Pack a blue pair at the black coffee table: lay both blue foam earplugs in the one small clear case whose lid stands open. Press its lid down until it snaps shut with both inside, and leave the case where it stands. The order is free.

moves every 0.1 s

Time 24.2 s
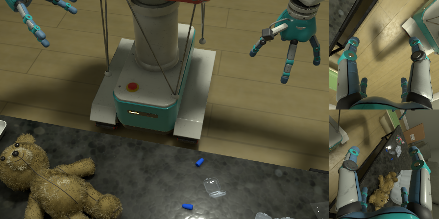C552 R432618403575556466477474406126t500427623i572500623m500572623r428500623e344625460 L563639396499600500402499521126t500573623i573500623m500427623r427500623e617615435

R500499501 L500499501t500499500m500502500r502500500
Lt500495500m500506501r506500501
Lt500478505m500522505r522500505
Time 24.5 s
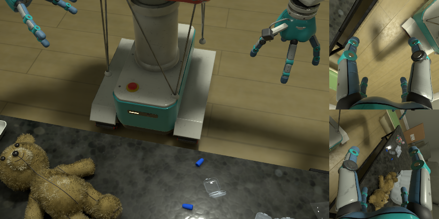C552 R432618403575556466477475406126t500427623i572500623m500572623r428500623e344625460 L563639396500600500402500521125t500570623i573500623m500431624r431500624e617615435

R500498500 Lt500464506m500522505r522500505
Lt500464503m500523503r523500503
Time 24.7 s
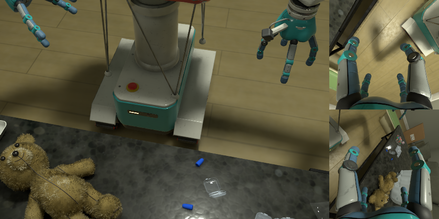C552 R432618403575556466477474406126t500427623i572500623m500572623r428500623e343625460 L563639396500600500402500521088t500547629i573500623m500446628r446500628e617615435

Lt500472500m500523501r523500501
L500498500t500483497m500522499r522500499
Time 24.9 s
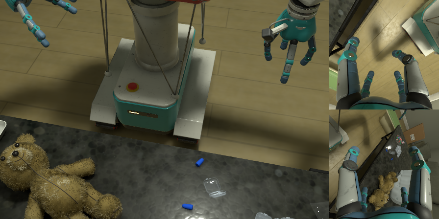C552 R432618403575556466477475406126t500427623i572500623m500572623r428500623e343625460 L563639396500600500402499521065t500533628i573500623m500455628r455500628e617615435

Lt500488496m500522497r522500497
Lt500492495m500517496r522500495
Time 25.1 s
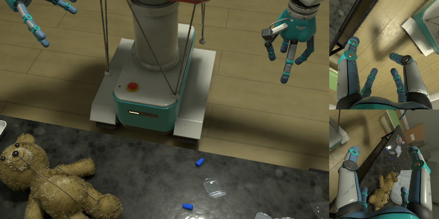C552 R432618403575556466477474406126t500427623i572500623m500572623r428500623e343625460 L563639396499600500402499521039t500523625i573500623m500471626r471500626e617615435

Lt500495497m500512496r521500494
Lr520500492
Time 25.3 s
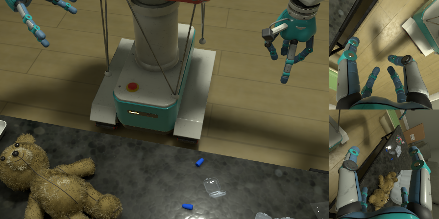C552 R432618403575556466477474406126t500427623i572500623m500572623r428500623e343625460 L563639396499600500402499521029t500520623i573500623m500478624r483500623e617615435

Lr519500491
Lr518500489
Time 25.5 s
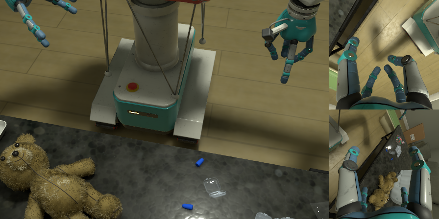C552 R432618403575556466477474406126t500427623i572500623m500572623r428500623e343625460 L563639396499600500402499521027t500520623i573500623m500479623r494500618e617615435

Lm500501500r517500488
Lr516500487
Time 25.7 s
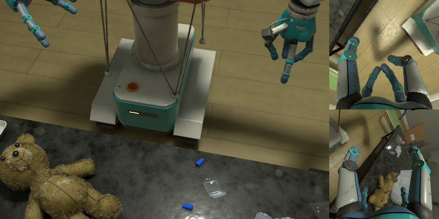C552 R432618403575556466477474406126t500427623i572500623m500572623r428500623e343625460 L563639396499600500402499521027t500520623i573500623m500480623r504500611e617615435

Lr514500485
L500498501r512500485
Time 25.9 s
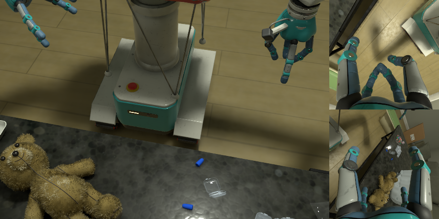C552 R432618403575556466477474406126t500427623i572500623m500572623r428500623e343625460 L563639396499600500402499521027t500520623i573500623m500480623r512500603e617615435

Lr508500487
Lr505500489
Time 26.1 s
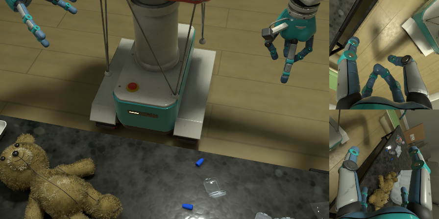C552 R432618403575556466477474406126t500427623i572500623m500572623r428500623e343625460 L563639396499600500402499521027t500520623i573500623m500480623r516500596e617615435

Lr502500491
Lr501500492
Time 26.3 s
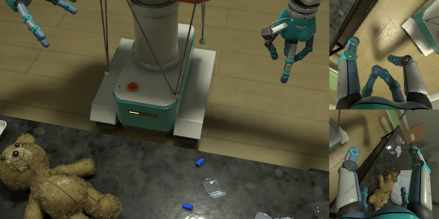C552 R432618403575556466477474406126t500427623i572500623m500572623r428500623e343625460 L563639396500600500402499521027t500520623i573500623m500480623r518500591e617615435

L498499499499501500500r500500493
L488502492495504502500r500500493e503489495
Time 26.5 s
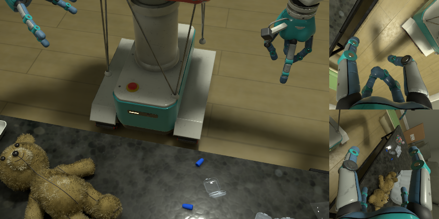C552 R432618403575556466477475406126t500427623i572500623m500572623r428500623e343625460 L562639396499600499402499522027t500520623i573500623m500480623r518500585e617615434

L477505484492507504500r499500493e505477489
L469509477491509505500e502470480
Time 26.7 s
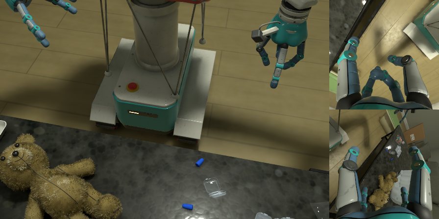C552 R432618403575556466477474406126t500427623i572500623m500572623r428500623e343625460 L556641391496600492404498528027t500520623i573500623m500480623r518500581e618610432

L465514474490509505500e494483473
L463517473490509505500
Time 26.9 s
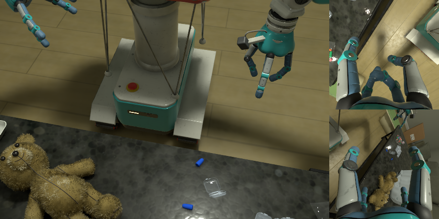C552 R432618403575556466477475406126t500427623i572500623m500572623r428500623e344625460 L548645385492599485406498535027t500520623i573500623m500480623r517500579e617605426

L463519473490509506500
L464521474490509506500
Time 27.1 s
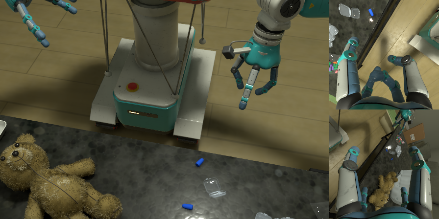C552 R432618403575557466477475406126t500427623i572500623m500572623r428500623e343625460 L542648380488597481408497540027t500520623i573500623m500480623r517500579e613610420

L465523475490508505500e476538487
L465526475490508505500e476538492
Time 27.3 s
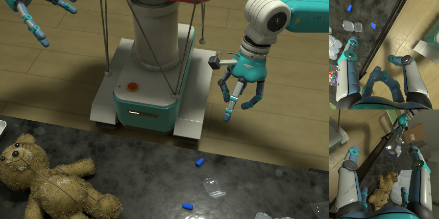C552 R432618403575557466477474406126t500427623i572500623m500572623r428500623e343625460 L534654374483595474411497546027t500520623i573500623m500480623r517500579e607618416

L467527476490509505500e478532496
L469530476490509505500e481527498
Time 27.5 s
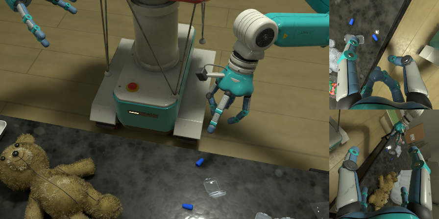C552 R432618403575556466477474406126t500427623i572500623m500572623r428500623e344624460 L525662367477592468415497553027t500520623i573500623m500480623r517500579e602625415

L472530478490509505500
L479527483490509505500
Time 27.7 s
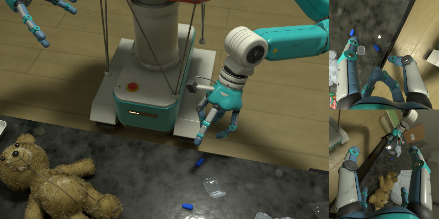C552 R432618403575556466477475406126t500427623i572500623m500572623r428500623e344625460 L519668362471588463419499559027t500520623i573500623m500480623r517500579e598631415

L487521488491508505500
L495511495494504503500
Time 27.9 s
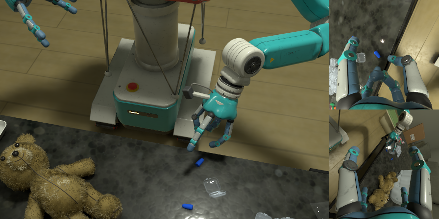C552 R432618403575556466477474406126t500427623i572500623m500572623r428500623e343625460 L516673360467585459423500563027t500520623i573500623m500480623r517500579e597634416

L499502499
hold
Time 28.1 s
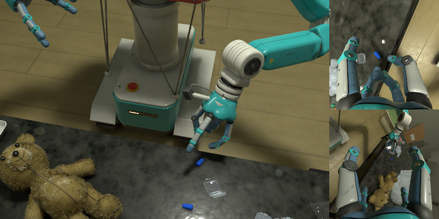C552 R432618403575556466477474406126t500427623i572500623m500572623r428500623e343625460 L516673360467585458423501563027t500520623i573500623m500480623r517500579e597634417

hold
hold
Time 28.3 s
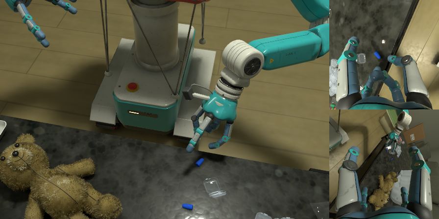C552 R432618403575556466477474406126t500427623i572500623m500572623r428500623e343625460 L516673360467585458423501563027t500520623i573500623m500480623r517500579e597634417

hold
hold
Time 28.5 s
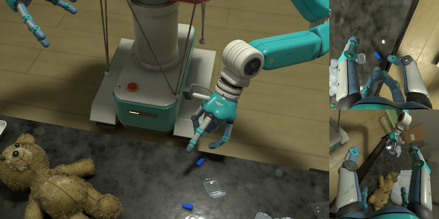C552 R432618403575556466477475406126t500427623i572500623m500572623r428500623e344625460 L516673360467585458423500563027t500520623i573500623m500480623r517500579e597634417

L496505484500501500500
L493512470500502500500
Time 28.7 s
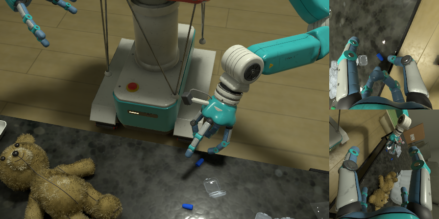C552 R432618403575556466477474406126t500427623i572500623m500572623r428500623e344625460 L515675355466585459423500564027t500520623i573500623m500480623r517500579e596635416

L493514477
L495511490
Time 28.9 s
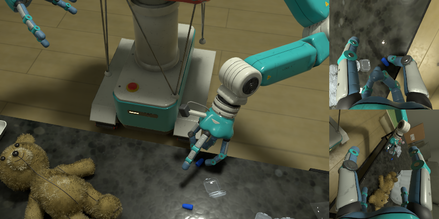C552 R432618403575556466477475406126t500427623i572500623m500572623r428500623e344625460 L514678351466585459424500565027t500520623i573500623m500480623r517500579e592636413

L497508497
L499505499
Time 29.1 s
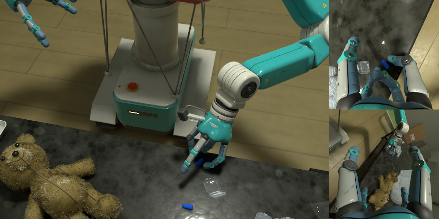C552 R432618403575556466477475406126t500427623i572500623m500572623r428500623e344625460 L513680350466585459424500565027t500520623i573500623m500480623r517500579e591637413

hold
hold
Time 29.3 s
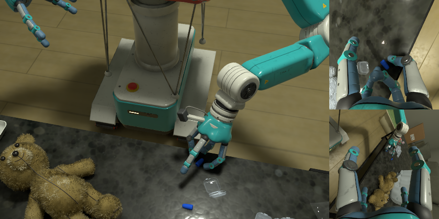C552 R432618403575556466477475406126t500427623i572500623m500572623r428500623e344625460 L513680350466585459424500565027t500520623i573500623m500480623r517500579e591637413

L500499501
hold
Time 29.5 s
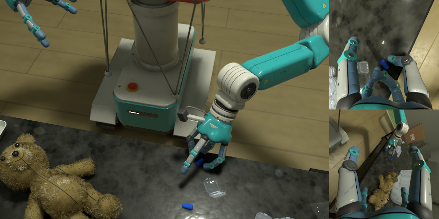C552 R432618403575556466477474406126t500427623i572500623m500572623r428500623e344625460 L513680350466585459424500565027t500520623i573500623m500480623r517500579e591637413

hold
hold
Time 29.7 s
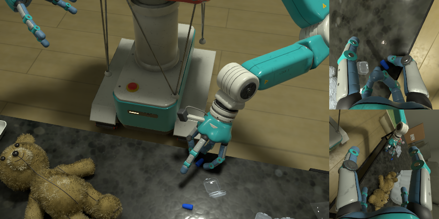C552 R432618403575556466477474406126t500427623i572500623m500572623r428500623e344625460 L513680350466585459424500565027t500520623i573500623m500480623r517500579e591637414

hold
hold
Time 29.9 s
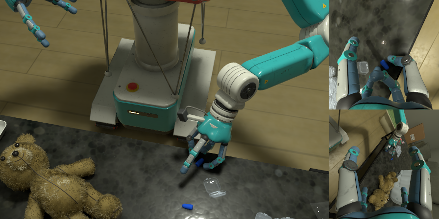C552 R432618403575556466477475406126t500427623i572500623m500572623r428500623e344625460 L513680350466585459424500565027t500520623i573500623m500480623r517500579e591637414

Lt500487500m500509501
hold
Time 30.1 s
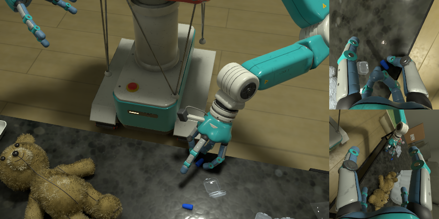C552 R432618403575556466477475406126t500427623i572500623m500572623r428500623e344625460 L513680350466585459424500565019t500515624i573500623m500482624r517500579e591637414

Lm500509500
Lm500509498
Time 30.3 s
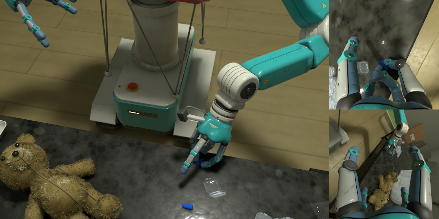C552 R432618403575556466477475406126t500427623i572500623m500572623r428500623e344625460 L513680350466585459424500565007t500508624i573500623m500488624r517500579e591637414

hold
Lm500505499
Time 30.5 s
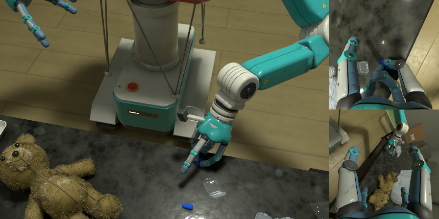C552 R432618403575556466477475406126t500427623i572500623m500572623r428500623e344625460 L513680350466585459424500565004t500508624i573500623m500490624r517500579e591637414

hold
hold
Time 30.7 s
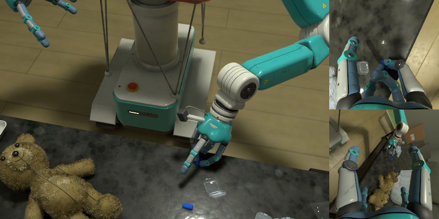C552 R432618403575556466477475406126t500427623i572500623m500572623r428500623e344625460 L513680350466585459424500565003t500508624i573500623m500491624r517500579e591637414

hold
L500494500
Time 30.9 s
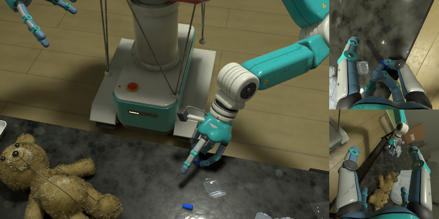C552 R432618403575556466477475406126t500427623i572500623m500572623r428500623e344625460 L513680350466585459424500565003t500508624i573500623m500491624r517500579e591637414

L500490500500499500500
L500489500500492501500
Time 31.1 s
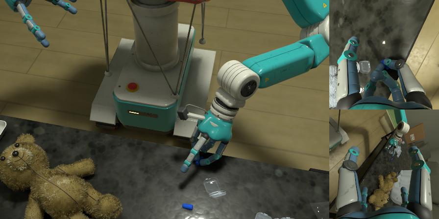C552 R432618403575556466477474406126t500427623i572500623m500572623r428500623e344625460 L513678350467585458422500563003t500508624i573500623m500491624r517500579e591637413

L500489500499485501500
L500489499499482500500e490508499
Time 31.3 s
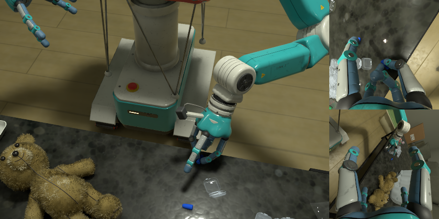C552 R432618403575556466477475406126t500427623i572500623m500572623r428500623e344625460 L513676350472584454415500552003t500508624i573500623m500492624r517500579e590639414

L500489498500481500500e487507496
L500489498500481500500
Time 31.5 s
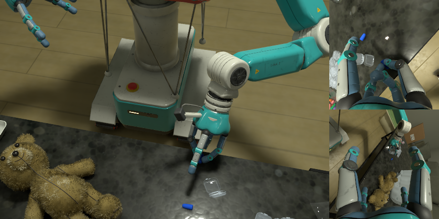C552 R432618403575556466477475406126t500427623i572500623m500572623r428500623e343625460 L514674349479584451408500539003t500508624i573500623m500492624r517500579e587640413

L500489497499481500500
L500490496499481500500
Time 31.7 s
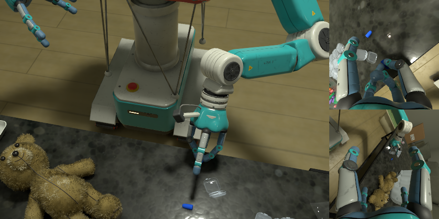C552 R432618403575556466477474406126t500427623i572500623m500572623r428500623e344625460 L514672348486584447403500526003t500508624i573500623m500492624r517500579e583642412

L501492495500481500500
L501492494500481500500
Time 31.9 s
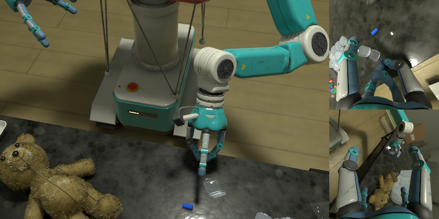C552 R432618403575556466477475406126t500427623i572500623m500572623r428500623e344625460 L514671347492584447401500515003t500508624i573500623m500492624r517500579e579644411

L501493493500482500500e482503491
L502495493500481500500
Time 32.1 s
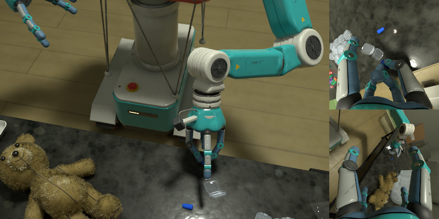C552 R432618403575556466477475406126t500427623i572500623m500572623r428500623e344625460 L515670346499584446400500501003t500508624i573500623m500492624r517500579e575645409

L502496492499481500500
L502498492499481499500
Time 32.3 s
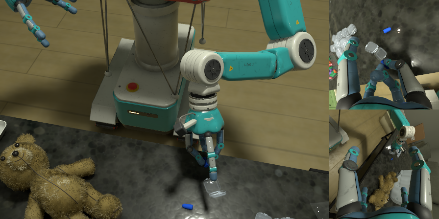C552 R432618403575556466477475406126t500427623i572500623m500572623r428500623e343625460 L515669343509584446402500482003t500508624i573500623m500492624r517500579e571646408

L502499492500483499500
L501499496500490500500
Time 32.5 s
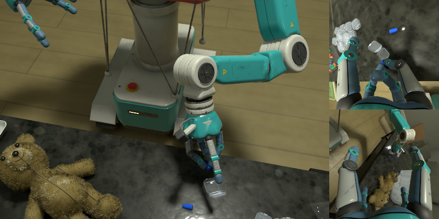C552 R432618403575556466477475406126t500427623i572500623m500572623r428500623e343625460 L516669342516584448404500471003t500508624i573500623m500492624r517500579e566647407

L500499499e494504502
hold
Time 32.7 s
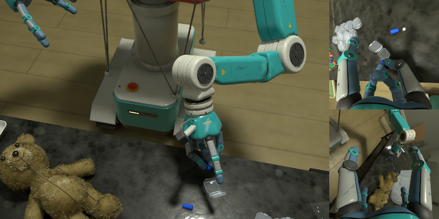C552 R432618403575556466477475406126t500427623i572500623m500572623r428500623e343625460 L516669342516584448405500470003t500508624i573500623m500492624r517500579e565647407

L500499501500500500500
hold
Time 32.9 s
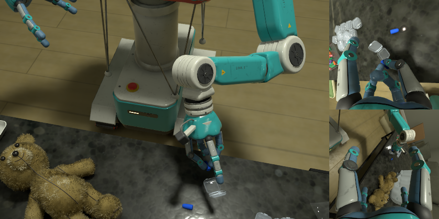C552 R432618403575556466477474406126t500427623i572500623m500572623r428500623e343625460 L516669342516584448405500470003t500508624i573500623m500492624r517500579e565648407

hold
hold
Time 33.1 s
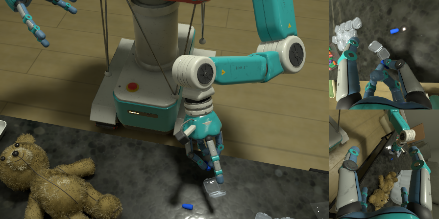C552 R432618403575556466477474406126t500427623i572500623m500572623r428500623e343625460 L516669342516584448405500470003t500508624i573500623m500492624r517500579e565648407

hold
hold
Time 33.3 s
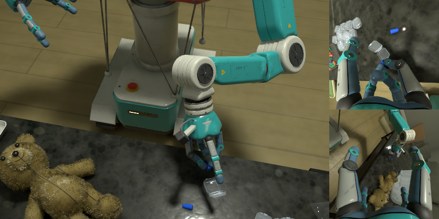C552 R432618403575556466477474406126t500427623i572500623m500572623r428500623e343625460 L516669342516584448405500470003t500508624i573500623m500492624r517500579e565648407

L508507491500502500500
L515515482500505500500
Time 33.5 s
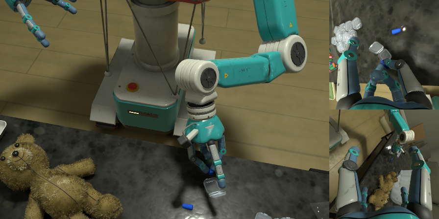C552 R432618403575556466477474406126t500427623i572500623m500572623r428500623e343625460 L517671340516584448404500471003t500508624i573500623m500492624r517500579e566648407

L512516484
L506512489
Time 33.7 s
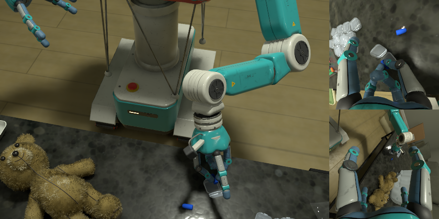C552 R432618403575556466477475406126t500427623i572500623m500572623r428500623e343625460 L520676336514584448403500474003t500508624i573500623m500492624r517500579e568647408

L502509495
L501505499
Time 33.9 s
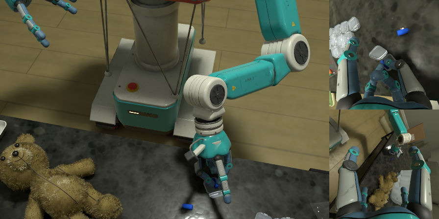C552 R432618403575556466477475406126t500427623i572500623m500572623r428500623e343625460 L521677335514584448403500474003t500508624i573500623m500492624r517500579e568648408

L500502500
hold
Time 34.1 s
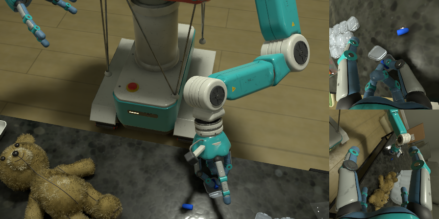C552 R432618403575556466477475406126t500427623i572500623m500572623r428500623e343625460 L521678335514584448403500474003t500508624i573500623m500492624r517500579e568648409

hold
L500498501
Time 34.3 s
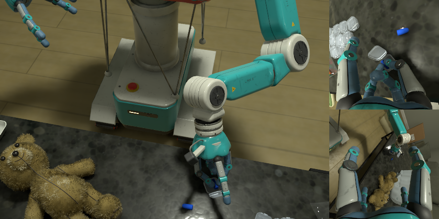C552 R432618403575556466477475406126t500427623i572500623m500572623r428500623e343625460 L521678335514584448403500474003t500508624i573500623m500492624r517500579e568648409

hold
hold
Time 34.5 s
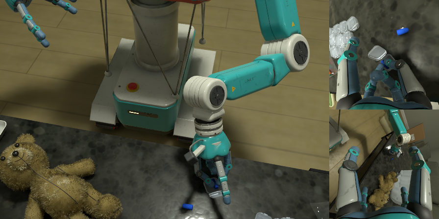C552 R432618403575556466477475406126t500427623i572500623m500572623r428500623e343625460 L521678335514584448403500474003t500508624i573500623m500492624r517500579e568648409

hold
Lt500512499m500491500
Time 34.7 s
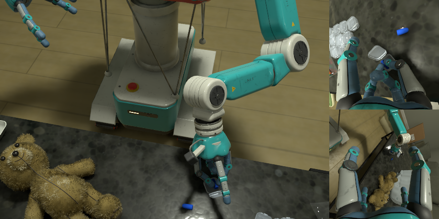C552 R432618403575556466477475406126t500427623i572500623m500572623r428500623e343625460 L521678335514584448403500474003t500508624i573500623m500492624r517500579e568648409

hold
Lm500491500
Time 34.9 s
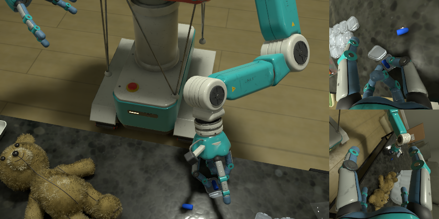C552 R432618403575556466477475406126t500427623i572500623m500572623r428500623e343625460 L521678335514584448403500474018t500517623i573500623m500486624r517500579e568648409

Lm500493500
hold
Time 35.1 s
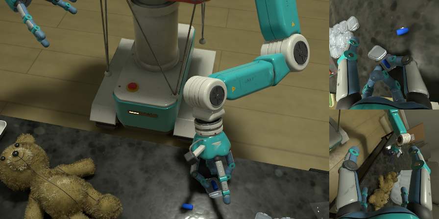C552 R432618403575556466477475406126t500427623i572500623m500572623r428500623e343625460 L521678335514584448403500474023t500519623i573500623m500483624r517500579e568648409

hold
hold
hold
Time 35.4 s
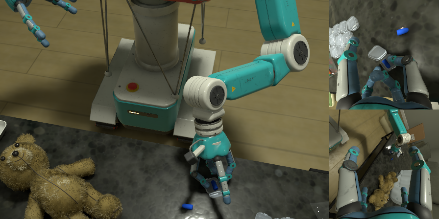C552 R432618403575556466477475406126t500427623i572500623m500572623r428500623e343625460 L521678335514584448403500474026t500520623i573500623m500481624r517500579e568648409

hold
L500496501
L500493501500502500500
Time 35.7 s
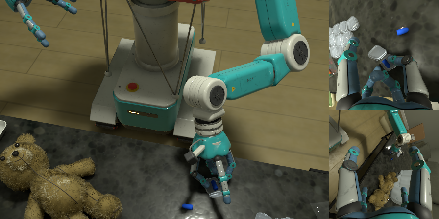C552 R432618403575556466477475406126t500427623i572500623m500572623r428500623e343625460 L521678335514584448403500474026t500520623i573500623m500480624r517500579e568648409

L500491500500508500500e511494498
L500492501500515500500
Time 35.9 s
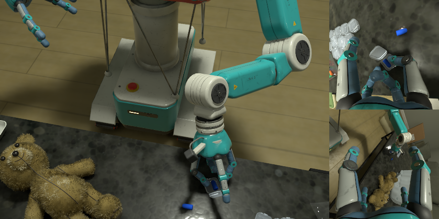C552 R432618403575556466477474406126t500427623i572500623m500572623r428500623e343625460 L521676335511584447402500479026t500520623i573500623m500480624r517500579e570647408

L501493501500519500500
L501493500500519500500
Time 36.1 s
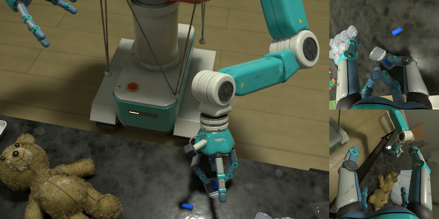C552 R432618403575556466477474406126t500427623i572500623m500572623r428500623e343625460 L521675335504584446400500493026t500520623i573500623m500480624r517500579e574645409

L500492499500519500500
L500492500500520500500
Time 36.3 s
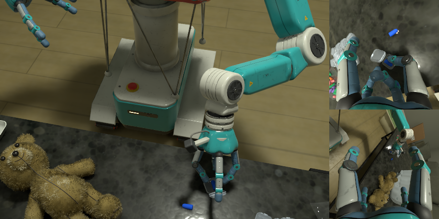C552 R432618403575556466477475406126t500427623i572500623m500572623r428500623e343625460 L520674335496584446400500508026t500520623i573500623m500480624r517500579e577643409

L500493500500519500500e519487499
L500493499500519500500
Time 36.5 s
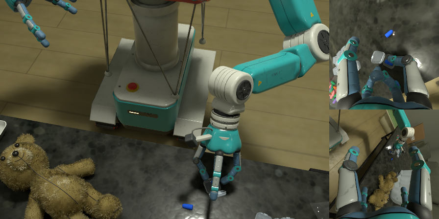C552 R432618403575556466477474406126t500427623i572500623m500572623r428500623e343625460 L520672335488584447403500522026t500520623i573500623m500480624r517500579e582641408

L499493497500519500500
L500493497500519500500
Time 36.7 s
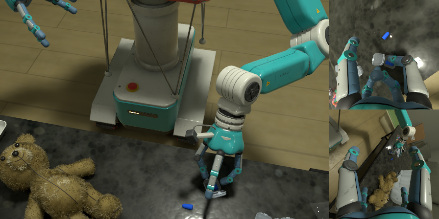C552 R432618403575556466477474406126t500427623i572500623m500572623r428500623e344625460 L520671334481584449407501537026t500520623i573500623m500480624r517500579e584638408

L499493497500519501500
L499493497500519501500
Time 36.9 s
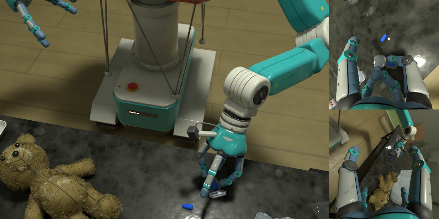C552 R432618403575556466477475406126t500427623i572500623m500572623r428500623e344625460 L520670334475584452411501547026t500520623i573500623m500480624r517500579e587635407

L499494496500519500500
L498494496500519500500
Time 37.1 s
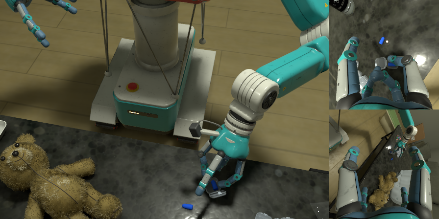C552 R432618403575556466477475406126t500427623i572500623m500572623r428500623e344625460 L519669333466584457421500562026t500520623i573500623m500480624r517500579e588633406

L497495496500519500500
L498496496500519500500
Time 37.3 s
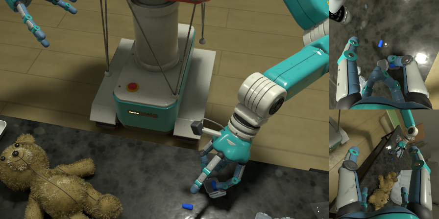C552 R432618403575556466477475406126t500427623i572500623m500572623r428500623e344625460 L518668332461584462431500572026t500520623i573500623m500480624r517500579e589630404

L498496495500519500500
L498496495500519500500
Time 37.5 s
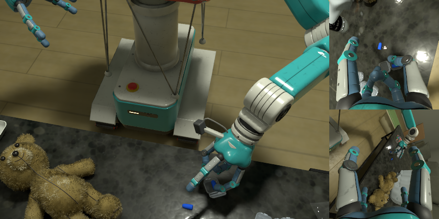C552 R432618403575556466477475406126t500427623i572500623m500572623r428500623e344625460 L518667331455584468442500582026t500520623i573500623m500480624r517500579e589628402

L497496494500519500500
L497497494500519500500
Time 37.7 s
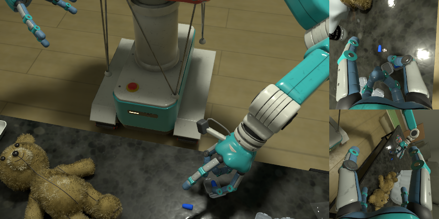C552 R432618403575556466477474406126t500427623i572500623m500572623r428500623e344625460 L517667329451584475455500589026t500520623i573500623m500480624r517500579e587627400

L497498494500519500500
L497499494500519500500
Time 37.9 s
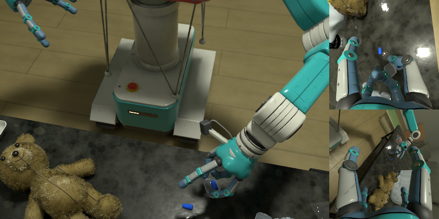C552 R432618403575556466477474406126t500427623i572500623m500572623r428500623e343625460 L516667328449584481465500594026t500520623i573500623m500480624r517500579e585626397

L497499494500519500500
L497500494500520499500
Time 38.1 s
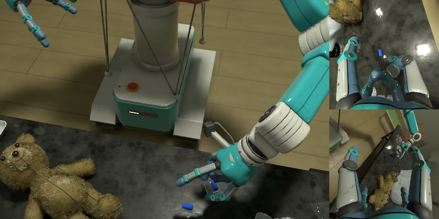C552 R432618403575556466477474406126t500427623i572500623m500572623r428500623e343625460 L516667327446584488479500598026t500520623i573500623m500480624r517500579e581625394

L497501495500520499500
L497501495500519500500
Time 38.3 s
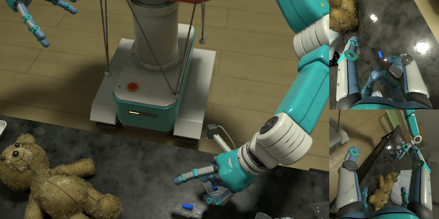C552 R432618403575556466477474406126t500427623i572500623m500572623r428500623e343625460 L515667326446584497494500600026t500520623i573500623m500480624r517500579e577623391

L498502496500519500500
L499503497499517500500
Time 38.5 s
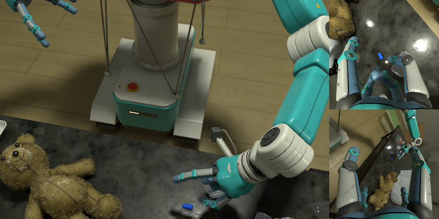C552 R432618403575556466477474406126t500427623i572500623m500572623r428500623e343625460 L514668325446584507512500599026t500520623i573500623m500480624r517500579e572622388

L499501498499510500500
L499499500500504500500
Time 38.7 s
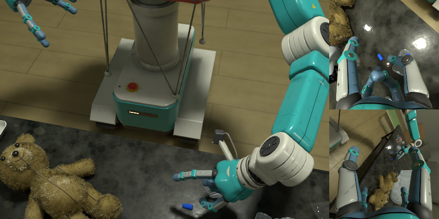C552 R432618403575556466477475406126t500427623i572500623m500572623r428500623e343625460 L514669325446584511521500598026t500520623i573500623m500480624r517500579e569621386

hold
hold
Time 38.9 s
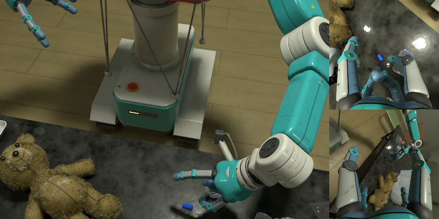C552 R432618403575556466477474406126t500427623i572500623m500572623r428500623e343625460 L514669325446584512522500598026t500520623i573500623m500480624r517500579e569621386

hold
L501499500
hold
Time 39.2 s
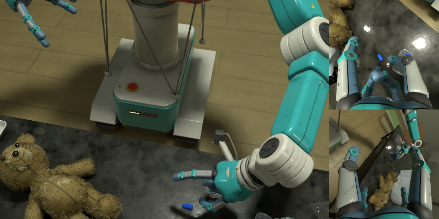C552 R432618403575556466477475406126t500427623i572500623m500572623r428500623e343625460 L514669325447584512522500598026t500520623i573500623m500480624r517500579e569621386

hold
hold
L487513493500502500500
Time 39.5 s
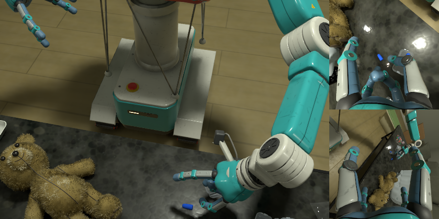C552 R432618403575556466477475406126t500427623i572500623m500572623r428500623e343625460 L514669325447584512521500598026t500520623i573500623m500480624r517500579e569621386

L475527487500503500500
L477525492
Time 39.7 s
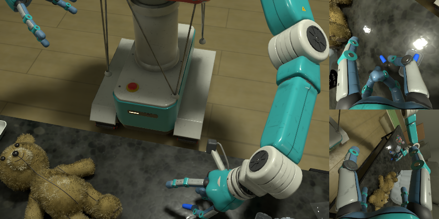C552 R432618403575556466477474406126t500427623i572500623m500572623r428500623e343625460 L510674322447584513523500597026t500520623i573500623m500480624r517500579e559621383

L488514499
L496507501
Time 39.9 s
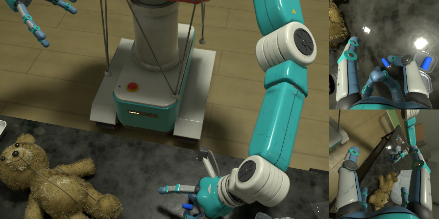C552 R432618403575556466477474406126t500427623i572500623m500572623r428500623e343625460 L506679321447584514524500597026t500520623i573500623m500480624r517500579e555621382

L499504501
L500502501
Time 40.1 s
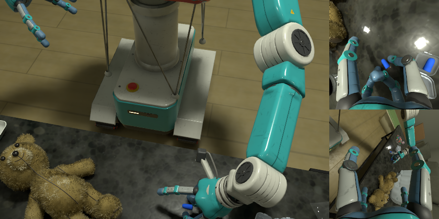C552 R432618403575556466477474406126t500427623i572500623m500572623r428500623e343625460 L505680321447584513524500597026t500520623i573500623m500480624r517500579e554621383

hold
Lm500499499
hold
Lm500498499
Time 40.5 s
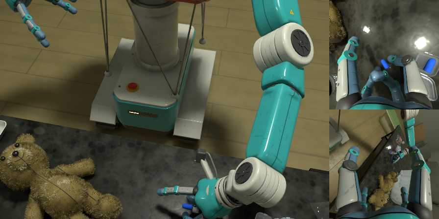C552 R432618403575556466477475406126t500427623i572500623m500572623r428500623e343625460 L505681321447584513524500597026t500520623i573500623m500480623r517500579e554621383

Lm500499500
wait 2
Lt500487501m500509501
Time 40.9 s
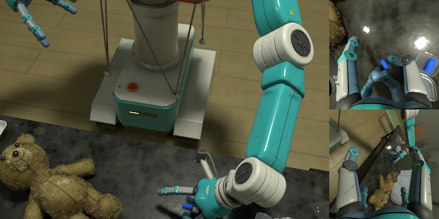C552 R432618403575556466477475406126t500427623i572500623m500572623r428500623e343625460 L505681321447584513524500597027t500520623i573500623m500479623r517500579e554621383

hold
Lt500485500m500509501
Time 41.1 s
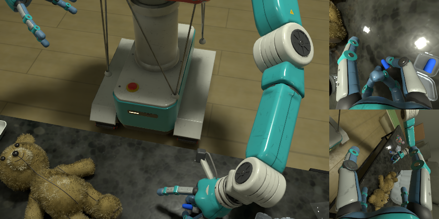C552 R432618403575556466477474406126t500427623i572500623m500572623r428500623e343625460 L505681321447584513524500597015t500512624i573500623m500484624r517500579e554621383

Lt500485497m500509500
Lt500488496m500509499
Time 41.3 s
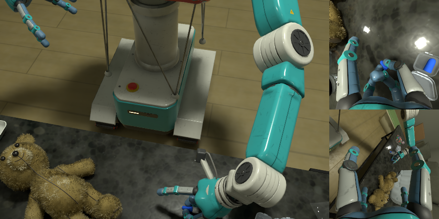C552 R432618403575556466477474406126t500427623i572500623m500572623r428500623e343625460 L505681321447584513524500597004t500505624i573500623m500487624r517500579e554621383

Lt500498499m500509499
Lt500504500m500511498
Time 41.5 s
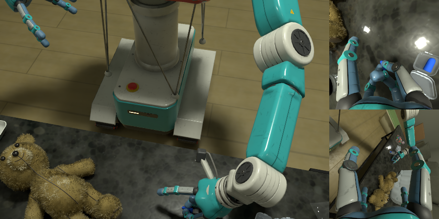C552 R432618403575556466477474406126t500427623i572500623m500572623r428500623e343625460 L505680321447584513524500597000t500502623i573500623m500488625r517500579e554621383

Lt500504500m500511497
hold
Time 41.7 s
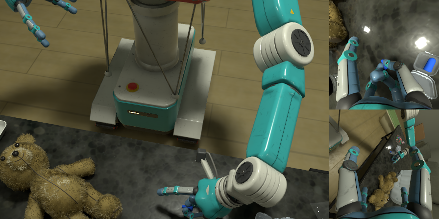C552 R432618403575556466477474406126t500427623i572500623m500572623r428500623e344625460 L505680321447584513524500597001t500506624i573500623m500491626r517500579e554621383

L500501502500501499500t500500499m500508497
Lm500507497
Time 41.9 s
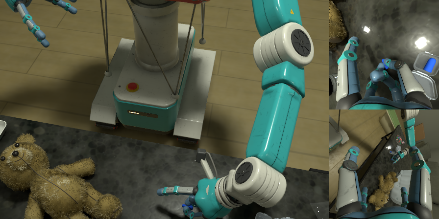C552 R432618403575556466477475406126t500427623i572500623m500572623r428500623e344625460 L505680321447584513524500597001t500508624i573500623m500494625r517500579e554621383

Lm500507497
hold
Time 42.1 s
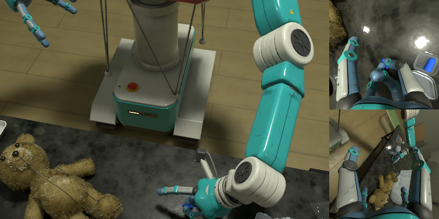C552 R432618403575556466477475406126t500427623i572500623m500572623r428500623e344625460 L505680321447584513525500597001t500509624i573500623m500495625r517500579e554621382

L500500501
L499497501
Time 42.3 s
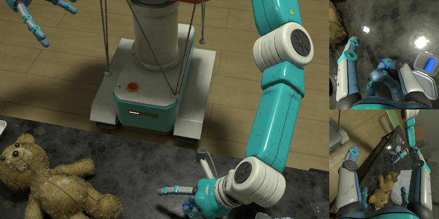C552 R432618403575556466477475406126t500427623i572500623m500572623r428500623e344625460 L505680321447584513525500597001t500509624i573500623m500495625r517500579e554621382

L497493501500499500500m500507497
L497490501500492500500
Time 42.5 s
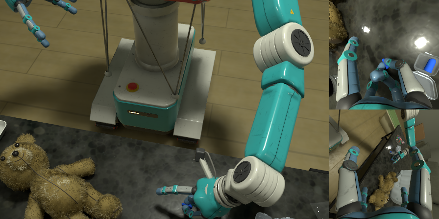C552 R432618403575556466477475406126t500427623i572500623m500572623r428500623e344625460 L505680321447584513524500597001t500509624i573500623m500495625r517500579e554621383

L497489502500485500500
L499490504500482500500m500507497
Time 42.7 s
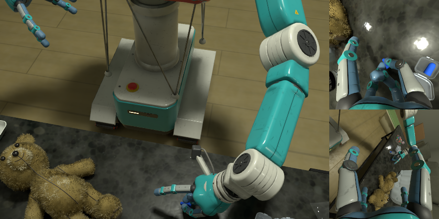C552 R432618403575556466477475406126t500427623i572500623m500572623r428500623e344625460 L504678321447584509517500599001t500510624i573500623m500496625r517500579e559623385

L499490506500482501500e528508512
L500491507500482501500
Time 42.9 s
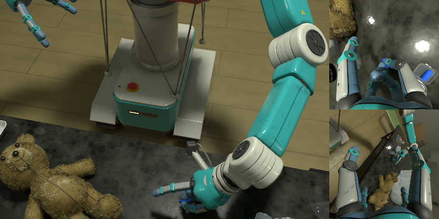C552 R432618403575556466477475406126t500427623i572500623m500572623r428500623e343625460 L504676322446584502503500600001t500510624i573500623m500496625r517500579e565625387

L501492507500482500500
L502492508500481500500
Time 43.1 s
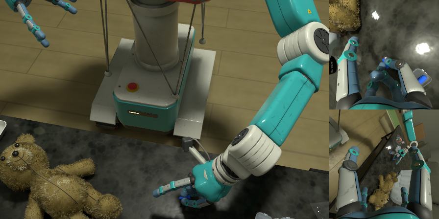C552 R432618403575556466477475406126t500427623i572500623m500572623r428500623e343625460 L504675323446584494489500599000t500510625i573500623m500496625r517500579e570626390

L502492508500482500500
L503493508500482501500
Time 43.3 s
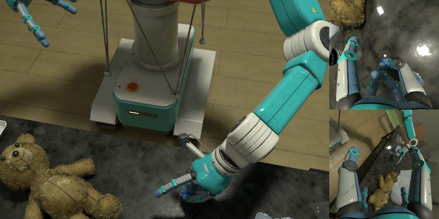C552 R432618403575556466477474406126t500427623i572500623m500572623r428500623e343625460 L504673325448584486475500597000t500510625i573500623m500496625r517500579e574627392

L503493509500482501500
L503494509500482500500
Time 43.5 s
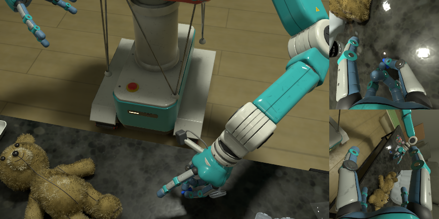C552 R432618403575556466477475406126t500427623i572500623m500572623r428500623e343625460 L505672327450584478459500591000t500510625i573500623m500496625r517500579e578628395

L503494508500481500500
L504495509500481501500
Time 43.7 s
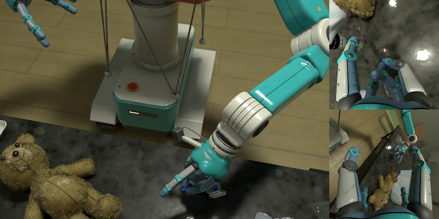C552 R432618403575556466477475406126t500427623i572500623m500572623r428500623e343625460 L506671328453584473450500586000t500510625i573500623m500496625r517500579e580630397

L504496509500482500500
L504496509500482500500
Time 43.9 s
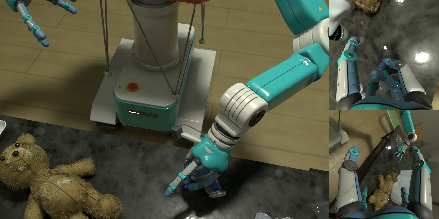C552 R432618403575556466477475406126t500427623i572500623m500572623r428500623e343625460 L507670330459584465435500576000t500510625i573500623m500496625r517500579e581631399

L504496508500482500500
L504496508500482500500e501505506
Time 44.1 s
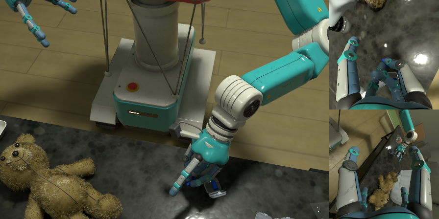C552 R432618403575556466477475406126t500427623i572500623m500572623r428500623e343625460 L508670331462584461428500569000t500510625i573500623m500496625r517500579e582633401

L504496508500482500500
L504497509500482500500
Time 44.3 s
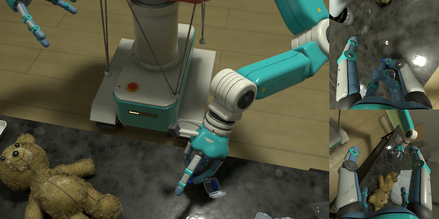C552 R432618403575556466477474406126t500427623i572500623m500572623r428500623e344624460 L509669333470584455417500556000t500510625i573500623m500496625r517500579e582634402

L504497508500481500500
L504497508500481500500
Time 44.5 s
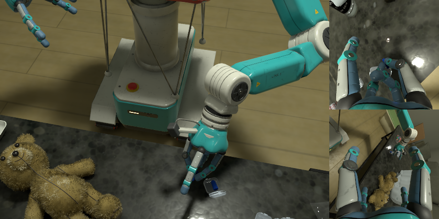C552 R432618403575556466477475406126t500427623i572500623m500572623r428500623e344625460 L510669335477584451410500543000t500510625i573500623m500496625r517500579e581636403

L504497508500482500500
L504497508500482500500
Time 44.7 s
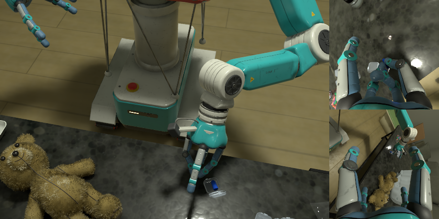C552 R432618403575556466477475406126t500427623i572500623m500572623r428500623e344625460 L511668336482584449406500533000t500510625i573500623m500496625r517500579e579638404

L504497508499482500500e492507502
L504498508500482500500
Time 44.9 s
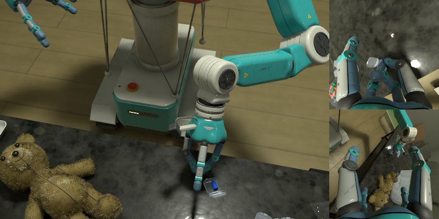C552 R432618403575556466477475406126t500427623i572500623m500572623r428500623e344625460 L512668338491584446401500517000t500510625i573500623m500496625r517500579e577640405

L504498508500482500500
L504498507500482500500
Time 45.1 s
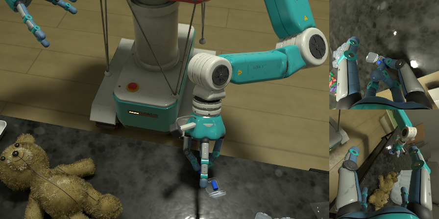C552 R432618403575556466477475406126t500427623i572500623m500572623r428500623e344625460 L513668340498584445400500503000t500510625i573500623m500496625r517500579e574642405

L505499507500482500500
L504499507500482500500
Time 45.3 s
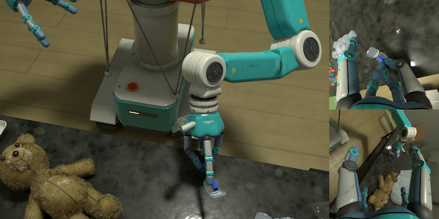C552 R432618403575556466477475406126t500427623i572500623m500572623r428500623e344625460 L514668341505584446401499489000t500510625i573500623m500496625r517500579e571644405

L504499507500483499500
L502499504500490499500
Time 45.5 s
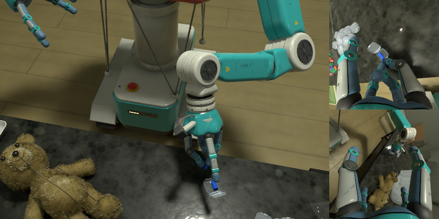C552 R432618403575556466477474406126t500427623i572500623m500572623r428500623e344625460 L515668343513584447403500476000t500510625i573500623m500496625r517500579e568645406

hold
hold
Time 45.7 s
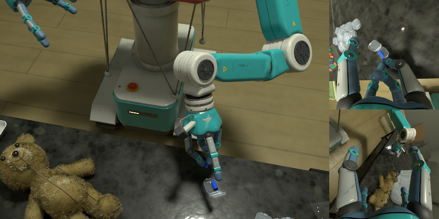C552 R432618403575556466477474406126t500427623i572500623m500572623r428500623e344625460 L516668343515584448404500473000t500510625i573500623m500496625r517500579e567646406

L500499501500500500500
hold
hold
L500498500
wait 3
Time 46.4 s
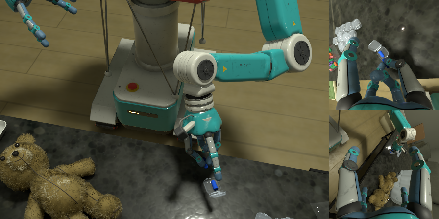C552 R432618403575556466477475406126t500427623i572500623m500572623r428500623e344625460 L515668343515584448404500473000t500510625i573500623m500496625r517500579e567646406

L502508486503493501500e483507502
L503518473506488502500e472508498
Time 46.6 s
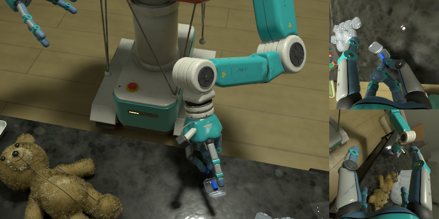C552 R432618403575556466477474406126t500427623i572500623m500572623r428500623e343624460 L516670341516585450405500469000t500510625i573500623m500496625r517500579e564647406

L503518478505491502500
L503513487
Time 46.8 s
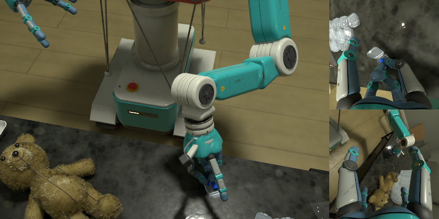C552 R432618403575556466477475406126t500427623i572500623m500572623r428500623e343625460 L517675335519588456408500462000t500510625i573500623m500496625r517500579e560648405

L502508495
L501505499
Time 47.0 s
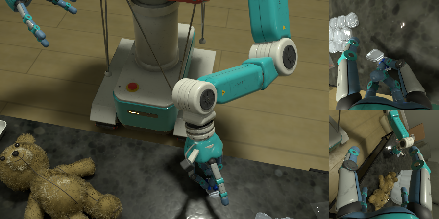C552 R432618403575556466477474406126t500427623i572500623m500572623r428500623e343625460 L517677334519588455408500462000t500510625i573500623m500496625r517500579e559648405

L500502500
hold
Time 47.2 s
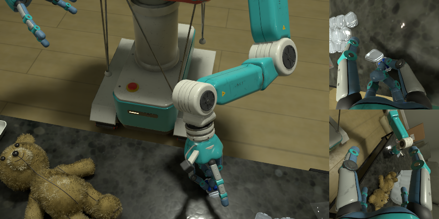C552 R432618403575556466477474406126t500427623i572500623m500572623r428500623e343625460 L517678334519587455408500462000t500510625i573500623m500496625r517500579e559648405

hold
hold
Lt500513498m500491501
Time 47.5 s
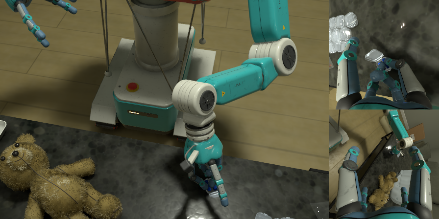C552 R432618403575556466477474406126t500427623i572500623m500572623r428500623e343625460 L517678334519587455408500462000t500510625i573500623m500496625r517500579e559648405

hold
Lt500515499m500491501
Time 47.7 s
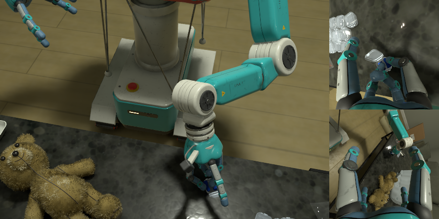C552 R432618403575556466477475406126t500427623i572500623m500572623r428500623e343625460 L517678334518587455408500462012t500518623i573500623m500493625r517500579e559648405

Lt500512500m500491500
Lm500491500
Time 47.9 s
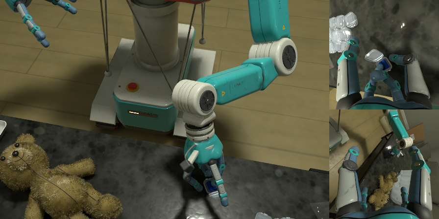C552 R432618403575556466477475406126t500427623i572500623m500572623r428500623e343625460 L517678334518587455408500462022t500524623i573500623m500489626r517500579e559648405

Lm500491500
Lm500491499
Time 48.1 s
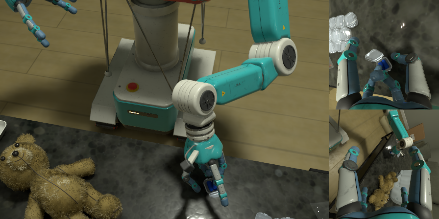C552 R432618403575556466477475406126t500427623i572500623m500572623r428500623e343625460 L517678334519587455408500462033t500529623i573500623m500483625r517500579e559648405

Lm500491499
Lm500491498
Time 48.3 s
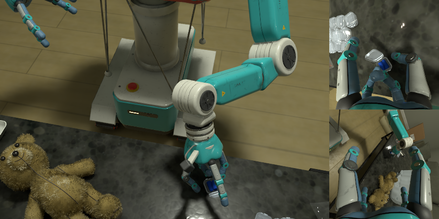C552 R432618403575556466477475406126t500427623i572500623m500572623r428500623e343625460 L517678334519587455408500462038t500530623i573500623m500478625r517500579e559648405

Lm500492499
hold
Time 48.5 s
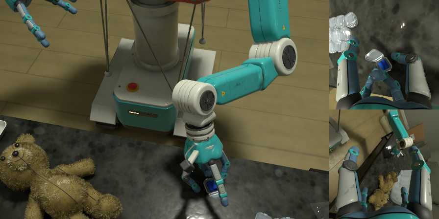C552 R432618403575556466477475406126t500427623i572500623m500572623r428500623e343625460 L517678334519587455408500462043t500530623i573500623m500474624r517500579e559648405

hold
L502498501504503501500
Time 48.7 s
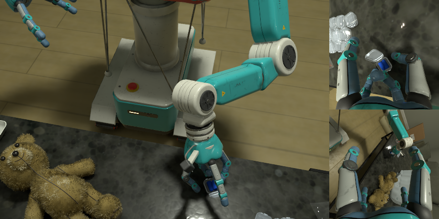C552 R432618403575556466477475406126t500427623i572500623m500572623r428500623e343625460 L517678334519587455408500462045t500530623i573500623m500471624r517500579e559648405

L504498502508506503500
L505498502510507504500
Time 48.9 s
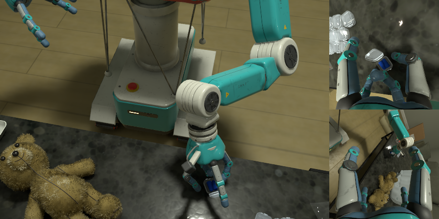C552 R432618403575556466477475406126t500427623i572500623m500572623r428500623e343625460 L518678334515590460406500466046t500530623i573500623m500471624r517500579e560647405

L505499502510507503500
L503503502512504503500
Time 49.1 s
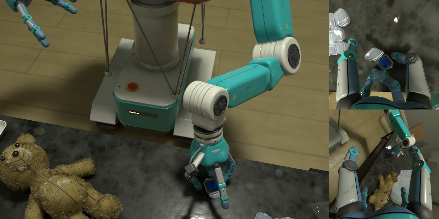C552 R432618403575556466477474406126t500427623i572500623m500572623r428500623e343625460 L519678335511593465405500470046t500530623i573500623m500471624r517500579e561646404

L501507502513501504500
L500504501509500503500
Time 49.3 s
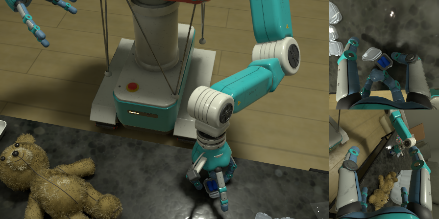C552 R432618403575556466477474406126t500427623i572500623m500572623r428500623e343625460 L519679335508596474404500472046t500530623i573500623m500471624r517500579e560645403

L500500501
hold
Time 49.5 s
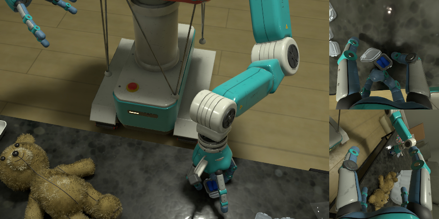C552 R432618403575556466477475406126t500427623i572500623m500572623r428500623e343625460 L519680336506597479404500472046t500530623i573500623m500471624r517500579e560645402

hold
hold
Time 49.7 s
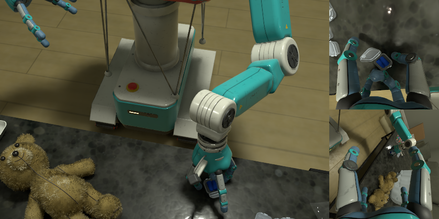C552 R432618403575556466477475406126t500427623i572500623m500572623r428500623e343625460 L519680336506597479404500472046t500530623i573500623m500471624r517500579e560645402

hold
hold
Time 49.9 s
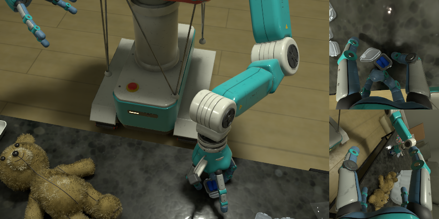C552 R432618403575556466477475406126t500427623i572500623m500572623r428500623e343625460 L519680336506597479404500472046t500530623i573500623m500471624r517500579e560645402

Lt500493500i496500501m500506500
Li488500503
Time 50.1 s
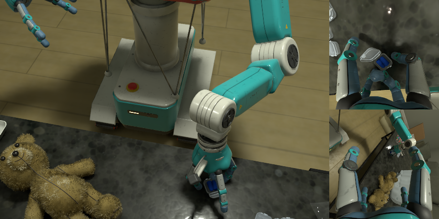C552 R432618403575556466477475406126t500427623i572500623m500572623r428500623e343625460 L519680336506597479404500472044t500529623i572500623m500471624r517500579e560645402

hold
Lt500498500i489500502
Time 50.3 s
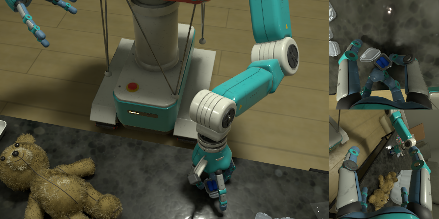C552 R432618403575556466477475406126t500427623i572500623m500572623r428500623e343625460 L519680336506597479404500472035t500524623i564500625m500475624r517500579e560645402

Li491500501
Li492500500
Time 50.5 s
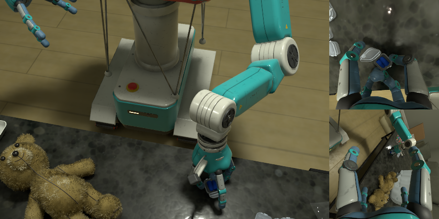C552 R432618403575556466477475406126t500427623i572500623m500572623r428500623e343625460 L519680336506597479404500472034t500523623i559500626m500476624r517500579e560645402

Li492500500
Li493500499
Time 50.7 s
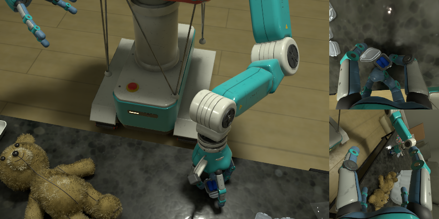C552 R432618403575556466477475406126t500427623i572500623m500572623r428500623e343625460 L519680336506597479404500472034t500523623i556500626m500476624r517500579e560645402

Li493500499
Li493500499
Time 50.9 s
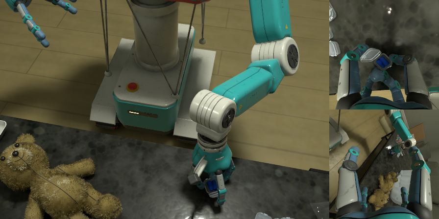C552 R432618403575556466477475406126t500427623i572500623m500572623r428500623e343625460 L519680336506597479404500472034t500523623i551500626m500476624r517500579e560645402

Li493500498
hold
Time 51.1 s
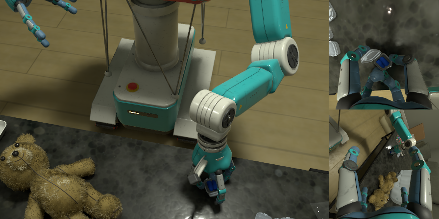C552 R432618403575556466477475406126t500427623i572500623m500572623r428500623e343625460 L519680336506597479404500472034t500523623i547500625m500476624r517500579e560645402

hold
hold
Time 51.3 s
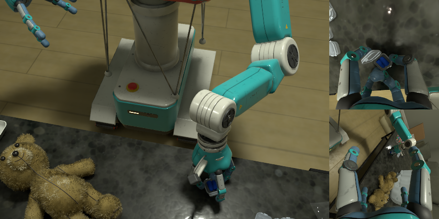C552 R432618403575556466477475406126t500427623i572500623m500572623r428500623e343625460 L519680336506597479404500472034t500523623i544500624m500476624r517500579e560645402

hold
L500499501492500498500
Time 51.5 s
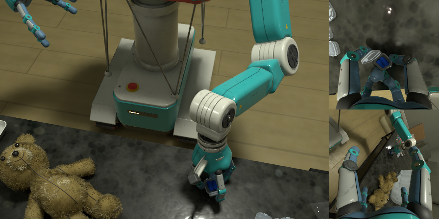C552 R432618403575556466477475406126t500427623i572500623m500572623r428500623e343625460 L519680336506597479404500472034t500523623i543500623m500476624r517500579e560645402

L499499502484500496500e511507513
L499499503481500495500
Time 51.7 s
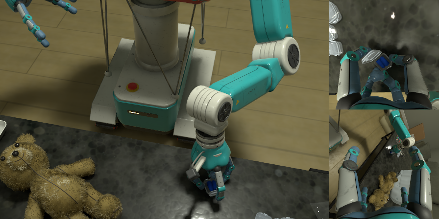C552 R432618403575556466477474406126t500427623i572500623m500572623r428500623e343625460 L519680336509594468404500472034t500523623i543500623m500476624r517500579e562647405

L500499503482500496500
L499500502490500498500
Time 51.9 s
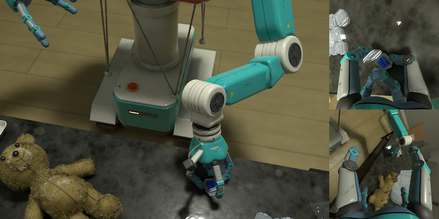C552 R432618403575556466477475406126t500427623i572500623m500572623r428500623e344625460 L519680336513588455404499472034t500523623i543500623m500476624r517500579e564649408

L499499501497500499500
hold
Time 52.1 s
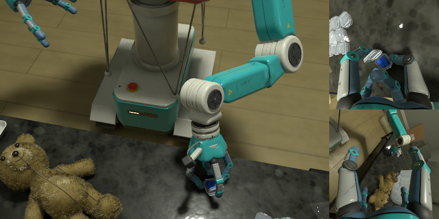C552 R432618403575556466477475406126t500427623i572500623m500572623r428500623e344625460 L519680336513587453404499472034t500523623i543500623m500476624r517500579e564649409

hold
hold
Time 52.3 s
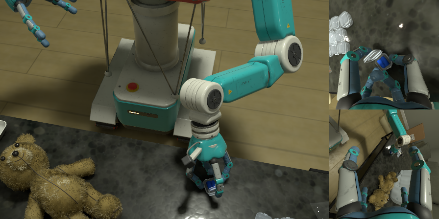C552 R432618403575556466477475406126t500427623i572500623m500572623r428500623e344625460 L519680336514587453404500472034t500523623i543500623m500476624r517500579e564649409

Li488500500
hold
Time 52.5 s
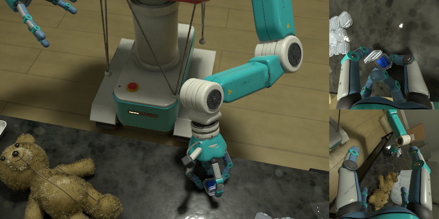C552 R432618403575556466477475406126t500427623i572500623m500572623r428500623e344625460 L519680336514587453404500472034t500523623i539500624m500476624r517500579e564649409

hold
hold
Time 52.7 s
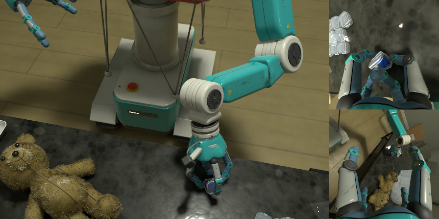C552 R432618403575556466477475406126t500427623i572500623m500572623r428500623e344625460 L519680336514587453404500472034t500523623i534500624m500476624r517500579e564649409

hold
hold
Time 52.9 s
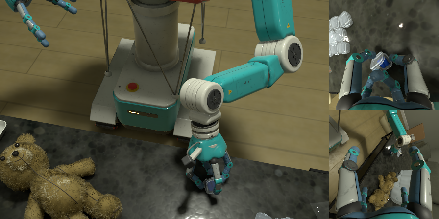C552 R432618403575556466477475406126t500427623i572500623m500572623r428500623e344625460 L519680336514587453404500472034t500523623i532500624m500476624r517500579e564649409

hold
hold
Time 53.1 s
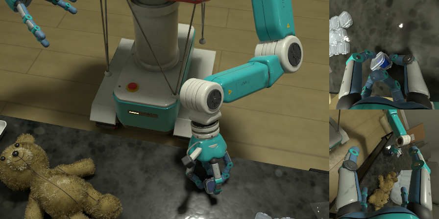C552 R432618403575556466477475406126t500427623i572500623m500572623r428500623e344625460 L519680336514587453404500472034t500523623i532500624m500476624r517500579e564649409

hold
Lt500505500i503500500m500496500
hold
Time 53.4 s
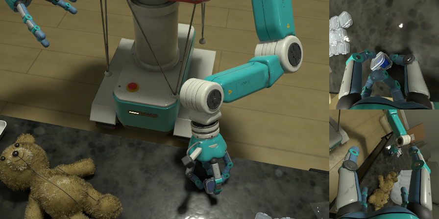C552 R432618403575556466477475406126t500427623i572500623m500572623r428500623e344625460 L519680336514587453404500472037t500525623i533500624m500475624r517500579e564649409

hold
hold
hold
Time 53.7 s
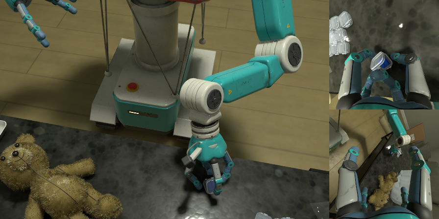C552 R432618403575556466477475406126t500427623i572500623m500572623r428500623e344625460 L519680336514587453404500472043t500528623i535500624m500472624r517500579e564649409

hold
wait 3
L499492503500501500500
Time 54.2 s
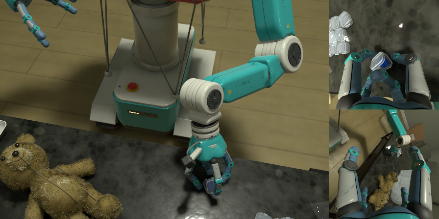C552 R432618403575556466477475406126t500427623i572500623m500572623r428500623e344625460 L519680336514587453404500472043t500528623i535500624m500472624r517500579e564649409

L498486506501501500500
L497485507503501500500
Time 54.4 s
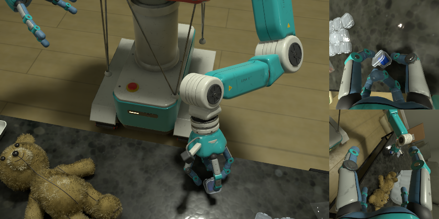C552 R432618403575556466477475406126t500427623i572500623m500572623r428500623e344625460 L518678337513587453404500473043t500528623i535500624m500472624r517500579e564649409

L497488508504500501500
L498495509506500502500
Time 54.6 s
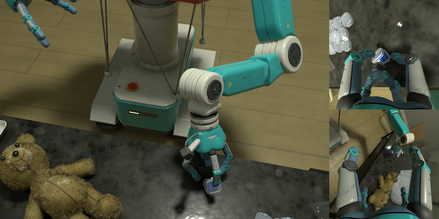C552 R432618403575556466477474406126t500427623i572500623m500572623r428500623e344625460 L517675340512589457404500473043t500528623i535500624m500472624r517500579e564648408

L498500509507500502500
L498502508508500502500
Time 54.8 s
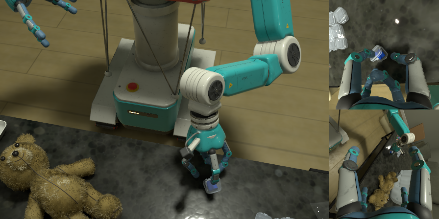C552 R432618403575556466477475406126t500427623i572500623m500572623r428500623e344625460 L517676342511592462404500473043t500528623i535500624m500472624r517500579e563649408

L498502506508500502500
L499502505508500502500e498498496
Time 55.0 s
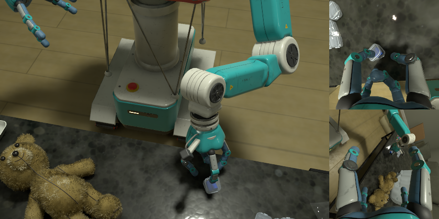C552 R432618403575556466477475406126t500427623i572500623m500572623r428500623e344625460 L516677343509594468404500473043t500528623i535500624m500472624r517500579e562649408

L500503504508500502500e499498496
L500505503507500502500e498499498
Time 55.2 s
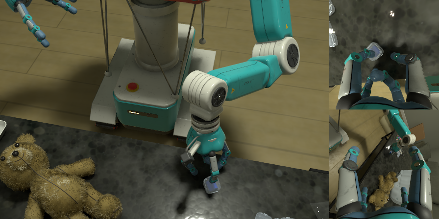C552 R432618403575556466477475406126t500427623i572500623m500572623r428500623e343625460 L516678344507596474404500473043t500528623i535500624m500472624r517500579e562648407

L499506503505500501500
L499504502
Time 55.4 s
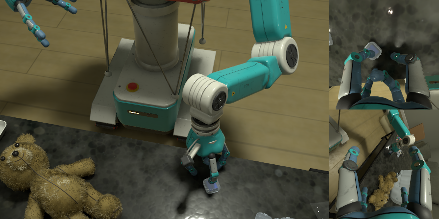C552 R432618403575556466477474406126t500427623i572500623m500572623r428500623e343625460 L516679344507597476404500473043t500528623i535500623m500472624r517500579e561648406

L500503502
L500502501i499500500
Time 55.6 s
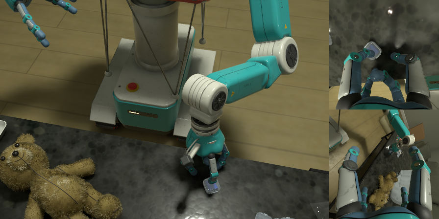C552 R432618403575556466477474406126t500427623i572500623m500572623r428500623e343625460 L516679344507597476404500473043t500528623i536500623m500472624r517500579e561648407

Li498500500
Li497500500
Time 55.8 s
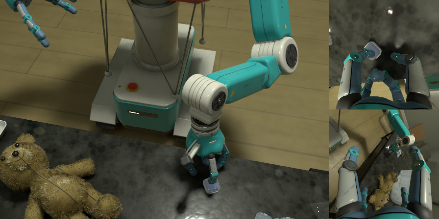C552 R432618403575556466477474406126t500427623i572500623m500572623r428500623e344625460 L516679344507597476404500473043t500528623i536500623m500472624r517500579e561648407

L500502501501500501500
Li496500500
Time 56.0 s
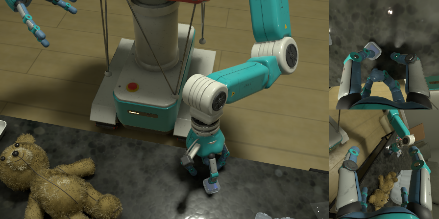C552 R432618403575556466477474406126t500427623i572500623m500572623r428500623e344625460 L516679344506597476404500473043t500528623i535500623m500472624r517500579e561648407

hold
Li495500500
hold
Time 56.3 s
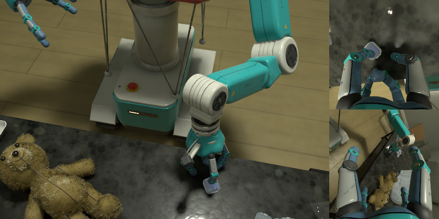C552 R432618403575556466477474406126t500427623i572500623m500572623r428500623e344625460 L516679344506597476404500473043t500528623i535500623m500472624r517500579e561648407

Li494500500
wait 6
Li495500500
Li496500500
hold
Li497500500
hold
Li498500500
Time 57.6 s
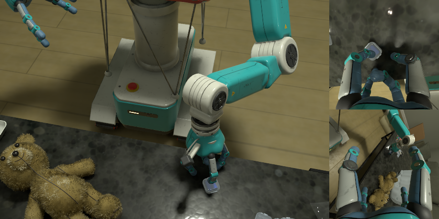C552 R432618403575556466477474406126t500427623i572500623m500572623r428500623e344625460 L516679344506597476404500473043t500528623i534500623m500472624r517500579e561648407

hold
Li499500500
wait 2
L501494501t500505500i498500501m500495500r485500526
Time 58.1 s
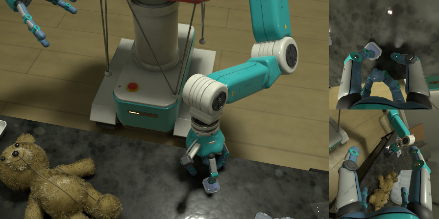C552 R432618403575556466477474406126t500427623i572500623m500572623r428500623e344625460 L516679344506597476404500473043t500528623i535500623m500472624r517500580e561648407

L501485501t500513500i507500501m500486500r446500544
L499474500497499499500t500521500i516500500m500479500r436500540
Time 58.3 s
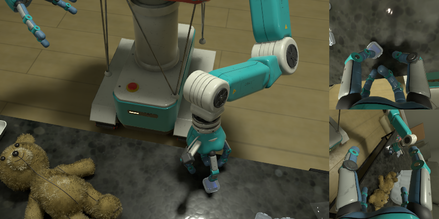C552 R432618403575556466477475406126t500427623i572500623m500572623r428500623e343625460 L516677344506597477404500473051t500533623i535500624m500468624r507500601e561648406

L498466501494499498500t500525500i524500500m500474500r443500523
L499461501493499498500t500527500i528500499m500471499r450500505e500491489
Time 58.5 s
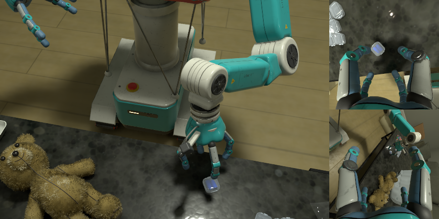C552 R432618403575556466477474406126t500427623i572500623m500572623r428500623e343625460 L516670344508596472404500472080t500547624i546500624m500454624r464500623e560647404

L499457500494499498500t500523500i526500499m500473499r463500500e506483482
L499457500495500498500e517469474
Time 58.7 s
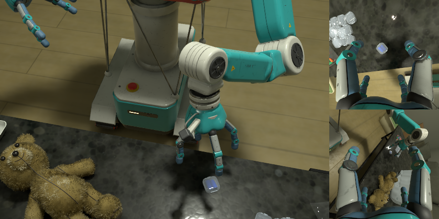C552 R432618403575556466477475406126t500427623i572500623m500572623r428500623e343625460 L515660344509594468404500471114t500564624i563500624m500437624r440500625e561643401

L500461501496501499500t500509499e523461472
L501471501498500499500e518467479
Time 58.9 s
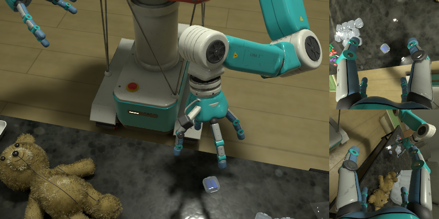C552 R432618403575556466477474406126t500427623i572500623m500572623r428500623e343625460 L515650344511593464404500472126t500571623i572500623m500427623r428500623e567635394

L501482501499500500500e510478487
L501490500e505489494
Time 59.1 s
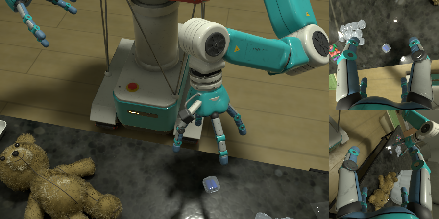C552 R432618403575556466477475406126t500427623i572500623m500572623r428500623e343625460 L516647344511592463404500472126t500573623i573500623m500427623r428500623e569629391

L500496500500500500500
hold
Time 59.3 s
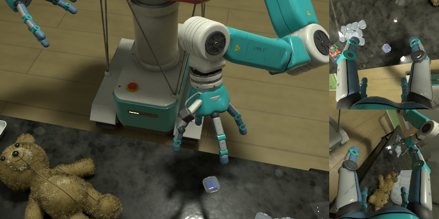C552 R432618403575556466477475406126t500427623i572500623m500572623r428500623e343625460 L515647344511592463404500472126t500573623i573500623m500427623r428500623e569629391

L500499501
hold
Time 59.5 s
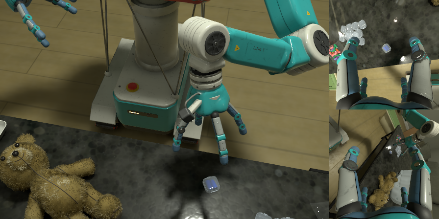C552 R432618403575556466477475406126t500427623i572500623m500572623r428500623e343625460 L515647344511592463404500472126t500573623i573500623m500427623r428500623e569629391

hold
hold
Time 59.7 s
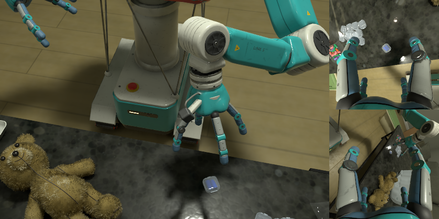C552 R432618403575556466477474406126t500427623i572500623m500572623r428500623e343625460 L515647344511592463404500472126t500573623i573500623m500427623r428500623e569629391

hold
hold
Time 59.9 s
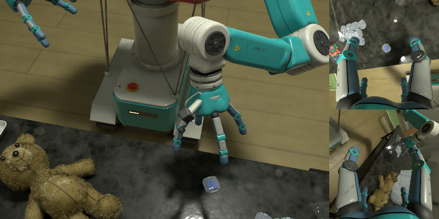C552 R432618403575556466477474406126t500427623i572500623m500572623r428500623e343625460 L515647344511592463404500472126t500573623i573500623m500427623r428500623e569629391

hold
hold
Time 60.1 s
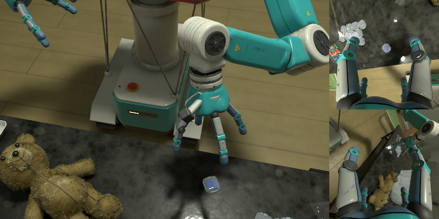C552 R432618403575556466477474406126t500427623i572500623m500572623r428500623e343625460 L516647344511592463404500472126t500573623i573500623m500427623r428500623e569629391

done
